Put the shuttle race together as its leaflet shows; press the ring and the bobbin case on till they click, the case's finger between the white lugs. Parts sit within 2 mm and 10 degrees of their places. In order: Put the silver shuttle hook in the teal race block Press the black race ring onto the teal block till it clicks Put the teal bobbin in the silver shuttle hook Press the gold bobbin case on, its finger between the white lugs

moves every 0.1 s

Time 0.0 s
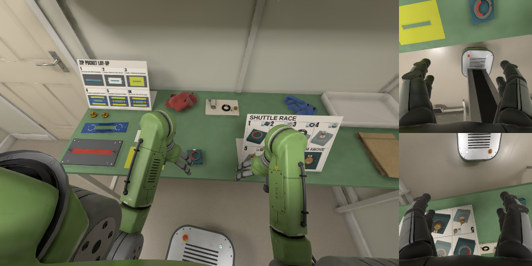C555 R557653305500600500402500518126t518426647i518574647m482574647r482426647e556618233 L476653317500600500598500482126t518574647i518426647m482426647r482574647e457617247

R500500499 L500500499
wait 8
R500499500 L500500500500499500500t500499500i500501500m500501500r500499500
R502499506 L503502504500496500500t500494500i500506500m500506500r500494500
R505499513 L506504509500492500500t500488500i500512500m500512500r500488500
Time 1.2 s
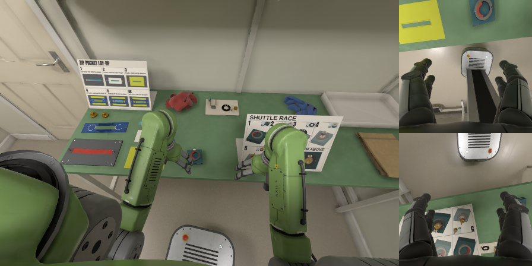C555 R558653307500600500402500518126t518426647i518574647m482574647r482426647e556618235 L476653318500600500599500486124t518570647i518430647m482430647r482570647e458617248

R509499526 L510507516500488500500t500489500i500512500m500512500r500488500
R514499538 L513509520500484500500t500491500i500511500m500511500r500489500
R522499544 L514510521500483500500t500494500i500511500m500511500r500489500e507507521
R529498543e504498525 L514509521501483500500t500495500i500511500m500511500r500489500e507506520
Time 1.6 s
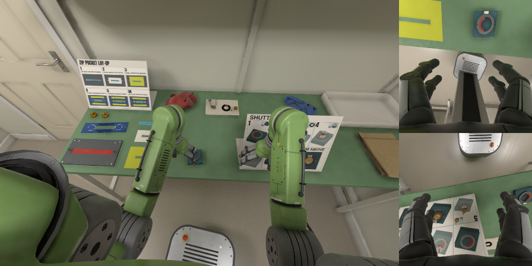C555 R565653323500600499402500518126t518426647i518574647m482574647r482426647e557616249 L481657326500600499600500509097t518558647i518445647m482445647r482555647e460620256

R540497530 L514509520501483500500t500495500i500511500m500511500r500489500e507506520
R550496515 L514509519501482499500t500493500i500511498m500511498r500489498e508506520
R555497501 L513509518501482499500t500492500i500511493m500511493r500489493e508505519
R556498493 L513509519501483500500t500491500i500512488m500512488r500488488e508505519
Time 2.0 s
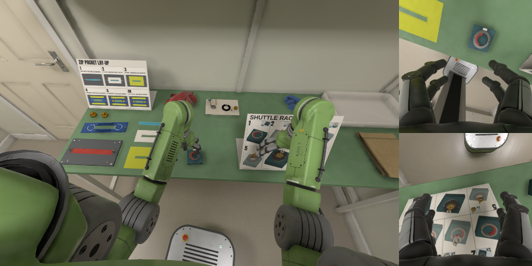C555 R585651329499600499402499518126t518426647i518574647m482574647r482426647e563612259 L487661335500600499594500534074t518550647i518459643m482459643r482541643e463621264

R556497489 L513508520501483500500t500491498i500512486m500512486r500488486
R554497486 L513509520501483500500t500491494i500511490m500511490r500489490
R552498481 L513510520501483500500t500491491i500511495m500511495r500489495
R551499476 L513510520501483499500t500491487i500510498m500510498r500490498
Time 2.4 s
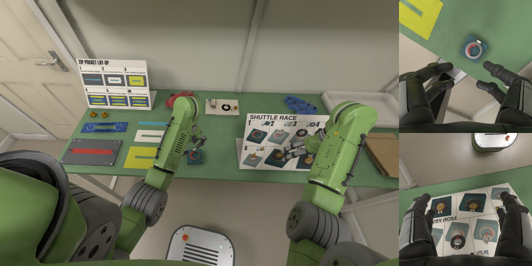C555 R608650323499600500402499518126t518426647i518574647m482574647r482426647e570610259 L493665344499600499582501557048t518538640i518473631m482473631r482527631e467624274

R548499471 L513509520501483499500t500489489i500512499m500512499r500488499
R545498467 L513509519501483500500t500491493i500511500m500511500r500489500
R542498464 L513509519501483500500t500492497i500505500m500505500r500495500
R540499461 L512509519501483499500t500493499i500504500m500504500r500496500e509500518
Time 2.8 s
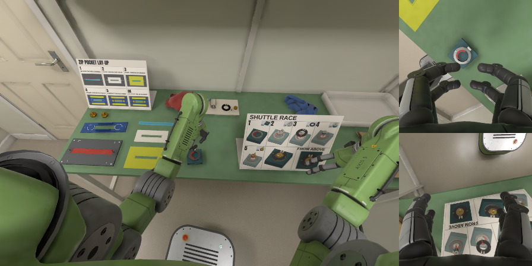C555 R628650309499600500402499518126t518426647i518574647m482574647r482426647e576609256 L498670353499600499565501576027t518526631i518484631m482484631r482516631e471626283

R538500458e512502490 L510507516501485499500t500490500e504497509
R535500456 L507505511501489500500t500497500
R531499454 L503502506t500496498i500508497m500508497r500492497
R528498453 L500500502t500498500i500501500m500501500r500499500
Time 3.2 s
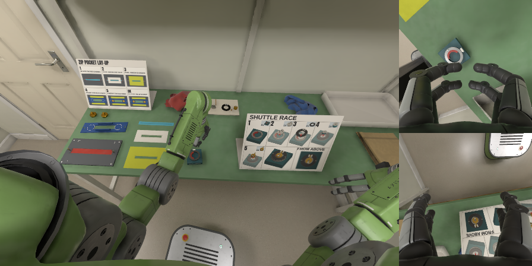C555 R643650291499600500402499518126t518426647i518574647m482574647r482426647e581609251 L501672358499600499555501584015t518520630i518488629m482488629r482512629e473625288

R524499455 Lt500494500
R520499459e508502490 Lt500496499i500503499m500503499r500497499e500499500
R514499469 Lt500497501i500498501m500498501r500502501
R508499481 Lt500499501
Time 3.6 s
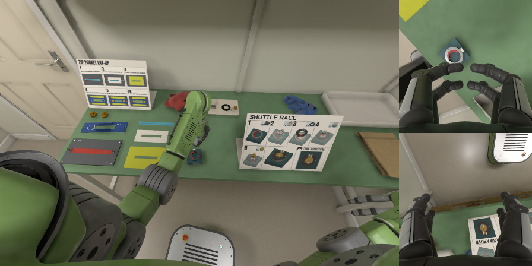C555 R651650277499600501402499518126t518426647i518574647m482574647r482426647e584609247 L501672358500600500555500584011t518515630i518488630m482488630r482512630e473624288

R503499491
hold
hold
hold
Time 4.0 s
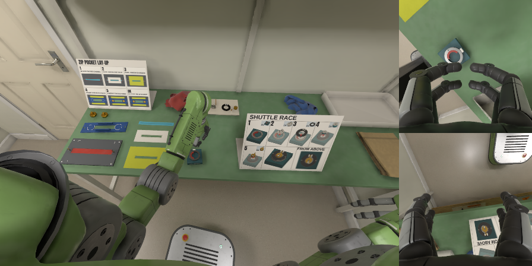C555 R652650275500600500402500518126t518426647i518574647m482574647r482426647e584609246 L501672358500600500555500584013t518515631i518486631m482486631r482514631e473624288

hold
hold
R498499499 L499499498
L498499498
R498498499
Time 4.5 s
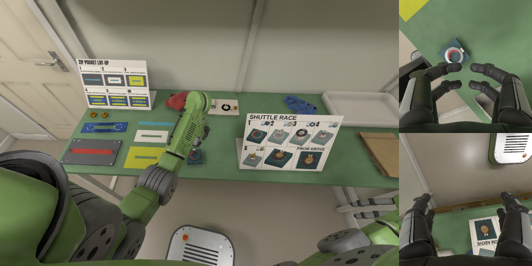C555 R652650275500600500402500518126t518426647i518574647m482574647r482426647e584609246 L501671358500600500555500584013t518515631i518486631m482486631r482514631e473624287

hold
hold
hold
B502502498
B507507493
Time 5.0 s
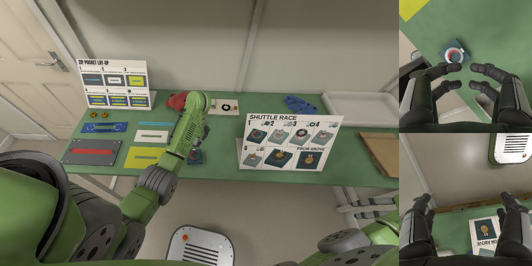C555 R652650275500600500402500518126t518426647i518574647m482574647r482426647e584609246 L500671358500600500555500584013t518515631i518486631m482486631r482514631e472624288

B514515486
R497499501 B522523479
B529531473
B535537467
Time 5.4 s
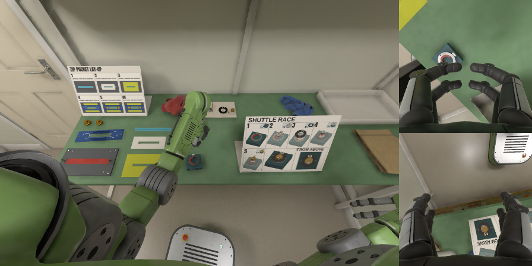C555 R651650276499600500402499518126t518426647i518574647m482574647r482426647e582609248 L499671359500600500555500584013t518515631i518486631m482486631r482514631e471625289

B540541462
B544544458
B547547455
B548549454
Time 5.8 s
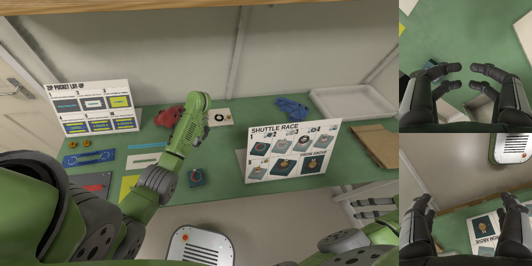C555 R652650275500600500402500518126t518426647i518574647m482574647r482426647e584609246 L501671358500600500555500584013t518515631i518486631m482486631r482514631e473624288

B548549455
B547547456
B544544459
B540540462
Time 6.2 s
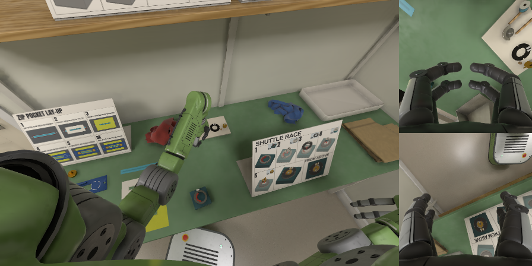C555 R652650275500600500402500518126t518426647i518574647m482574647r482426647e585609245 L501672358500600500555500584013t518515631i518486631m482486631r482514631e474624287

B534535467
B528529473
B521522480
B513514487
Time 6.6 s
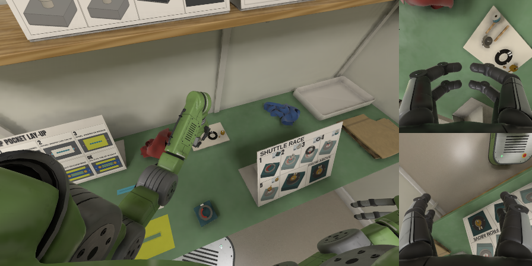C555 R652650274500600500402500519126t518426647i518574647m482574647r482426647e584609244 L501672357500600500555500584013t518515631i518486631m482486631r482514631e473624286

B506507494
hold
hold
hold
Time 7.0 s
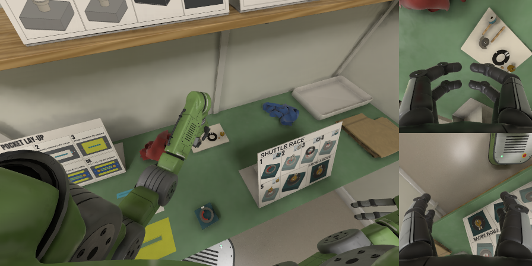C555 R652650275500600500402500519126t518426647i518574647m482574647r482426647e584609246 L501671357500600500555500584013t518515631i518486631m482486631r482514631e473625287

hold
hold
hold
hold
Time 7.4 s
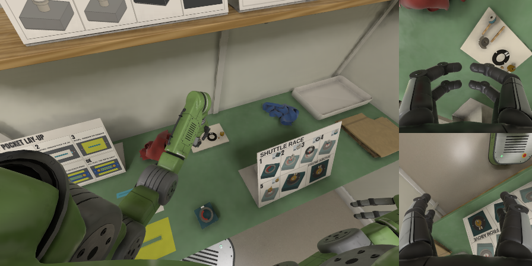C555 R652650275500600500402500518126t518426647i518574647m482574647r482426647e584609246 L500672358500600500555500584013t518515631i518486631m482486631r482514631e473624287

hold
hold
L500503502
L501508507
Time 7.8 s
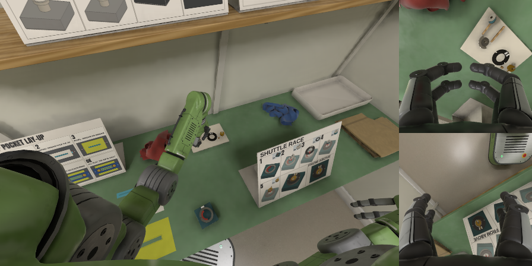C555 R652650275500600500402500518126t518426647i518574647m482574647r482426647e584609246 L501672358500600500555500584013t518515631i518486631m482486631r482514631e473625288

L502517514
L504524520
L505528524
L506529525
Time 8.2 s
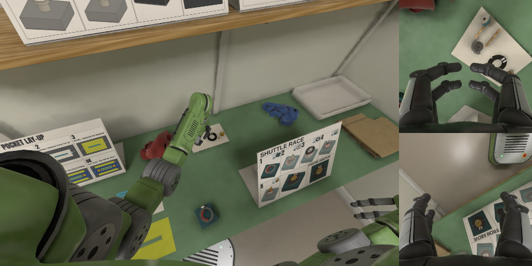C555 R652650275500600500402500518126t518426647i518574647m482574647r482426647e584609246 L502681366499600499555501584013t518515631i518486631m482486631r482514631e475625295

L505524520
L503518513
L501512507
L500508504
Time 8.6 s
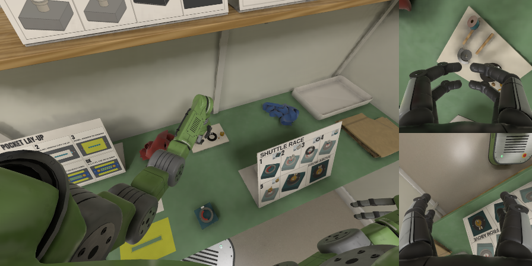C555 R652650275500600500402500518126t518426647i518574647m482574647r482426647e584609246 L504690373499600499555501584013t518515631i518486631m482486631r482514631e477624301

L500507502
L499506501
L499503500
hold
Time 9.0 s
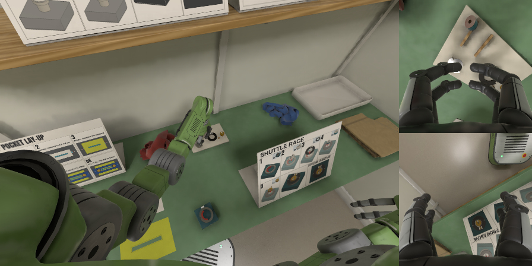C555 R652650275500600500402500518126t518426647i518574647m482574647r482426647e584609246 L504693374500600500555501584013t518515631i518486631m482486631r482514631e477624302

hold
hold
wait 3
L500500496500499500500
L501500492500498500500
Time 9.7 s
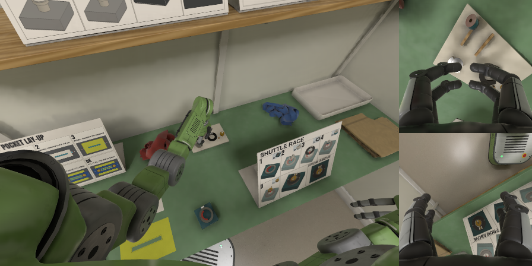C555 R652650275500600500402500518126t518426647i518574647m482574647r482426647e584609246 L505693373500600500554500584013t518515631i518486631m482486631r482514631e477625301

L502499487500497499500
L503499483500496499500
L502500485500496500500
L501500489500497500500
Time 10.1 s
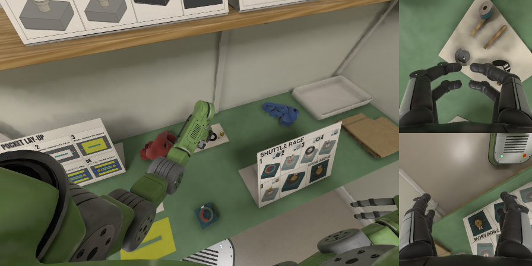C555 R652650275500600500402500518126t518426647i518574647m482574647r482426647e584609246 L506693367500600500550500587013t518515631i518486631m482486631r482514631e477628296

hold
hold
hold
hold
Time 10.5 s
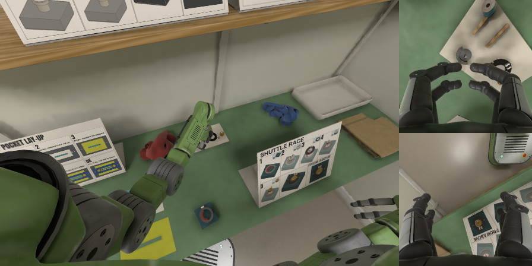C555 R652650275500600500402500518126t518426647i518574647m482574647r482426647e584609246 L506693366500600500549500587013t518515631i518486631m482486631r482514631e476628295

hold
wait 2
L498502499500501500500
L497506500500503500500
L495510501500504500500
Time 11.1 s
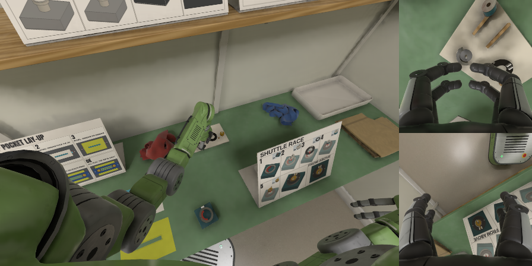C555 R652650275500600500402500518126t518426647i518574647m482574647r482426647e584609246 L506694367500600500551500586013t518515631i518486631m482486631r482514631e476628295

L494511501500505500500
L496511500
L498509500501502500500
L498507499
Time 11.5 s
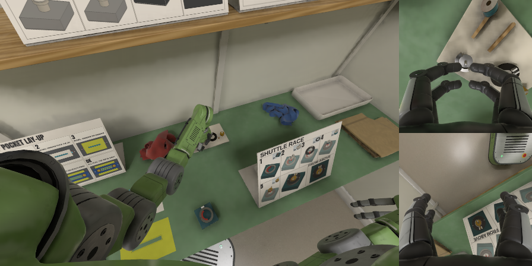C555 R652650275500600500402500518126t518426647i518574647m482574647r482426647e584609246 L505699367500600500555500584013t518515631i518486631m482486631r482514631e476629296

L498506499
L499503499
hold
hold
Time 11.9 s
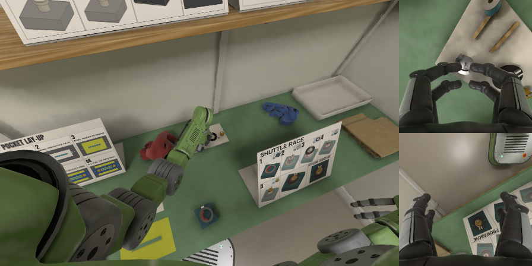C555 R652650275500600500402500518126t518426647i518574647m482574647r482426647e584609246 L505701367500600500555500583013t518515631i518486631m482486631r482514631e476629295

Lt500496500i500503500m500503500r500497500
Lt500494500i500505500m500505500r500495500
Li500505500m500505500r500495500
Lt500496500i500505500m500505500r500495500
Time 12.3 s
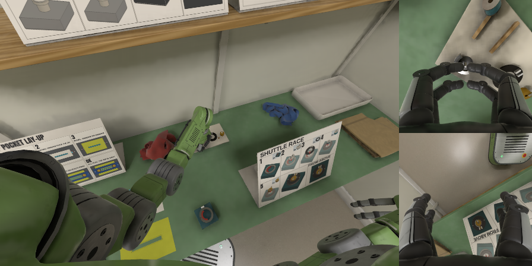C555 R652650275500600500402500518126t518426647i518574647m482574647r482426647e584609246 L505701367500600500555500583003t518509631i518490631m482490631r482510631e476630295

Lt500496500i500505500m500505500r500495500
Lt500501500i500501500m500505500r500495500
Lt500499497i500505496m500504497r500496497
Lt500496495i500509493m500507494r500493494
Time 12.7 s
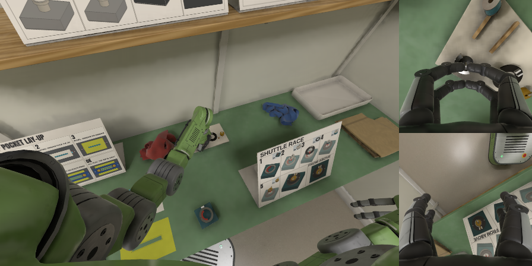C555 R652650275500600500402500518126t518426647i518574647m482574647r482426647e584609246 L505701367500600500555500583001t518509630i518492630m482494630r482506630e476629295

L499500500t500492494i500512492m500510492r500490492
Lt500494496i500509495m500508494r500492494
Lt500493496i500511494m500510494r500490494
Lt500492496
hold
L499499499
L499494499
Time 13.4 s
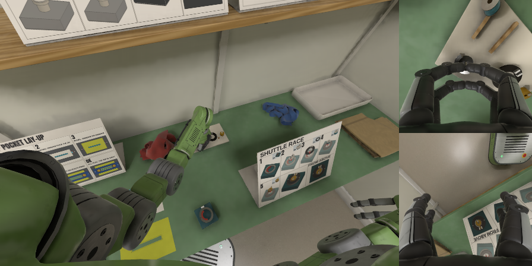C555 R652650275500600500402500518126t518426647i518574647m482574647r482426647e584609246 L505700367500600500555500583000t518508630i518492630m482494629r482506629e476629296

L499486498500499500500
L499474494500495500500
L499468486499490501500
L500475470499478503500
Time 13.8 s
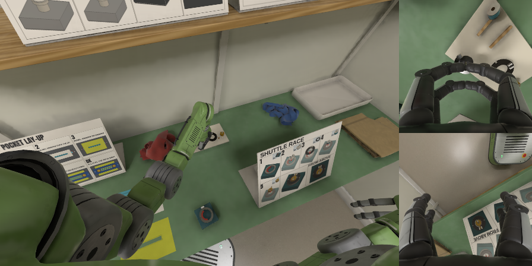C555 R652650275500600500402500518126t518426647i518574647m482574647r482426647e584609246 L505690363499600500545500589000t518508630i518492630m482494629r482506629e475629292

L501487454499466504500
L501496445499459505500
L501499444499458505500
L501501445499458505500
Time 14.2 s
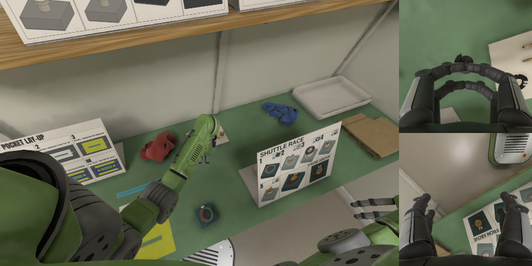C555 R652650275500600500402500519126t518426647i518574647m482574647r482426647e584609246 L506688341493600498489501599000t518508630i518492630m482494629r482506629e472634278

L501501445500458506500
L501501445501458507500
L501501445501458507500
L502501445502458506500
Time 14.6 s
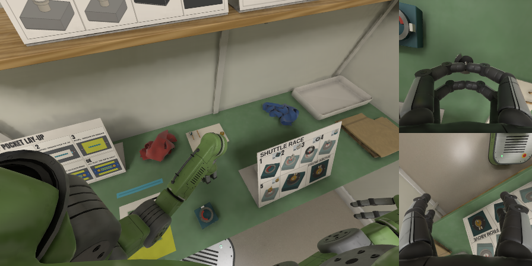C555 R652650275500600500402500518126t518426647i518574647m482574647r482426647e584609246 L507688318487599494434495575000t518508630i518492630m482494629r482506629e468638264

L502501444503457507500
L501501444503458507500
L500501446504460507500
L500501453504464507500
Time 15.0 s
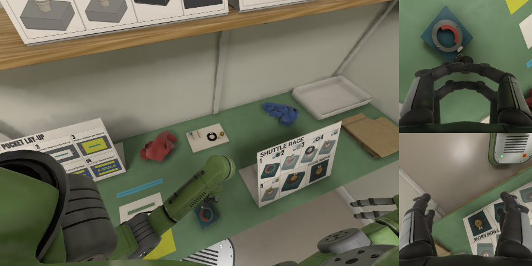C555 R652650275500600500402500518126t518426647i518574647m482574647r482426647e584609246 L509688296481598492404484524000t518508630i518492630m482494629r482506629e461640255

L500501461503471506500
L499502473501480504500
L499503483501488502500
L498505490500493501500
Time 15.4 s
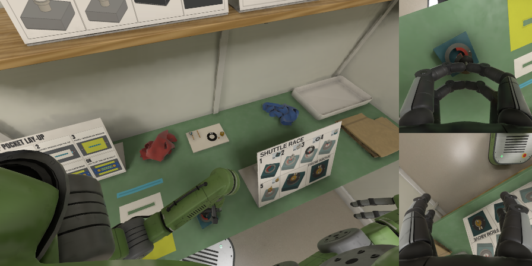C555 R652650275500600500402500518126t518426647i518574647m482574647r482426647e584609246 L509689285479597490402478498000t518508630i518492630m482494629r482506629e458638252

L498506494500496501500
hold
Le497482498
Le497481498
Le497482498
Le497481498
Le497481498
Le497481498
Le497481498
Le497481498
Le497481498
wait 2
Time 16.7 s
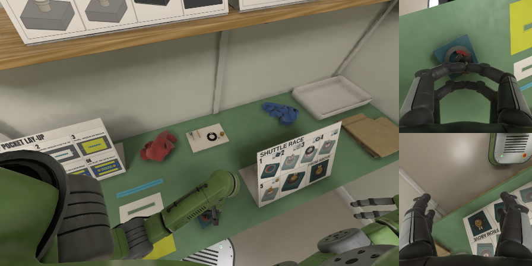C555 R652650275500600500402500518126t518426647i518574647m482574647r482426647e584609246 L509690284478597489403477496000t518508630i518492630m482494629r482506629e457639252

L501503500499501500500
L503505500497503500500
L504506500496503500500
L504507499497503500500e506499503
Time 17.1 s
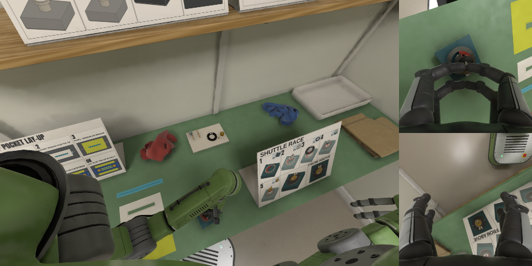C555 R652650275500600500402500518126t518426647i518574647m482574647r482426647e584609246 L511692285477596485403477500000t518508630i518492630m482494629r482506629e459640253

L502507499e503499502
L501506500e501500501
L501504500i500512493e501501501
L501502501500500499500e502500501
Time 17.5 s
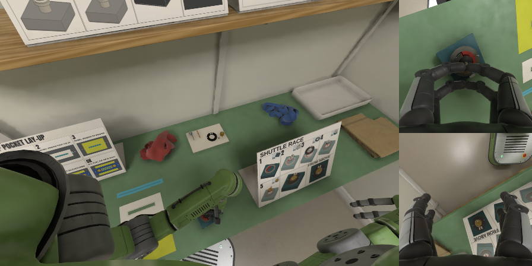C555 R652650275500600500402500518126t518426647i518574647m482574647r482426647e584609246 L512695285477596485403477501000t518508630i518492630m482494629r482506629e460640254

L500502500501500498500e498501499
L499502499502500496500
L499503499503500494500
L498503499504500492500
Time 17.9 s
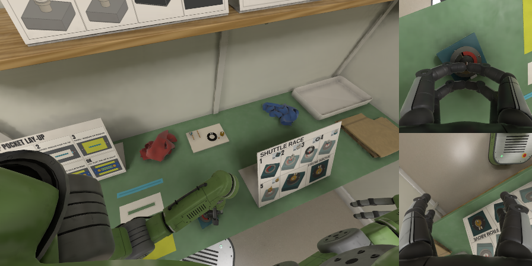C555 R652650275500600500402500518126t518426647i518574647m482574647r482426647e584609246 L512696285483598488401483501000t518509631i518493630m482494629r482506629e458641252

L497503499505500490500
L497503499506500489500
L497501499504499492500
L498500499
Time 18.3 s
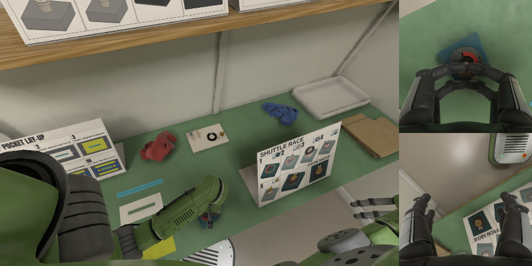C555 R652650275500600500402500518126t518426647i518574647m482574647r482426647e584609247 L511697285496600495400496500000t518509631i518493630m482494629r482506629e450643247

hold
hold
Lt500496497i500506496m500505497r500495497
L499499499t500499500i500501500m500501500r500499500
Lt500501500i500499500m500499500r500501500
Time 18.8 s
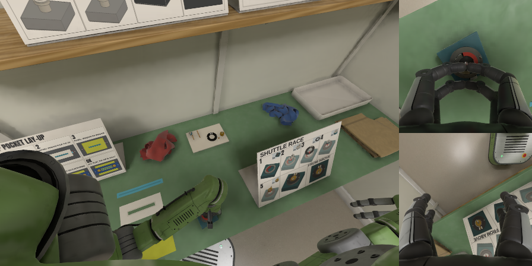C555 R652650275500600500402500518126t518426647i518574647m482574647r482426647e584609246 L511697285495600495400495500000t518509631i518493630m482494629r482506629e449643247

L499498500t500502500i500498500m500498500r500502500
L499493500t500503500i500497500m500498500r500502500
L499486501500501500500t500501500i500499500m500499500r500501500
L500478511500505500500t500505500i500494500m500494501r500506501
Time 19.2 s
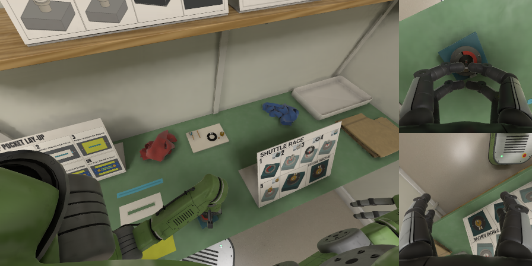C555 R652650275500600500402500518126t518426647i518574647m482574647r482426647e584609246 L511694285496600495400496500004t518511631i518491631m482492630r482508630e450642247

L501473523500510499500t500510501i500489500m500488501r500512501
L504475538500515499500t500515500i500484500m500483501r500517501
L505480548500518499500t500517500i500482500m500481500r500519500
L505483553500520499500t500515504i500483505m500482505r500518505
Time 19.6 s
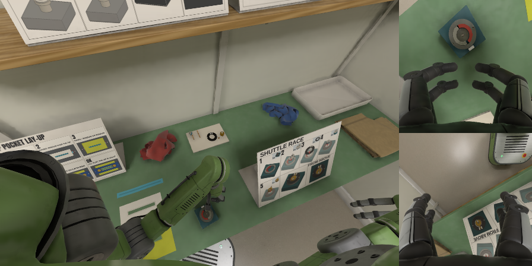C555 R652650275500600500402500518126t518426647i518574647m482574647r482426647e584609247 L513684300496600495402497520033t518526631i518476631m482476631r482524631e459639253

L505483554500521498500
L505483553501521498500
L504482553502521499500m500498501r500502501
L504483553502521499500
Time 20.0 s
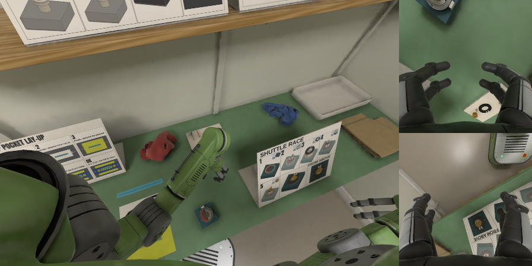C555 R652650275500600500402500518126t518426647i518574647m482574647r482426647e584609246 L514677323497600496413500549054t518535636i518465635m482465635r482535635e470633266

L505483553501521498500
L505483553501521498500
L505482553502521499500
L505482553502521499500
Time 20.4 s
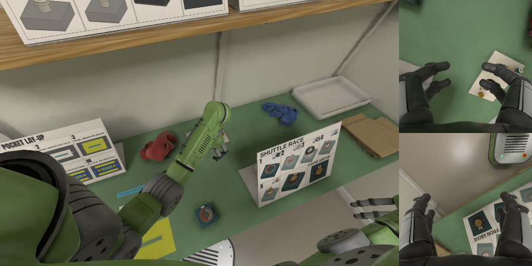C555 R652650275500600500402500518126t518426647i518574647m482574647r482426647e584609246 L516670346498600497432501573054t518535636i518465635m482465635r482535635e478625284

L506483552502521498500
L505483552502520498500
L505483552502520498500
L505483549502520499500
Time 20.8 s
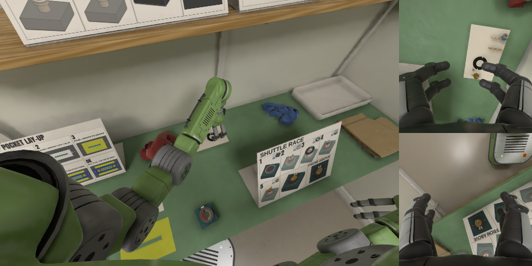C555 R652650275500600500402500518126t518426647i518574647m482574647r482426647e583609246 L518663368499600498456502590054t518535636i518465635m482465635r482535635e484614302

L505485543502518499500
L504489531502512499500
L502493519502508499500
L500496508
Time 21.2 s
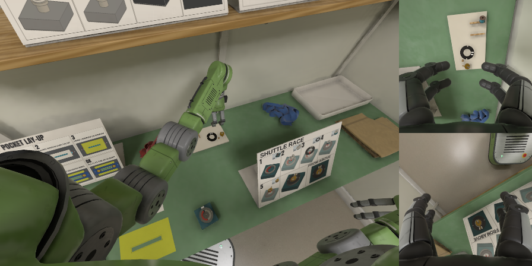C555 R652650275500600500402500518126t518426647i518574647m482574647r482426647e583609245 L519659382499600499475501597054t518535636i518465635m482465635r482535635e487603313

hold
hold
hold
L500500499
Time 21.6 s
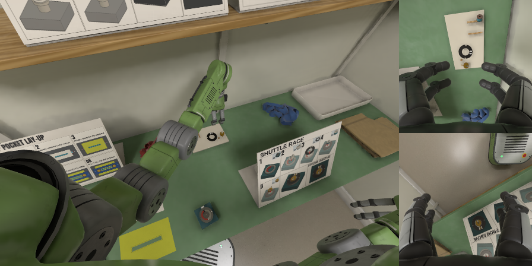C555 R652650275500600500402500519126t518426647i518574647m482574647r482426647e584609246 L519658383499600500476500597054t518535636i518465635m482465635r482535635e487603314

R499503500e501504501 L500504499e501500501
R499509500e501510501 L499509499e500506501
R499515499e500515501 L498515499e500513501
R498519499e500519500 L498520499e500517501
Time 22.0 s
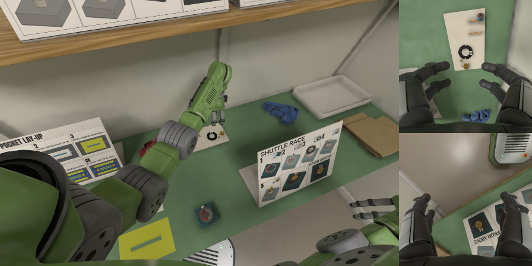C555 R652651275500600500402500518126t518426647i518574647m482574647r482426647e584610246 L519659383499600500476500597054t518535636i518465635m482465635r482535635e487603313

R498520499e500520500 L499521499e500518501
R499519499e501520501 L499519499e500518501
R499518499e501519501 L499518499e500518501
R499517499e501519501 L499517499e500518501
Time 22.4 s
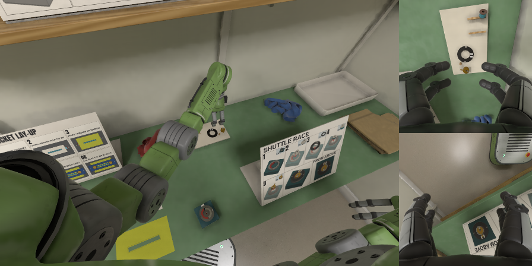C555 R652652275500600500402500518126t518426647i518574647m482574647r482426647e583610246 L519660383499600500476500597054t518535636i518465635m482465635r482535635e487603313

R498518499e501519501 L499518499e500519501
R498518499e501519501 L498518499e500519501
R499517499e501518501 L498517499e500518501
R499517500e501519501 L499518499e500517501
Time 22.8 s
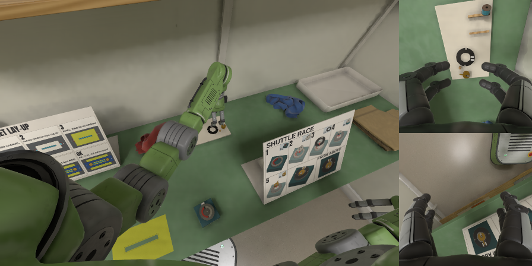C555 R652652275500600500402500518126t518426647i518574647m482574647r482426647e583610246 L519660383499600500476500597054t518535636i518465635m482465635r482535635e487603313

R499517500e501518501 L499517499e500517501
R499516499e501517501 L499516499e500517501
R499516499e501517501 L499516499e500517501
R499517499e500518501 L499518499e500517501
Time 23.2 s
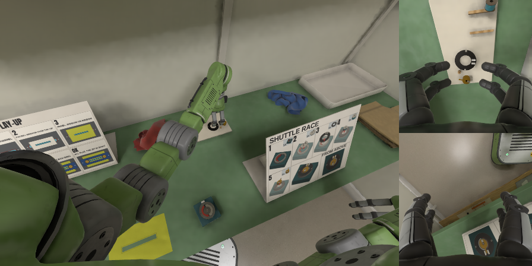C555 R652652275500600500402500518126t518426647i518574647m482574647r482426647e583610246 L519660383499600500476500597054t518535636i518465635m482465635r482535635e487603313

R498517499e500518501 L498517499e500517501
R498516499e501517501 L498516499e500516501
R499514499e501516501 L499514499e500515501
R499510499e502513501 L499510499e501514502
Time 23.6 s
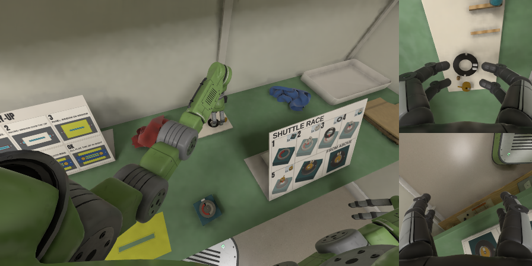C555 R652652275500600500402500518126t518426647i518574647m482574647r482426647e583610246 L519660383499600500476500597054t518535636i518465635m482465635r482535635e487604313

Re502508501 L499504499e501509502
Le500502501
Re501500501 L499499499e501499502
R499500499 Le500499501
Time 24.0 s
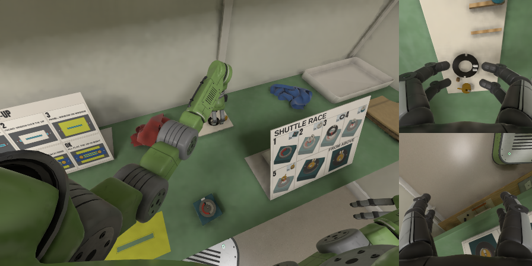C555 R652651275500600500402500519126t518426647i518574647m482574647r482426647e584610246 L519659383499600500476500597054t518535636i518465635m482465635r482535635e487603313

Re501501501 Le500500502
hold
hold
L499505499500500499500
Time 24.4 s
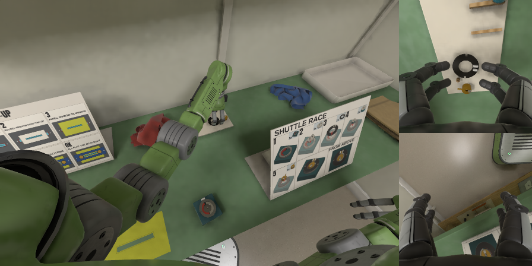C555 R652651275500600500402500518126t518426647i518574647m482574647r482426647e584610246 L519659383499600500476500597054t518535636i518465635m482465635r482535635e487603313

L498511499
L498513499
L499511500
L499510499
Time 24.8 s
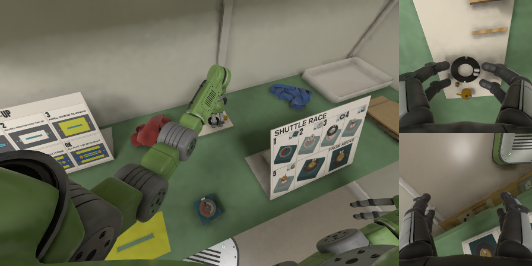C555 R652651275500600500402500518126t518426647i518574647m482574647r482426647e584610246 L519664383500600499476501597054t518535636i518465635m482465635r482535635e487605313

L499508499
L499505498
hold
hold
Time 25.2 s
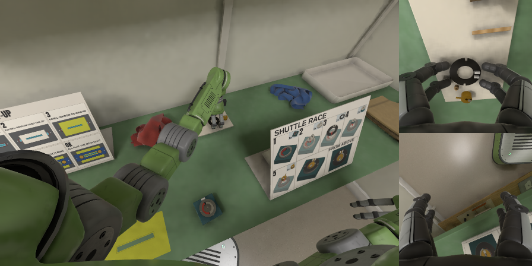C555 R652651275500600500402500519126t518426647i518574647m482574647r482426647e584610246 L519665384500600500476500597054t518535635i518465635m482465635r482536635e487606314

Lt500498497i500502496m500503496r500497496
Lt500494495i500504495m500505495r500495495
Li500505496m500505496r500495496
L499500499t500497498i500505498m500504498r500496498
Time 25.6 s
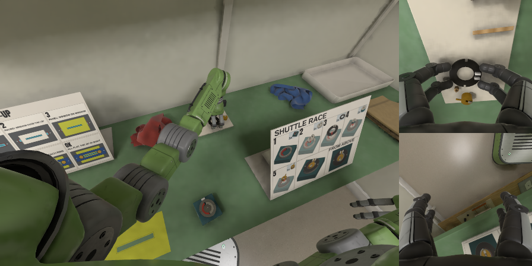C555 R652651275500600500402500518126t518426647i518574647m482574647r482426647e584610246 L519666383500600500476500597045t518530631i518469631m482469631r482531631e487607313

Lt500501502i500505500m500505500r500495500
Lt500504504i500501500m500501500r500495500
Lt500499501i500504498m500504498r500495498
Lt500495499i500510496m500510496r500490496
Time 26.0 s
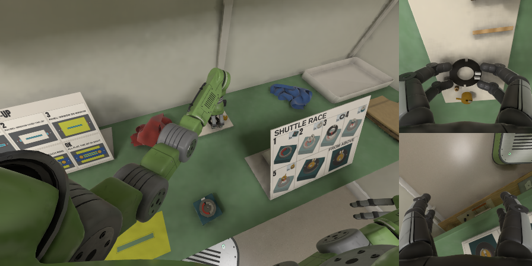C555 R652651275500600500402500519126t518426647i518574647m482574647r482426647e584610246 L519666383500600500476500597046t518532633i518470631m482470631r482531631e487606313

R499496500 L499497499t500492497i500514494m500514494r500486493
R499490500e500490501 L499491499t500492498r500485494e500490501
R499483499e500483500 L499483499e500482501
R499477499e500478500 L498477499e500476501
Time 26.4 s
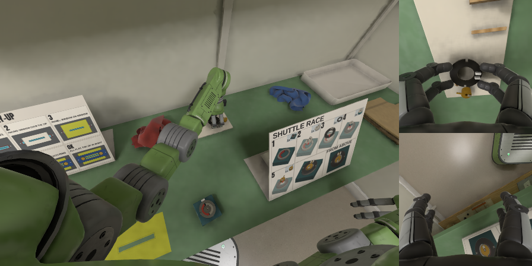C555 R652650275500600500402500519126t518426647i518574647m482574647r482426647e584610246 L519666383500600500476500597045t518532633i518470631m482470630r482531631e487607313

R498474499e501475501 L498473499e500474501
R498469499e501472501 L499469499e500472501
R499471499e501474501 L499471499e500473501
R499474499e501475501 L499474499e500475501
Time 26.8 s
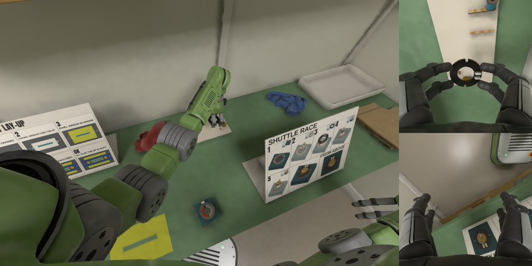C555 R652648275500600500402500518126t518426647i518574647m482574647r482426647e584609246 L519664383500600500476500597045t518532633i518470631m482470630r482531631e487607313

R499476499e501477501 L499477499e500476501
R499476499e501477501 L499476499e500476501
R499477499e501478501 L499477499e500477501
R499477499e501478501 L499477499e500477501
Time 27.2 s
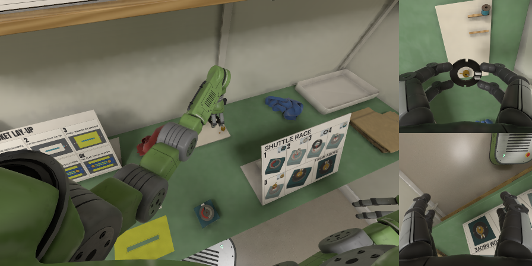C555 R652648275500600500402500518126t518426647i518574647m482574647r482426647e584609246 L519664383500600500476500597045t518532633i518470631m482470630r482531631e487606313

R498477499e501478501 L498478499e500477501
R498477500e501478501 L498477499e500477500
R498478500e501479501 L499478498e500478500
R499479499e501480501 L499479499e500478501
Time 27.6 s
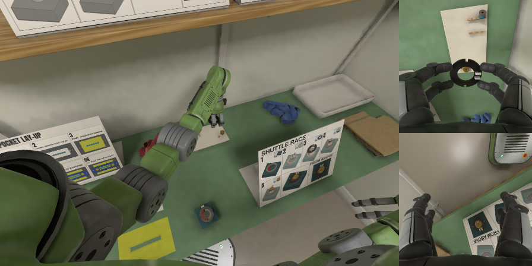C555 R652648275500600500402500518126t518426647i518574647m482574647r482426647e584609246 L519664383500600500476500597045t518532633i518470631m482470630r482531631e487606313

R499483499e501482500 L499483499e500480501
R499489499e500488500 L499489499e500485501
L499495499
hold
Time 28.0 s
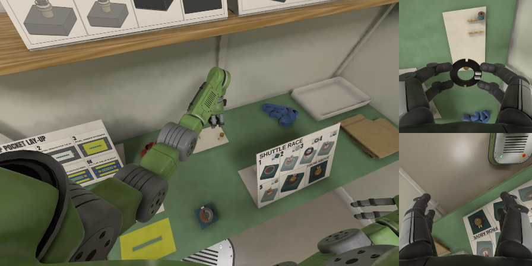C555 R652650275500600500402500518126t518426647i518574647m482574647r482426647e584608246 L519665383500600500476500597045t518532633i518470631m482470630r482531631e487605313

hold
hold
hold
L498500492
L497502484500499500500
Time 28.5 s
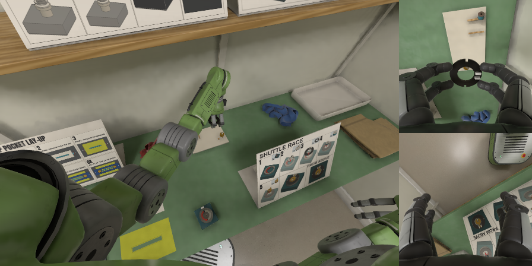C555 R652650275500600500402500518126t518426647i518574647m482574647r482426647e583608245 L519665382500600500476500597045t518532633i518470631m482470630r482531631e486606312

L495505471500498500500
L494507460500497500500
L493510451500496500500
L493512446500496500500
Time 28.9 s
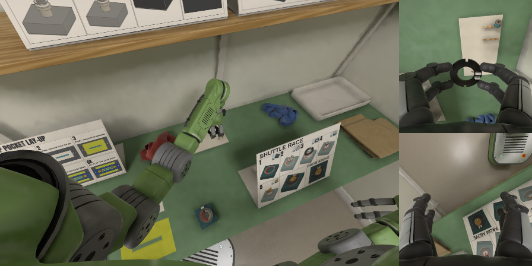C555 R652650275499600500402500518126t518426647i518574647m482574647r482426647e583608246 L518668367500600501471499596045t518532633i518470631m482470630r482531631e482616298

L493513445499496500500
L494513445499496500500
L494512445499496500500
L493512445499496501500
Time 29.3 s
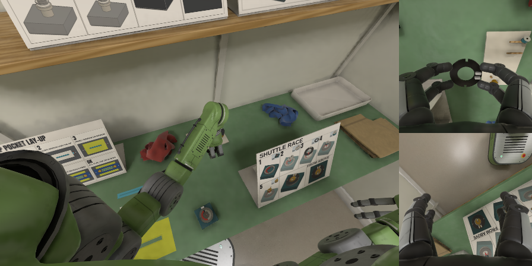C555 R652650275500600500402500518126t518426647i518574647m482574647r482426647e584608246 L516674344501600501466499594045t518532633i518470631m482470630r482531631e475626279

L493513445498496501500
L493513445499496500500
L493513445499496500500
L493513445499496500500
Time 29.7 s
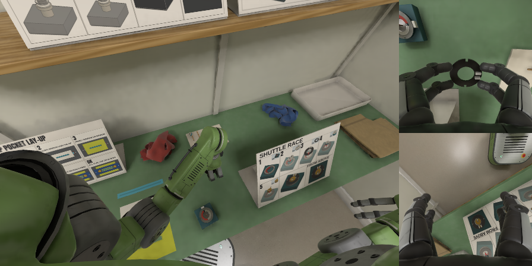C555 R652650275500600500402500518126t518426647i518574647m482574647r482426647e584608246 L514679321500600501460499592045t518532633i518470631m482470630r482531631e466632262

L493513445499496500500
L493513445499496500500
L493513445499495500500
L493512446499496500500
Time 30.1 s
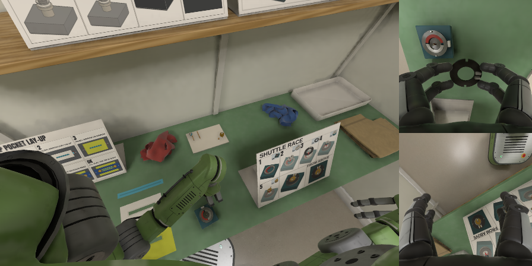C555 R652650275500600500402500518126t518426647i518574647m482574647r482426647e584608246 L512684298500600501454499589045t518532633i518470631m482470630r482531631e454635249

L494511452499497500500
L495510461499497500500
L496509473
L497507483499499500500
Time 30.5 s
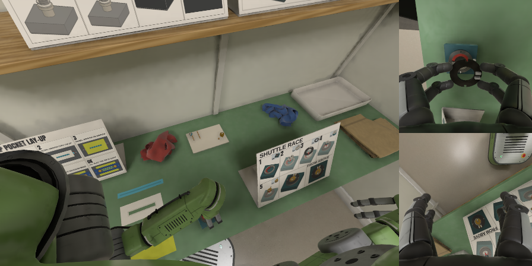C555 R652649275500600500402500518126t518426647i518574647m482574647r482426647e584608247 L511688282500600501451499587045t518532633i518470631m482470630r482531631e444636245

L499506491
L499506495
L499504498
hold
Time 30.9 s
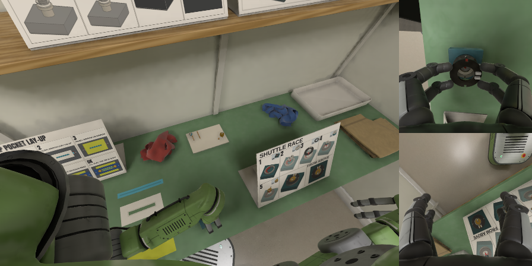C555 R652650275500600500402500518126t518426647i518574647m482574647r482426647e584608246 L511691279500600501451499587045t518532633i518470631m482470630r482531631e442637244

hold
Lt500492497m500513496
hold
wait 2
L500505499
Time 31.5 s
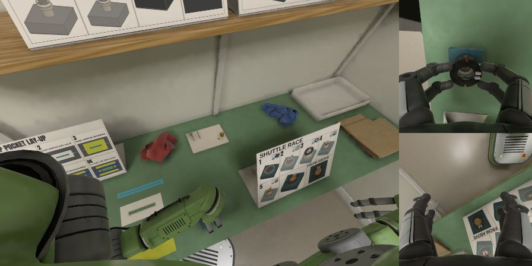C555 R652649275500600500402500518126t518426647i518574647m482574647r482426647e584608246 L511691280500600501450499587045t519532633i518470631m482470630r482531631e443637244

L500510499500500501500
L501512500500500502500
L501511500501500502500
L500509499
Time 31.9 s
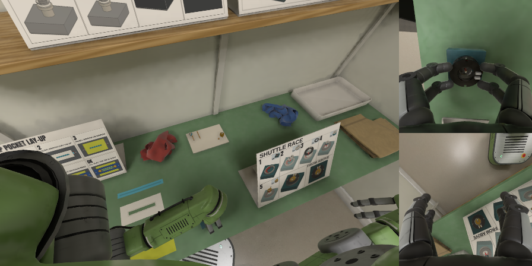C555 R652649275500600500402500518126t518426647i518574647m482574647r482426647e584608246 L511696280497600501450498587045t519532633i518470631m482470630r482531631e444638245

L499507499
L499505500
L499505500
L499505499
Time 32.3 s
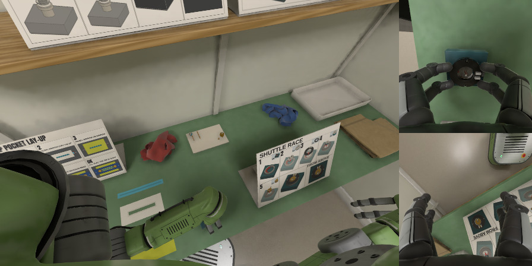C555 R652649275500600500402500518126t518426647i518574647m482574647r482426647e584608246 L512699280497600501450498587045t519532633i518470631m482470630r482531631e444639246

L499504499
L499504499
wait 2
L499502499t500493498i500510497m500509498r500488496
L499501499t500498499i500504499m500503499r500496499
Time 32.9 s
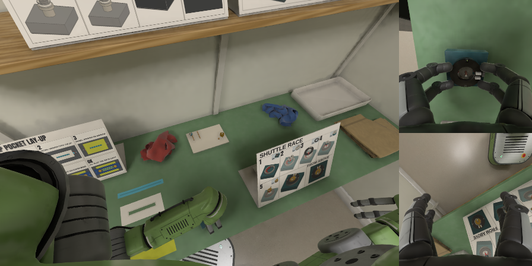C555 R652649275500600500402500518126t518426647i518574647m482574647r482426647e584608247 L512699280498600502450497587046t519532633i518470630m482471630r482531631e444639246

Lt500501501i500499500m500499500r500500501
L499500499t500502502r500501502
L499499499t500502503i500497501m500497501r500502504
L499497499t500502503i500497502r500503504
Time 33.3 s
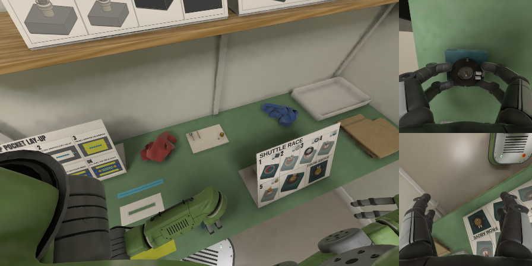C555 R652649275500600500402500518126t518426647i518574647m482574647r482426647e584608246 L512699280497600501450498587049t519534635i518469631m482469631r482533634e444639245

L499492500m500498501r500502503e500495500
L498485502t500498498i500503499m500503500r500499496e501494500
L496477512500501498500t500490494i500510499m500509500r500492495
L494473524501501497500t500487495i500511499m500511500r500490496
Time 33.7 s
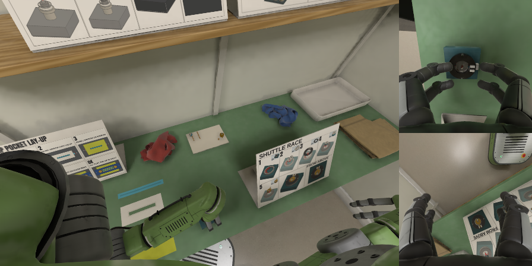C555 R652651275500600500402500518126t518426647i518574647m482574647r482426647e584609246 L511692283499600501451499587040t519529633i518473631m482473631r482530632e444638245

L492474537502501496500t500490497i500505500m500505500r500490499
L490478547502502495500t500494499i500505500m500505500r500494500
L489480552503502494500t500500499i500501499m500501499r500499499
L489480553503502493500t500498498i500506497m500506497r500496497
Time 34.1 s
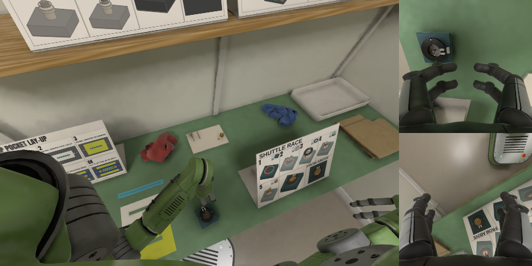C555 R652651275500600500402500518126t518426647i518574647m482574647r482426647e584609246 L506683303508600504453500588027t519521630i518478630m482479631r482523631e450637244

L489480552503502494500t500502500i500502500m500501500r500498500
L488480552503502494500t500501500i500502500m500502500r500498500
L488480553504502494500t500497499i500506498m500506498r500494498
L489480553504501494500t500499500i500501500m500501500r500499500
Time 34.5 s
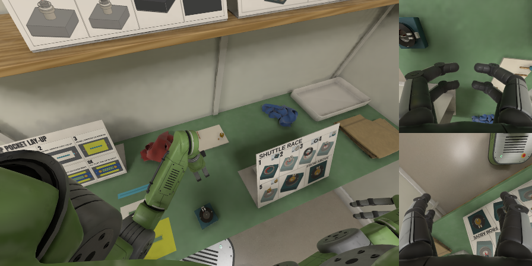C555 R652651275500600500402500518126t518426647i518574647m482574647r482426647e584609246 L502675325517598507456501590021t519520629i518483629m482483629r482518629e458636252

L489480552503501494500t500499501i500498501m500498501r500501501
L489480552503502494500
L488480552504502494500
L488480552504501493500
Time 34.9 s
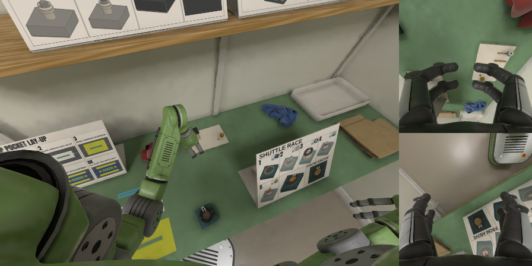C555 R652651275500600500402500518126t518426647i518574647m482574647r482426647e584609246 L497666348527596511459501591025t519521631i518480630m482480631r482520631e463633268

L489480551504501493500
L489480551504502494500
L489480551504502494500
L489480551504501494500
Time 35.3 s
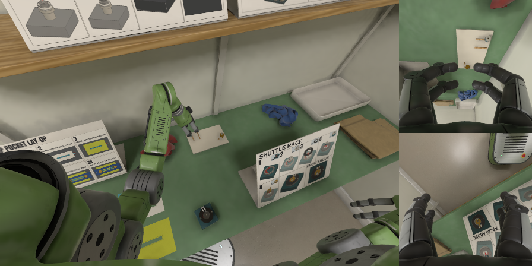C555 R652651275500600500402500518126t518426647i518574647m482574647r482426647e584609246 L492658370536592514461501592025t519521631i518480630m482480631r482521631e463627287

L489481548503501494500
L490483542503501494500
L493488531503500496500
L496492518503500497500
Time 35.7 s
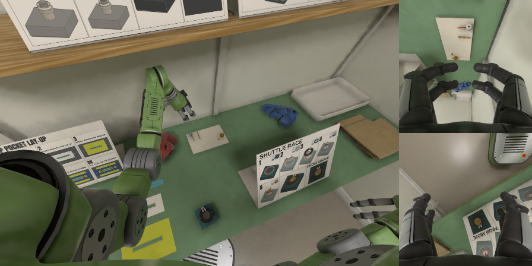C555 R652651275500600500402500518126t518426647i518574647m482574647r482426647e584609245 L489652386542589516463501593025t519521631i518480630m482480631r482521631e460620301

L498496507
hold
Le500495500
hold
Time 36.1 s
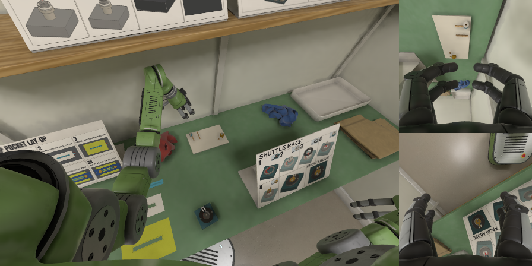C555 R652651275500600500402500519126t518426647i518574647m482574647r482426647e584609246 L488651387543589517463500593025t519521631i518480630m482480631r482521631e460619303

hold
hold
R499502499e501504501 L499502500e501501502
R499507499e501510501 L499508499e501507502
R499514499e501515501 L499514499e500513501
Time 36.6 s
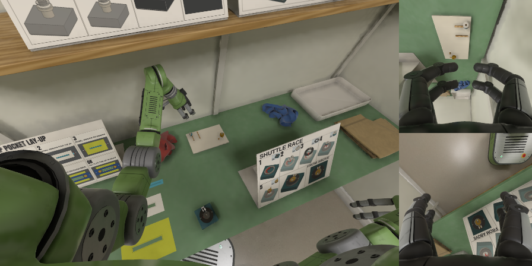C555 R652651275500600500402500519126t518426647i518574647m482574647r482426647e584610246 L488652387543589517463500593025t519521631i518480630m482480631r482521631e460619303

R499519499e500519500 L500519499e500516500
R499520499e500519500 L500520499e500517500
R499519499e500519500 L499519499e500517501
R499516499e501517501 L499517499e500517501
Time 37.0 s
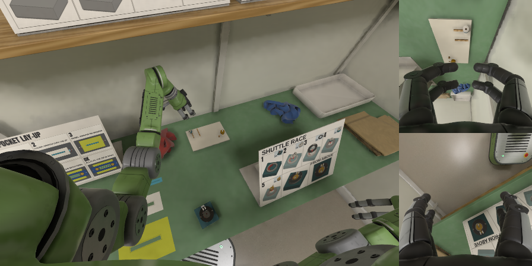C555 R652652275500600500402500518126t518426647i518574647m482574647r482426647e584610246 L488653387543589517463500593025t519521631i518480630m482480631r482521631e460619302

R499515499e501517501 L499516499e500517501
R499517499e500518501 L499517498e500517501
R499517499e500517501 L499516499e500517501
R499516499e501517501 L499516499e500517502
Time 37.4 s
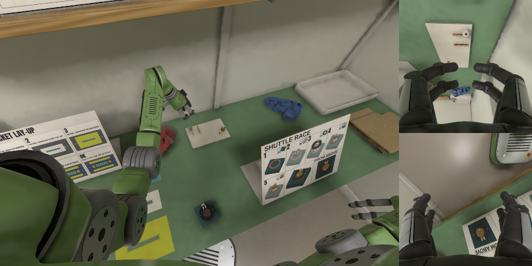C555 R652652275500600500402500518126t518426647i518574647m482574647r482426647e584610246 L488653387543589517463500593025t519521631i518480630m482480631r482521631e460619302

R500516499e501517501 L499517499e500517501
R499518499e501518501 L499518499e500517501
R499517499e500518501 L499517499e500517501
R499515499e500517501 L499516499e500517502
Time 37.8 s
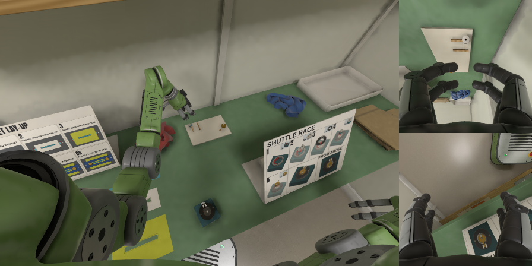C555 R652652275500600500402500518126t518426647i518574647m482574647r482426647e584611246 L488653387543589517463500593025t519521631i518480630m482480631r482521631e460619302

R499515500e501516501 L499515499e501517502
R499517500e500518501 L500517499e501517501
R499518499e500518500 L500517499e501517501
R500517499e500517500 L499517499e500517501
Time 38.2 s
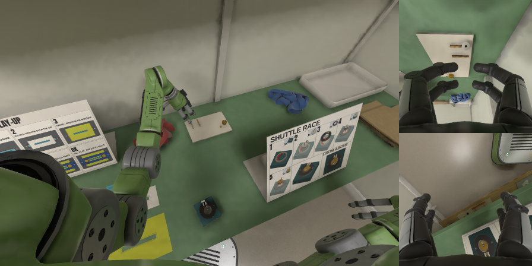C555 R652652275500600500402500518126t518426647i518574647m482574647r482426647e584610246 L489653387543589517463500593025t519521631i518480630m482480631r482521631e460619302

R499515499e501516501 L499515499e500516502
R499515499e501517501 L499516499e500516501
R499515499e500517500 L499515499e500516501
R499515499e500516500 L499516499e500516501
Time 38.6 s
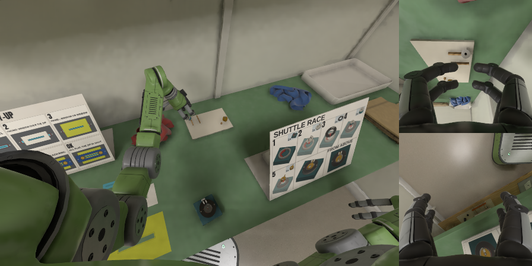C555 R652652275500600500402500518126t518426647i518574647m482574647r482426647e584610246 L488653387543589517463500593025t519521631i518480630m482480631r482521631e460619302

R499514499e501515501 L499514499e500515502
R499510499e502512501 L500509499e501513503
Re502506501 Le501507503
hold
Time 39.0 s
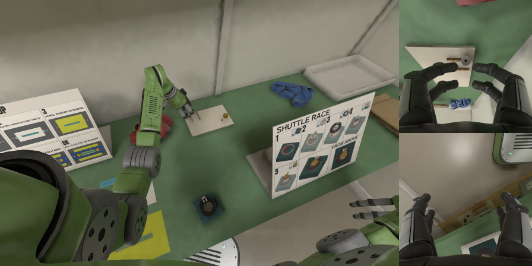C555 R652651275500600500402500519126t518426647i518574647m482574647r482426647e584610246 L489651387543589517463500593025t519521631i518480630m482480631r482521631e460619302

R500499499e501500501 L499499500500500500500e501499502
Re501501501 Le500500502
L499500499
L500501499
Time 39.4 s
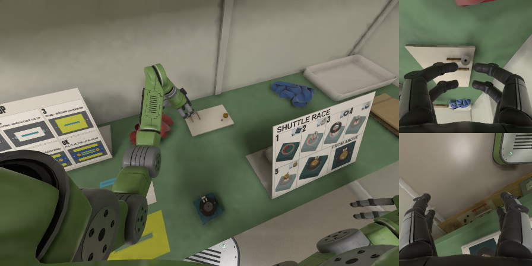C555 R652650275500600500402500518126t518426647i518574647m482574647r482426647e584610246 L488651387543589517463500593025t519521631i518480630m482480631r482521631e460619303

L502504500
L504508501
L505510502
L504510501
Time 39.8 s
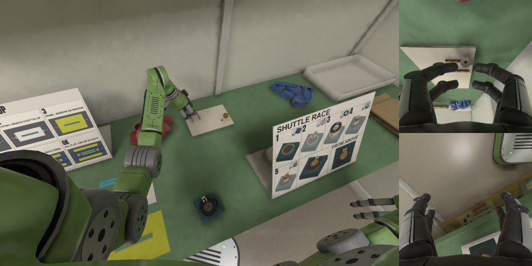C555 R652650275500600500402500518126t518426647i518574647m482574647r482426647e584610246 L490654388543589517463500593025t519521631i518480630m482480631r482521631e460620303

L503508501501500500500
L502507500
L501504499
hold
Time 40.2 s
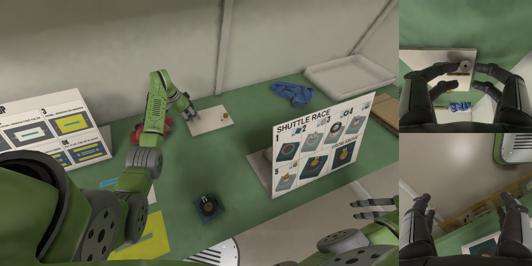C555 R652650275500600500402500518126t518426647i518574647m482574647r482426647e584610246 L491657389543589518463500593025t519521631i518480630m482480631r482521631e461621303

hold
Lt500496500i500503500m500503500r500497500
Lt500494500i500505500m500505500r500495500
Lm500505500r500495500
Lt500497500i500505500m500505500r500495500
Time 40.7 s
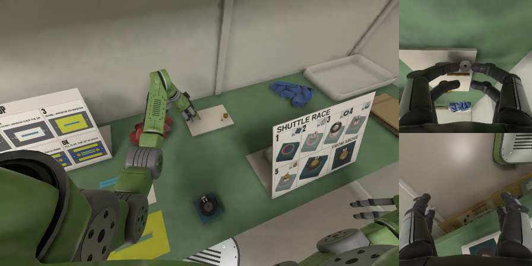C555 R652650275500600500402500518126t518426647i518574647m482574647r482426647e584610246 L491657389543589518463499593017t519516631i518483631m482483631r482517631e461621303

Lt500502500i500501500m500505500r500495500
Li500499500m500505500r500495500
Li500499500m500505500r500495500
Lm500505500r500495500
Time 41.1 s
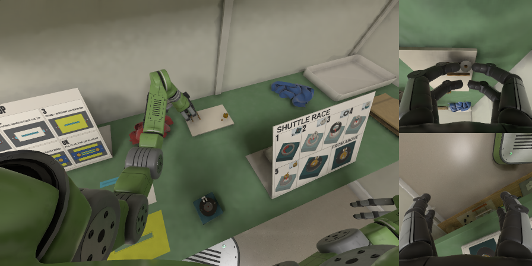C555 R652650275500600500402500518126t518426647i518574647m482574647r482426647e584610246 L491657389543589518463499593018t519518631i518483631m482489631r482511631e461621303

Lm500505500r500495500
Lm500505500r500495500
Lt500497499i500503499m500502499r500498499
Lt500494498i500507497m500504497r500495497
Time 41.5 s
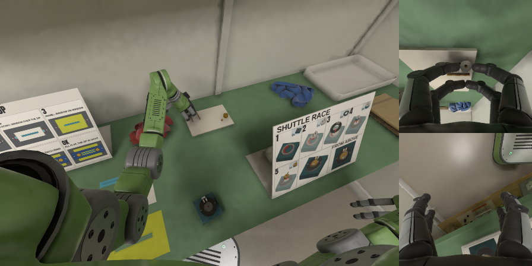C555 R652650275500600500402500518126t518426647i518574647m482574647r482426647e584610246 L491657389543589518463499593018t519517631i518483631m482493631r482507631e461621303

Lt500493500i500505500m500503500r500497500
Lt500498500i500501499m500502499r500498499
Lt500497498i500505497m500506497r500495497
R499499500 L500500499
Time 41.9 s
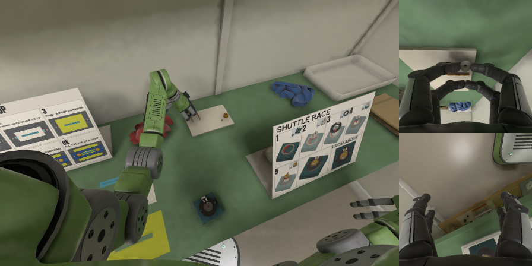C555 R652650275500600500402500518126t518426647i518574647m482574647r482426647e584610246 L491657389543589518463499593014t519515631i518484630m482494630r482506630e461621303

R499496500 L500497500t500496498i500507498m500507497r500493497
R499490499e500490500 L500491500t500495498i500507497m500507496r500493496e501490501
R499484499e500483500 L500484499t500494498i500508497m500508496r500492496e501482501
R499478499e500478500 L499478499t500494497i500509496m500509495r500491495e500477500
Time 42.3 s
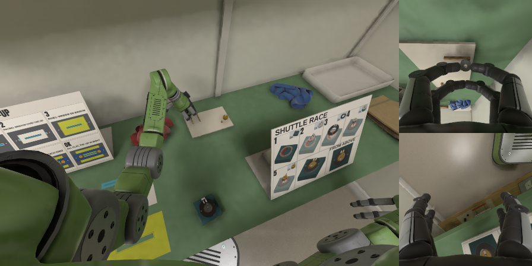C555 R652650275500600500402500519126t518426647i518574647m482574647r482426647e584610246 L492657389543589518463499593014t519514631i518485631m482494630r482506631e461622303

R499475499e500476500 L499475498i500508496m500508496r500492496e500475500
R500470499e501473501 L499471499t500496498i500506498m500505498r500494498e500473501
R500470499e501473501 L499471499e500474502
R499473499e501474501 L499472500i500506497e500475502
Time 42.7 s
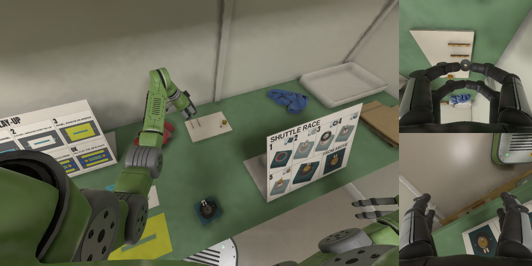C555 R652648275500600500402500518126t518426647i518574647m482574647r482426647e584609246 L492655389543589518463499593014t519514631i518484631m482494631r482506631e461621303

R499476499e500476500 L499476500e500476501
R499476499e500476501 L499476499e500476501
R499476499e500477501 L499476499e500476501
R499477499e500478501 L499477499e500477501
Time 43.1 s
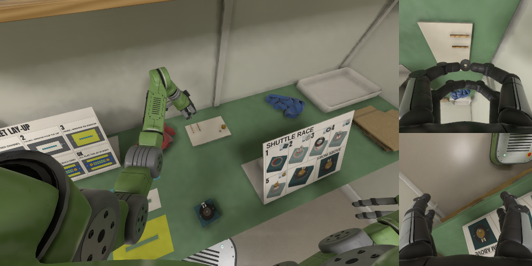C555 R652648275500600500402500518126t518426647i518574647m482574647r482426647e584609246 L491655389543589518463499593014t519514631i518485631m482494631r482506631e461621303

R499478499e501479501 L499479499e500478501
R499477499e501478501 L499478499e500478501
R499477500e501478501 L499477499e500477501
R499477500e500477501 L499476499e501477501
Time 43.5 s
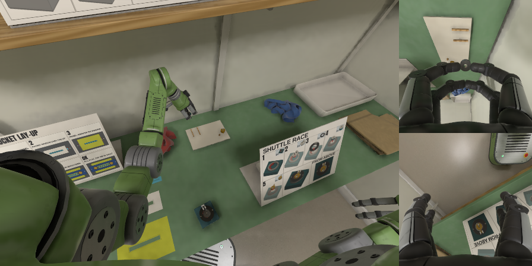C555 R652648275500600500402500519126t518426647i518574647m482574647r482426647e584609246 L491655389543589518463499593014t519514631i518485631m482494631r482506631e461621303

R499477499e500478501 L500478499e501477501
R499478499e500479500 L500478499e501478501
R499481499e500481500 L499481499e500479500
R499486499e500485500 L499486499e500482500
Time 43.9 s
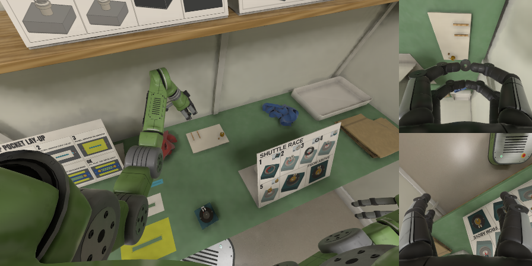C555 R652649275500600500402500519126t518426647i518574647m482574647r482426647e584609246 L491656389543589518463499593014t519514631i518485631m482494631r482506631e461620303

R499492499 L499492499
hold
hold
hold
hold
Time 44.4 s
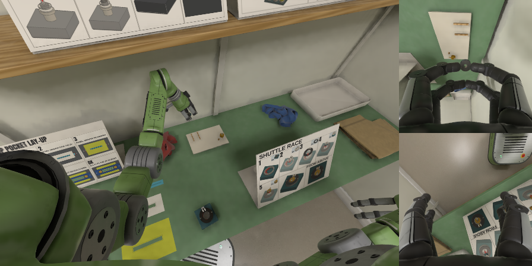C555 R652649275500600500402500518126t518426647i518574647m482574647r482426647e584608246 L492656389543589518463499593014t519514631i518485631m482494631r482506631e461619303

L500501493499498501500
L501503486497496501500
L503507474495494502500
L506510464492491503500
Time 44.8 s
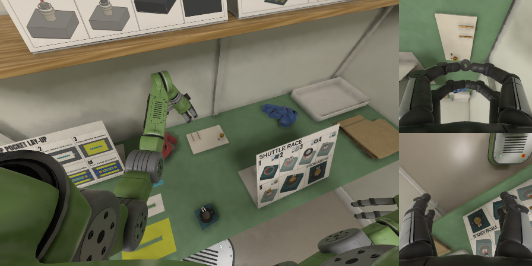C555 R652649275500600500402500518126t518426647i518574647m482574647r482426647e584608246 L493658383540590516458502591014t519514631i518485631m482494631r482506631e462622298

L507513456491488504500m500506496r500494496
L508515451490487504500t500495497i500507496m500507495r500493495
L508516449489487505500i500508496m500508495r500492495
L508516450489486505500t500494496i500509495m500509495r500491495
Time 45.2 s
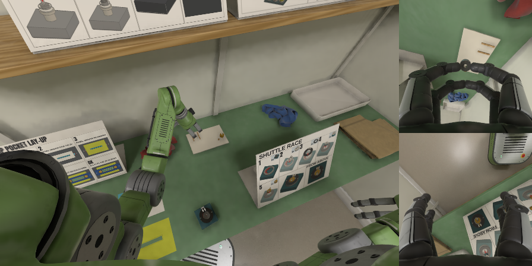C555 R652649275500600500402500518126t518426647i518574647m482574647r482426647e584608246 L496664363532594511441511580014t519514631i518485631m482494631r482506631e464628284

L509516450490486506500t500493496i500510495m500510494r500491494
L508517449490486506500i500511494r500490494
L508517449490486506500
L508516449491486506500
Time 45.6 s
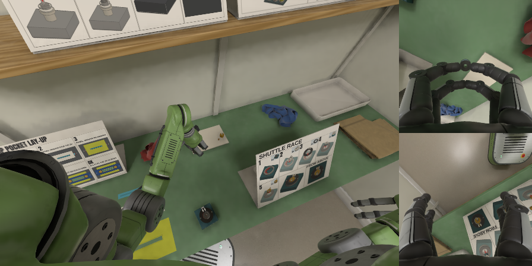C555 R652649275500600500402500518126t518426647i518574647m482574647r482426647e584608246 L500671342523597503425516564014t519514631i518485631m482494631r482506631e464632269

L508516449491486506500
L508516449492485507500
L508517449492485507500
L508517450492485507500
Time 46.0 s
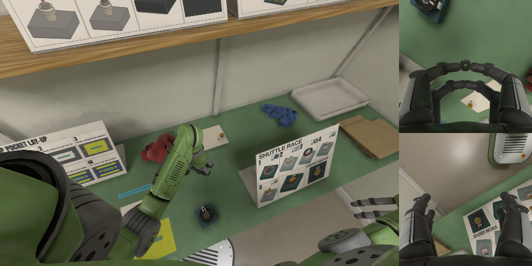C555 R652649275500600500402500518126t518426647i518574647m482574647r482426647e584608246 L505678321514599496412514544014t519514631i518485631m482494631r482506631e461635257

R499499499 L508517450493485507500
L508516450493486507500
L508516449493486508500
L508515451494486508500
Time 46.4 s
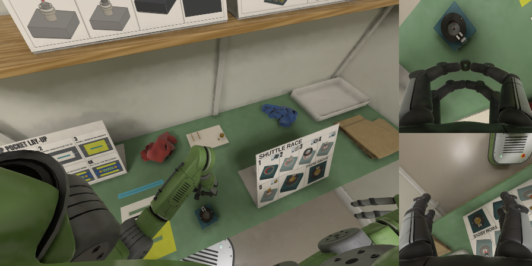C555 R652649275500600500402500518126t518426647i518574647m482574647r482426647e584608246 L509685300504599489403507523014t519514631i518485631m482494631r482506631e456637250

L506513459495488506500e490501494
L504511469496491504500
L502509479497494503500
L501506488
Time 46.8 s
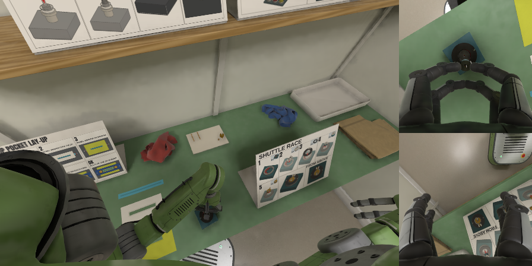C555 R652650275500600500402500518126t518426647i518574647m482574647r482426647e584609247 L511691286498599484400500509014t519514631i518485631m482494631r482506631e453639248

L501505493499499500500t500494497i500508496m500508496r500492496
L500506496499499500500t500496497i501506497m500505497r500495497
L499504497
hold
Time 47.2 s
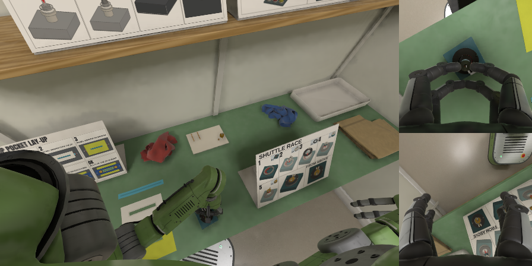C555 R652650275500600500402500518126t518426647i518574647m482574647r482426647e584609246 L512693284498598483400499507014t519514631i518485631m482494631r482506631e452639248

hold
hold
hold
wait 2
L499504500501500500500
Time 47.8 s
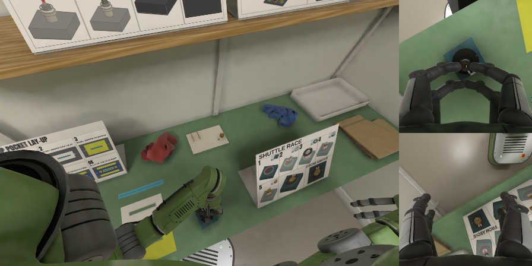C555 R652650275500600500402500518126t518426647i518574647m482574647r482426647e584609246 L512693284498598483400499507014t519514631i518485631m482494631r482506631e452639248

L499508500502500500500
L499509500502500499500
L499508499
L498507499
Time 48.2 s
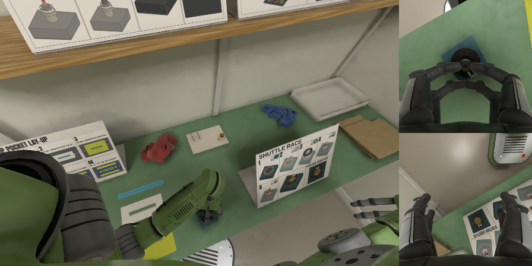C555 R652650275500600500402500518126t518426647i518574647m482574647r482426647e584609246 L512697284498599485400499507014t519514631i518485631m482494631r482506631e451640247

L499507500
L499506500
L499506499502500500500
L499505499506500499500
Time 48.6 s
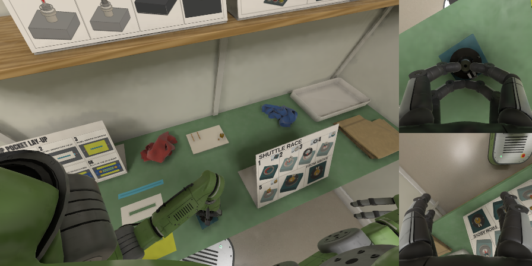C555 R652650275500600500402500518126t518426647i518574647m482574647r482426647e584609246 L512700284498599487400499507014t519514631i518485631m482494631r482506631e451641247

L499504498510500499500
L498502498508500499500
hold
Li501507497m500507496r500494496
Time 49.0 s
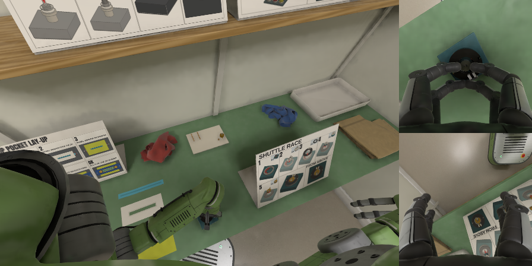C555 R652650275500600500402500518126t518426647i518574647m482574647r482426647e584609247 L512701284499600495400500507014t519514631i518485631m482494631r482506631e447641245

Lt499496498i501506498m500506497r500495497
Lt500497498i501504498m500504498r500496498
L499500500t500499499i500501499m500501499r500499499
L499499500t500501500i500499500m500499500r500501500
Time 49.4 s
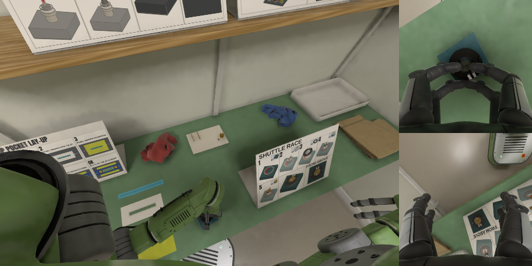C555 R652650275500600500402500518126t518426647i518574647m482574647r482426647e584609246 L511701284499600495400499507014t519515631i518484631m482494631r482506631e447641245

Lt500502500m500499500r500501500
Lt500503500i500498500m500498500r500502500
Lt500506500i500494500m500490500r500510500
Lt500506500i500493500m500487500r500513500
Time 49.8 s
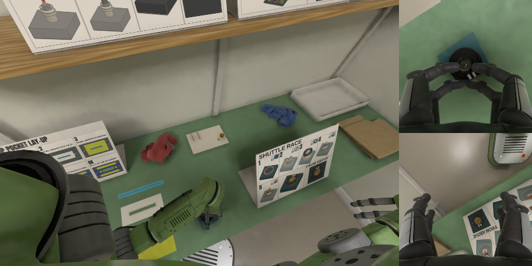C555 R652650275500600500402500518126t518426647i518574647m482574647r482426647e584609246 L512700284499600495400499507022t519519631i518481631m482488631r482512631e447641245

L499499499t500502500i500495500
L499498499i500499500
L499493499i500502500
L499488502m500500499r500500499
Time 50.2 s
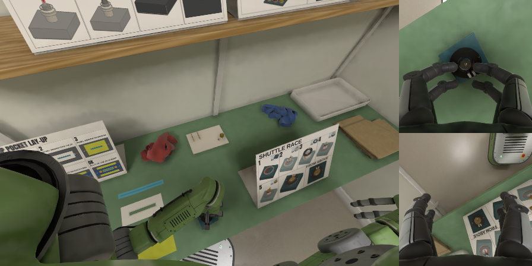C555 R652650275500600500402500518126t518426647i518574647m482574647r482426647e584609246 L512698284499600495400500507025t519520631i518479631m482480631r482520631e447641245

L498484511500498500500
L496483523500496500500t500502500i500498500m500498500r500502500
L495489538501493500500m500497500r500503500
L494498548501492501500t500502500
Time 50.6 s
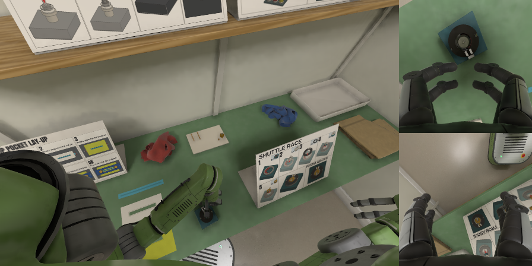C555 R652650275500600500402500518126t518426647i518574647m482574647r482426647e584609247 L510693296500600496400500500027t519522631i518478631m482478631r482522631e452640247

L493502552501491501500
L493502553501491501500
L494502552502491500500
L494502552502491500500
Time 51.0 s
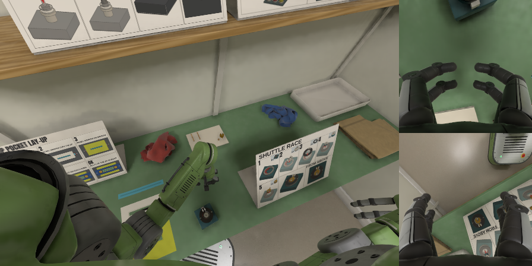C555 R652650275500600500402500518126t518426647i518574647m482574647r482426647e584609246 L507694318500600496401499487029t519522631i518477631m482477631r482523631e462641257

L493502552502492500500
L493501552502492500500
L493501552502491501500
L494501552502491501500
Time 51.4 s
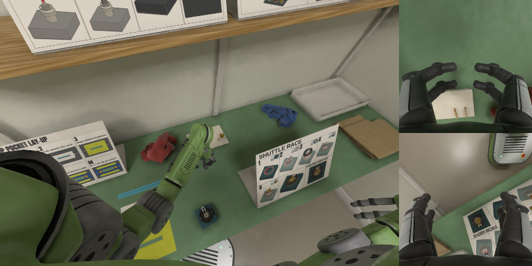C555 R652650275500600500402500518126t518426647i518574647m482574647r482426647e584609246 L504695341499600497403498475029t519522631i518477631m482477631r482523631e469639272

L494502553502491500500
L494502552502491500500
L494501552502491500500
L493501551503492500500
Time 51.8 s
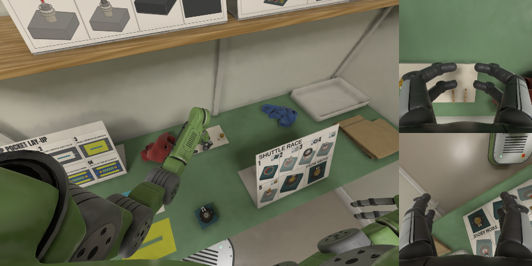C555 R652650275500600500402500518126t518426647i518574647m482574647r482426647e584609246 L501696363499600498407498462029t519522631i518477631m482477631r482523631e473634290

L494501548503492499500
L495501542502493499500
L497500530502495500500
L498500518502497500500
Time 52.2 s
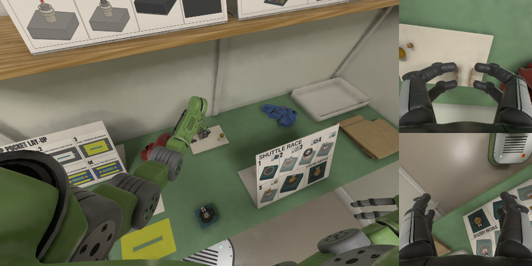C555 R652650275500600500402500518126t518426647i518574647m482574647r482426647e584609245 L498697378499600499411499454029t519522631i518477631m482477631r482523631e475626305

L499500507501498499500
hold
hold
hold
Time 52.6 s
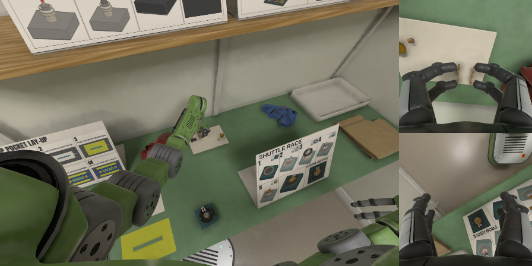C555 R652650275500600500402500519126t518426647i518574647m482574647r482426647e584609246 L498697380500600500412500453029t519522631i518477631m482477631r482523631e475624307

B501499500
B505493500
B512481500
B520467500
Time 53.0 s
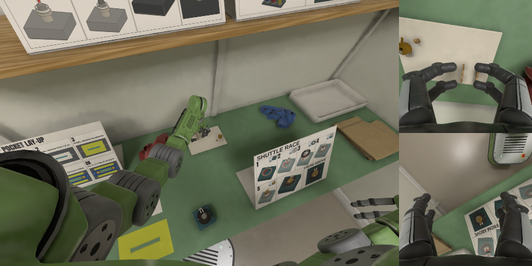C555 R653648275501600500402501519126t518426647i518574647m482574647r482426647e585609246 L500697381501600500412501453029t519522631i518477631m482477631r482523631e477624307

L505500501500500501500 B526457500
B529453500
B528454500
B525459500
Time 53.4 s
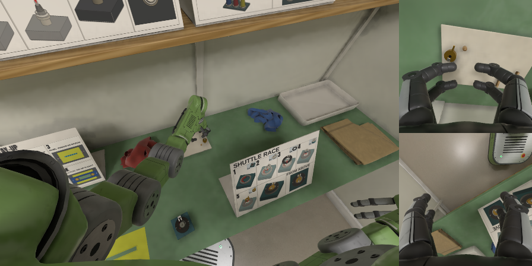C555 R651651275499600500402499518126t518426647i518574647m482574647r482426647e579609244 L497697380499600500412499453029t519522631i518477631m482477631r482523631e471624305

B519469500
B510484500
hold
hold
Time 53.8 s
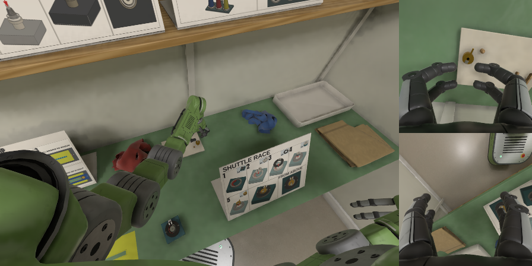C555 R650650274500600500402500518126t518426647i518574647m482574647r482426647e581608245 L497697379500600500412500453029t519522631i518477631m482477631r482523631e473625305

hold
hold
hold
hold
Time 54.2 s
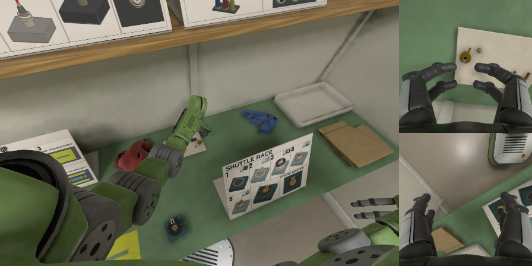C555 R652650275500600500402500519126t518426647i518574647m482574647r482426647e584609246 L499697380500600500412500453029t519522631i518477631m482477631r482523631e476624307

hold
hold
hold
hold
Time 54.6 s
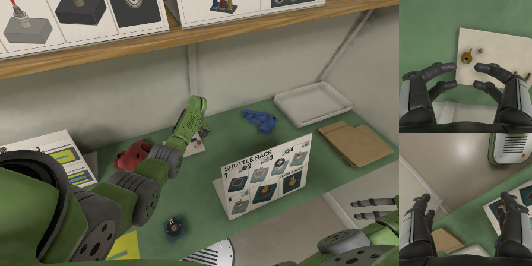C555 R652650275500600500402500518126t518426647i518574647m482574647r482426647e584609246 L498697380500600500412500453029t519522631i518477631m482477631r482523631e476624307

L498505498
L499511497
L499514496
L499513497
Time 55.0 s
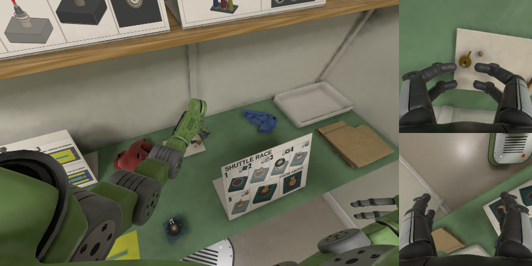C555 R652650275500600500402500518126t518426647i518574647m482574647r482426647e584609246 L498702379500600500412500453029t519522631i518477631m482477631r482523631e475625306

L498511498
L498508499
hold
L499501499
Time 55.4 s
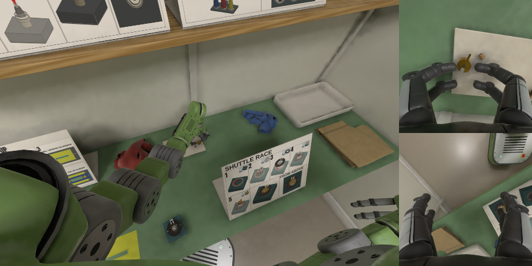C555 R652650275500600500402500518126t518426647i518574647m482574647r482426647e584609246 L498705379500600500412500453029t519522631i518477631m482477631r482523631e476625307

hold
Lt500496500i500503500m500503500r500497500
Lt500494500i500505500m500505500r500495500
Li500505500m500505500r500495500
Lt500497500i500505500m500505500r500495500
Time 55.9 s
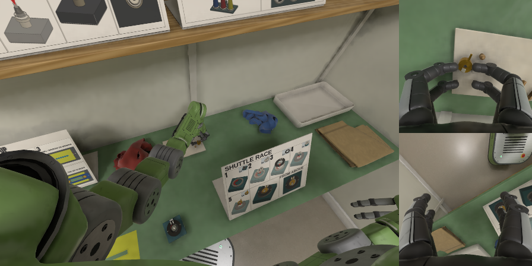C555 R652650275500600500402500518126t518426647i518574647m482574647r482426647e584609246 L498705379500600500412500453021t519518631i518481631m482481631r482519631e475625307

L499499499t500503500i500500499m500505500r500495500
Li500500499m500505500r500495500
Lm500505500r500495500
Lm500505500r500495500
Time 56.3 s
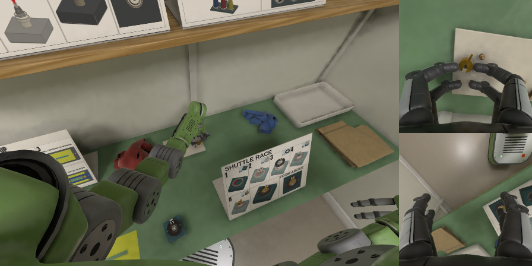C555 R652650275500600500402500518126t518426647i518574647m482574647r482426647e584609246 L498705379500600500412500453023t519520631i518481630m482487631r482513631e476625307

Lm500505500r500495500
Lm500505500r500495500
Lm500505500r500495500
Lm500505500r500495500
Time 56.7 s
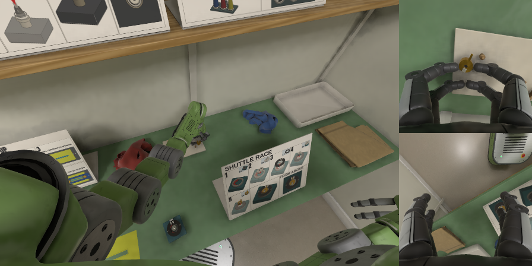C555 R652650275500600500402500518126t518426647i518574647m482574647r482426647e584609246 L498705379500600500412500453023t519520631i518481630m482492631r482508631e476625307

Lt500494498i500506498m500505497r500495497
Lt500495499i500502500m500503499r500497499
Lt500493500i500504500
Lt500496499i500504498m500505497r500494497
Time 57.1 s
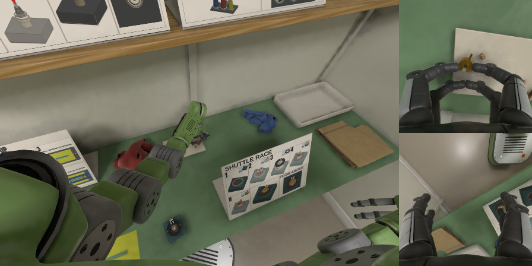C555 R652650275500600500402500518126t518426647i518574647m482574647r482426647e584609246 L498705379500600500412500453019t519517631i518482630m482494631r482507631e476625307

Li500505497m500506496
Li500506497
Lm500506497
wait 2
L499494499
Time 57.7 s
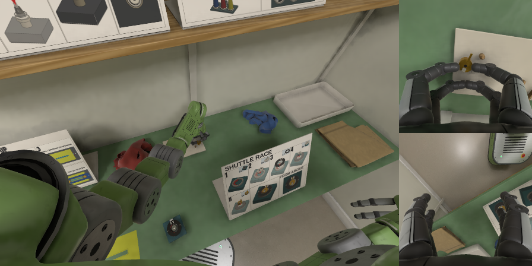C555 R652650275500600500402500518126t518426647i518574647m482574647r482426647e584609246 L498705379500600500412500453019t519517630i518482630m482494630r482506631e476625307

L499487498500501500500
L499475495500506500500
L498468488500513500500t500494498i500508497m500508496r500492496
L498473475500526500500t500494497m500509495r500491495
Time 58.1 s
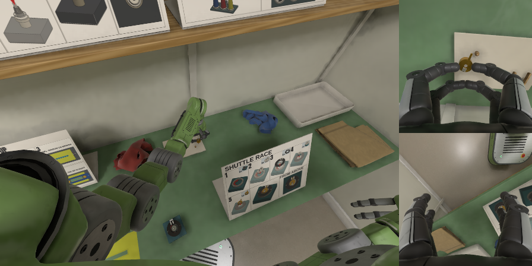C555 R652650275500600500402500518126t518426647i518574647m482574647r482426647e584608245 L498696376500600500408500462018t519517631i518483630m482494630r482506631e474627302

L497484463500539500500t500493497i500509496m500510495r500490495
L497491458499545500500t500492496i500511495m500511494r500489494
L497493458499546500500
L497495461499543501500t500491495i500513494m500512493r500488493
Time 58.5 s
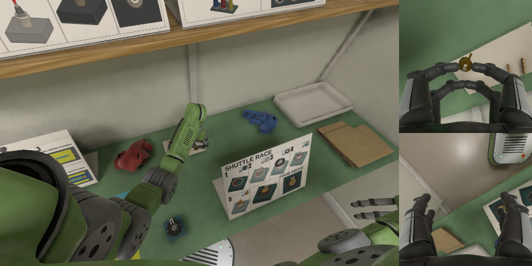C555 R652650275500600500402500519126t518426647i518574647m482574647r482426647e584609246 L498690361501600501402500521018t519516631i518482631m482494631r482506631e471633288

L497496466499538501500m500513492r500487492
L498496475499528500500i500514492m500514491r500486491
L499498484499517500500t500490494i500515492
L499499492499508500500i500516491m500515490r500485490
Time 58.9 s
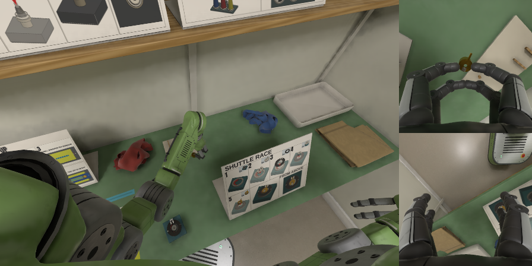C555 R652650275500600500402500518126t518426647i518574647m482574647r482426647e584609246 L498689350500600501419500559018t519516631i518482631m482494631r482506631e469635278

hold
hold
hold
hold
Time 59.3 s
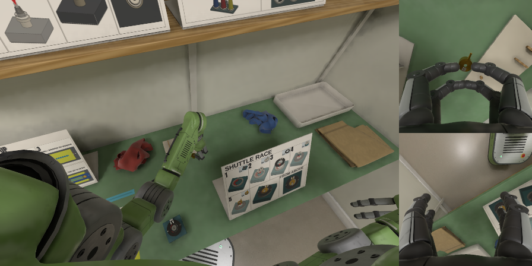C555 R652650275500600500402500518126t518426647i518574647m482574647r482426647e584609246 L498689349500600500421500561018t519516631i518482631m482495630r482505631e469635278

B496507500
B488520500
B480534499
B475543499
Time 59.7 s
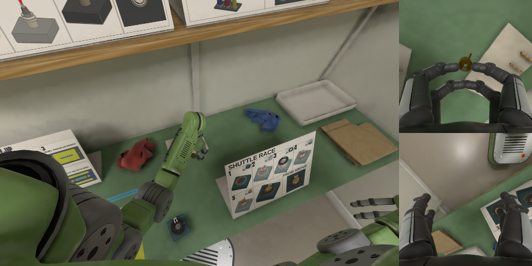C555 R650651274499600500402499518126t518426647i518574647m482574647r482426647e579608244 L495689348499600500421500561018t519516631i518482631m482495630r482505631e464635276

B472548500
L496499499 B472548500
B475543499
B481533499
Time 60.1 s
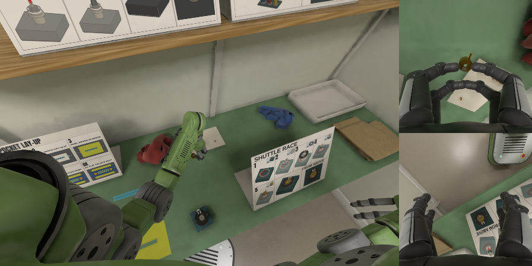C555 R653649275500600500402500519126t518426647i518574647m482574647r482426647e587609247 L499689350501600500421501561018t519516631i518482631m482495630r482505631e472635279

B488520500
hold
hold
Lt499489493i501516491m500515490r500485490
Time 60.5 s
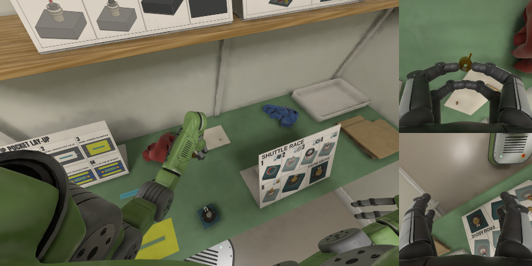C555 R653650275500600500402500519126t518426647i518574647m482574647r482426647e585609246 L498689350500600500421500561018t519516631i518482631m482495630r482505631e470635279

hold
hold
hold
L498499492501504500500
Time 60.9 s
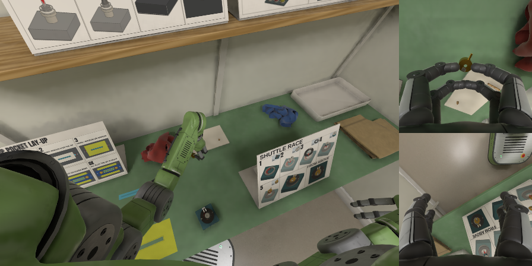C555 R651650275500600500402500518126t518426647i518574647m482574647r482426647e583609246 L497689349500600500421500561018t518516631i518482631m482495630r482505631e469635278

L503500484501509501500
L508500471502518502500
L510500458503525502500
L511500448503530503500
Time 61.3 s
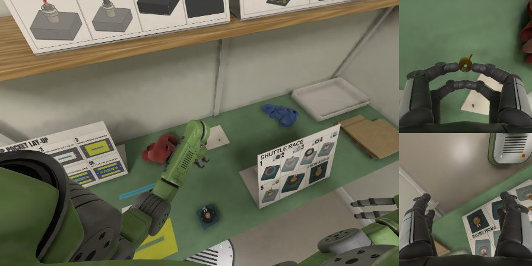C555 R652650275500600500402500518126t518426647i518574647m482574647r482426647e584609246 L500689338498600503438496578018t518516631i518482631m482495630r482505631e466637267

L510500444503533504500
L510500443503534504500
L511501443502534505500
L511502443502534506500
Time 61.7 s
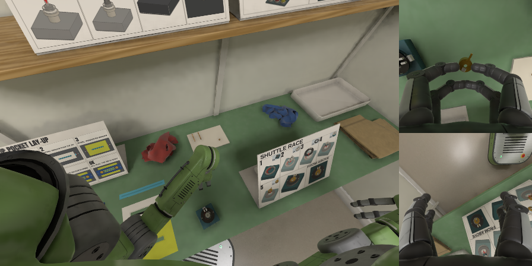C555 R652650275500600500402500519126t518426647i518574647m482574647r482426647e584609247 L506689315494599510482489598018t518516631i518482631m482495630r482505631e458638252

L512502443502534506500
L512501443501534507500
L512501444500534507500
L510501447500531507500
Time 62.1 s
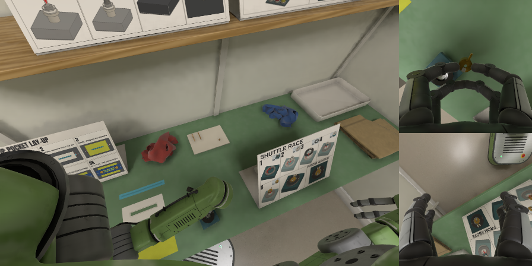C555 R652650275500600500402500518126t518426647i518574647m482574647r482426647e584609246 L512689292491598517533487594018t518516631i518482631m482495630r482505631e448636248

L508501453500527507500
L506502466500520505500
L504504479499512503500
L502505489499506502500
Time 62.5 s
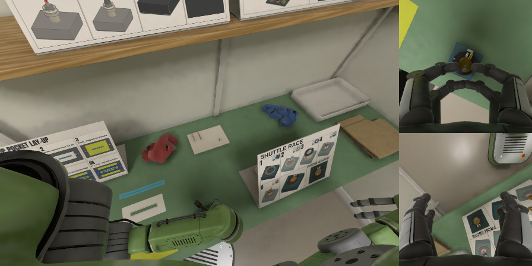C555 R652650275500600500402500518126t518426647i518574647m482574647r482426647e584609247 L515690277489597521560490579018t518516631i518482631m482495630r482505631e446635251

L501506495499503501500
L499504498499502500500
L499501499
hold
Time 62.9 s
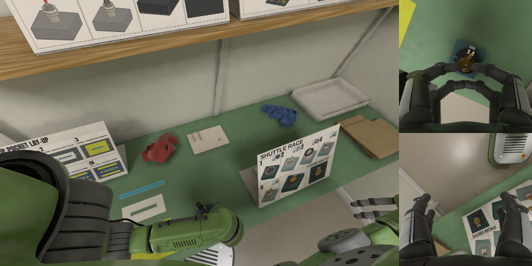C555 R652650275500600500402500518126t518426647i518574647m482574647r482426647e584609246 L515692276488597521563491577018t518516631i518482631m482495630r482505631e446635251

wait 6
L499500500
hold
hold
hold
L500505500502499500500
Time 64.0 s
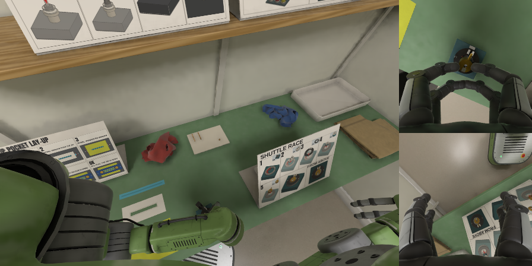C555 R652650275500600500402500518126t518426647i518574647m482574647r482426647e584609246 L516692276488597521563491577018t518516631i518482631m482495630r482505631e447635251

L501510500503499500500
L502511500504499500500
L502510500503499499500
L501509500502499499500
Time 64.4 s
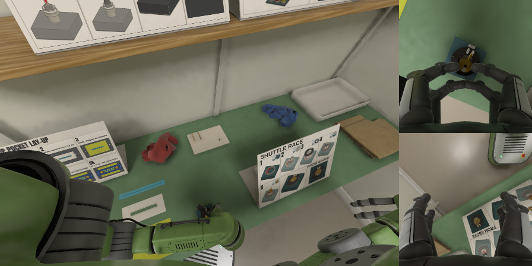C555 R652650275500600500402500518126t518426647i518574647m482574647r482426647e584609246 L517697276488596525562487578018t518516631i518482631m482495630r482505631e447637251

L499507500
L497504501
L497502502
L498502502497500498500
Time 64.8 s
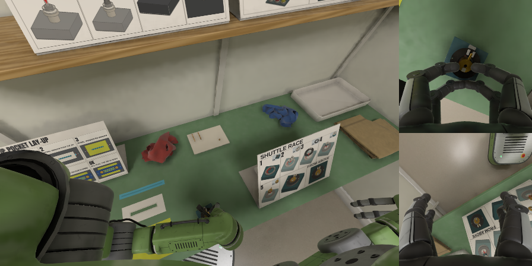C555 R652650275500600500402500518126t518426647i518574647m482574647r482426647e584609246 L516699277488596525561487578018t518516631i518482631m482495630r482505631e447637251

L498502501493500497500
L498502500490500495500
L498502501489500494500
L498503501489500494500
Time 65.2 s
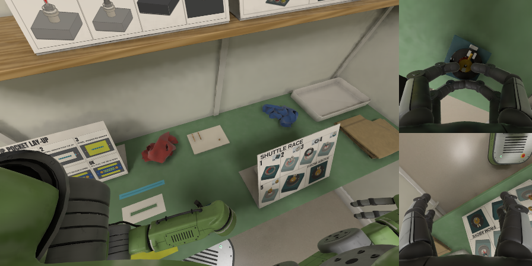C555 R652650275500600500402500518126t518426647i518574647m482574647r482426647e584609246 L516700277496599511561494579018t518516631i518482631m482495630r482505631e445638249

L499503501491500495500
L499503500495500497500i499516492
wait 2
L499501499t500492496i499512495m500512493r500488493
Lt500497499i500505499m500504498r500496498
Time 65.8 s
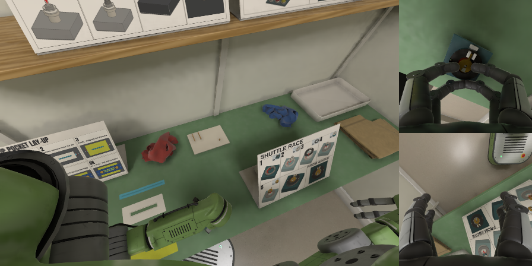C555 R652650275500600500402500518126t518426647i518574647m482574647r482426647e584609246 L516700277499600505561497580018t518516631i518482631m482495630r482505631e444638247

R499499500 L499500499t500501500i500499500m500499500r500501500
Lt500502500
L499500499t500502500i500497500m500499500r500501500
L499499499t500503500i500497500m500498499r500502499
Lt500505499i500494500m500493499r500507499
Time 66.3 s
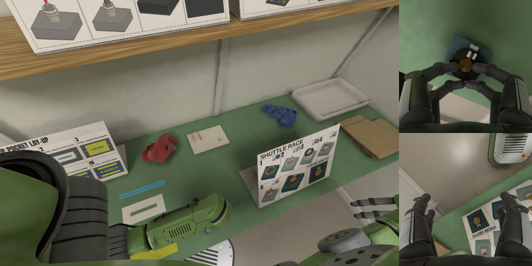C555 R652650275500600500402500518126t518426647i518574647m482574647r482426647e584609246 L516700277499600504561497580023t518519631i518480631m482492631r482508631e444638247

L499498500t500501500i500498500m500492500r500508500
L499494500t500504500i500494500m500488500r500512500
L499487499t500508500i500490501m500485500r500515500
L499475499t500513503i500485509m500482501r500517501
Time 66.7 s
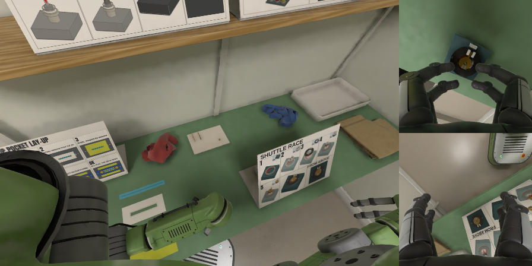C555 R652650275500600500402500518126t518426647i518574647m482574647r482426647e584609246 L516696277499600504561497580038t518526631i518472631m482478631r482522631e444637247

L499464500t500514508i500486514m500481508r500519508
L499458500t500509508i500491511
L499460500t500504504i500496505
L500470499i500500498
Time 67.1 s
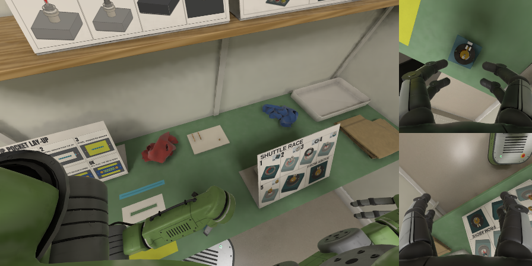C555 R652650275500600500402500518126t518426647i518574647m482574647r482426647e584609247 L516680277500600505560496580061t518537639i518459644m482462638r482538639e445633248

L500481499i500502495
L499491500i500502495
hold
Lt500501500
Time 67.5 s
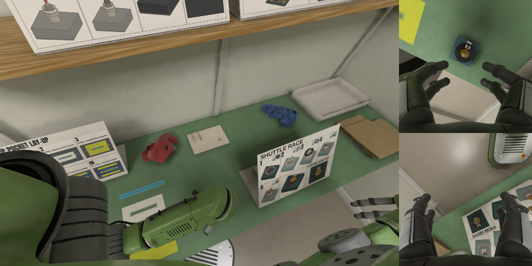C555 R652650275500600500402500518126t518426647i518574647m482574647r482426647e584609246 L516676277499600504561497580059t518537638i518462639m482462638r482538639e446631248

hold
hold
hold
hold
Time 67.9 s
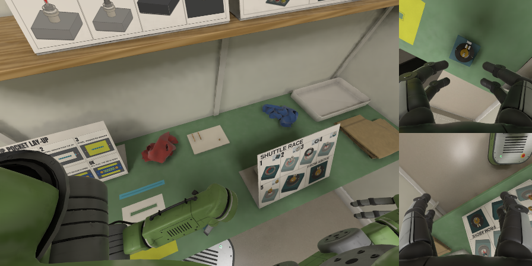C555 R652650275500600500402500518126t518426647i518574647m482574647r482426647e584609246 L516676277499600504561497580060t518538638i518462639m482462638r482538639e446631248

hold
hold
hold
hold
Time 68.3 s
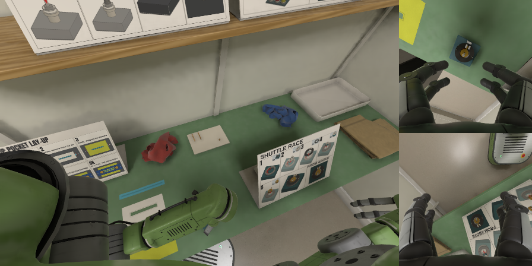C555 R652650275500600500402500518126t518426647i518574647m482574647r482426647e584609246 L516676277499600504561497580060t518538638i518462639m482462638r482538639e446631248

done
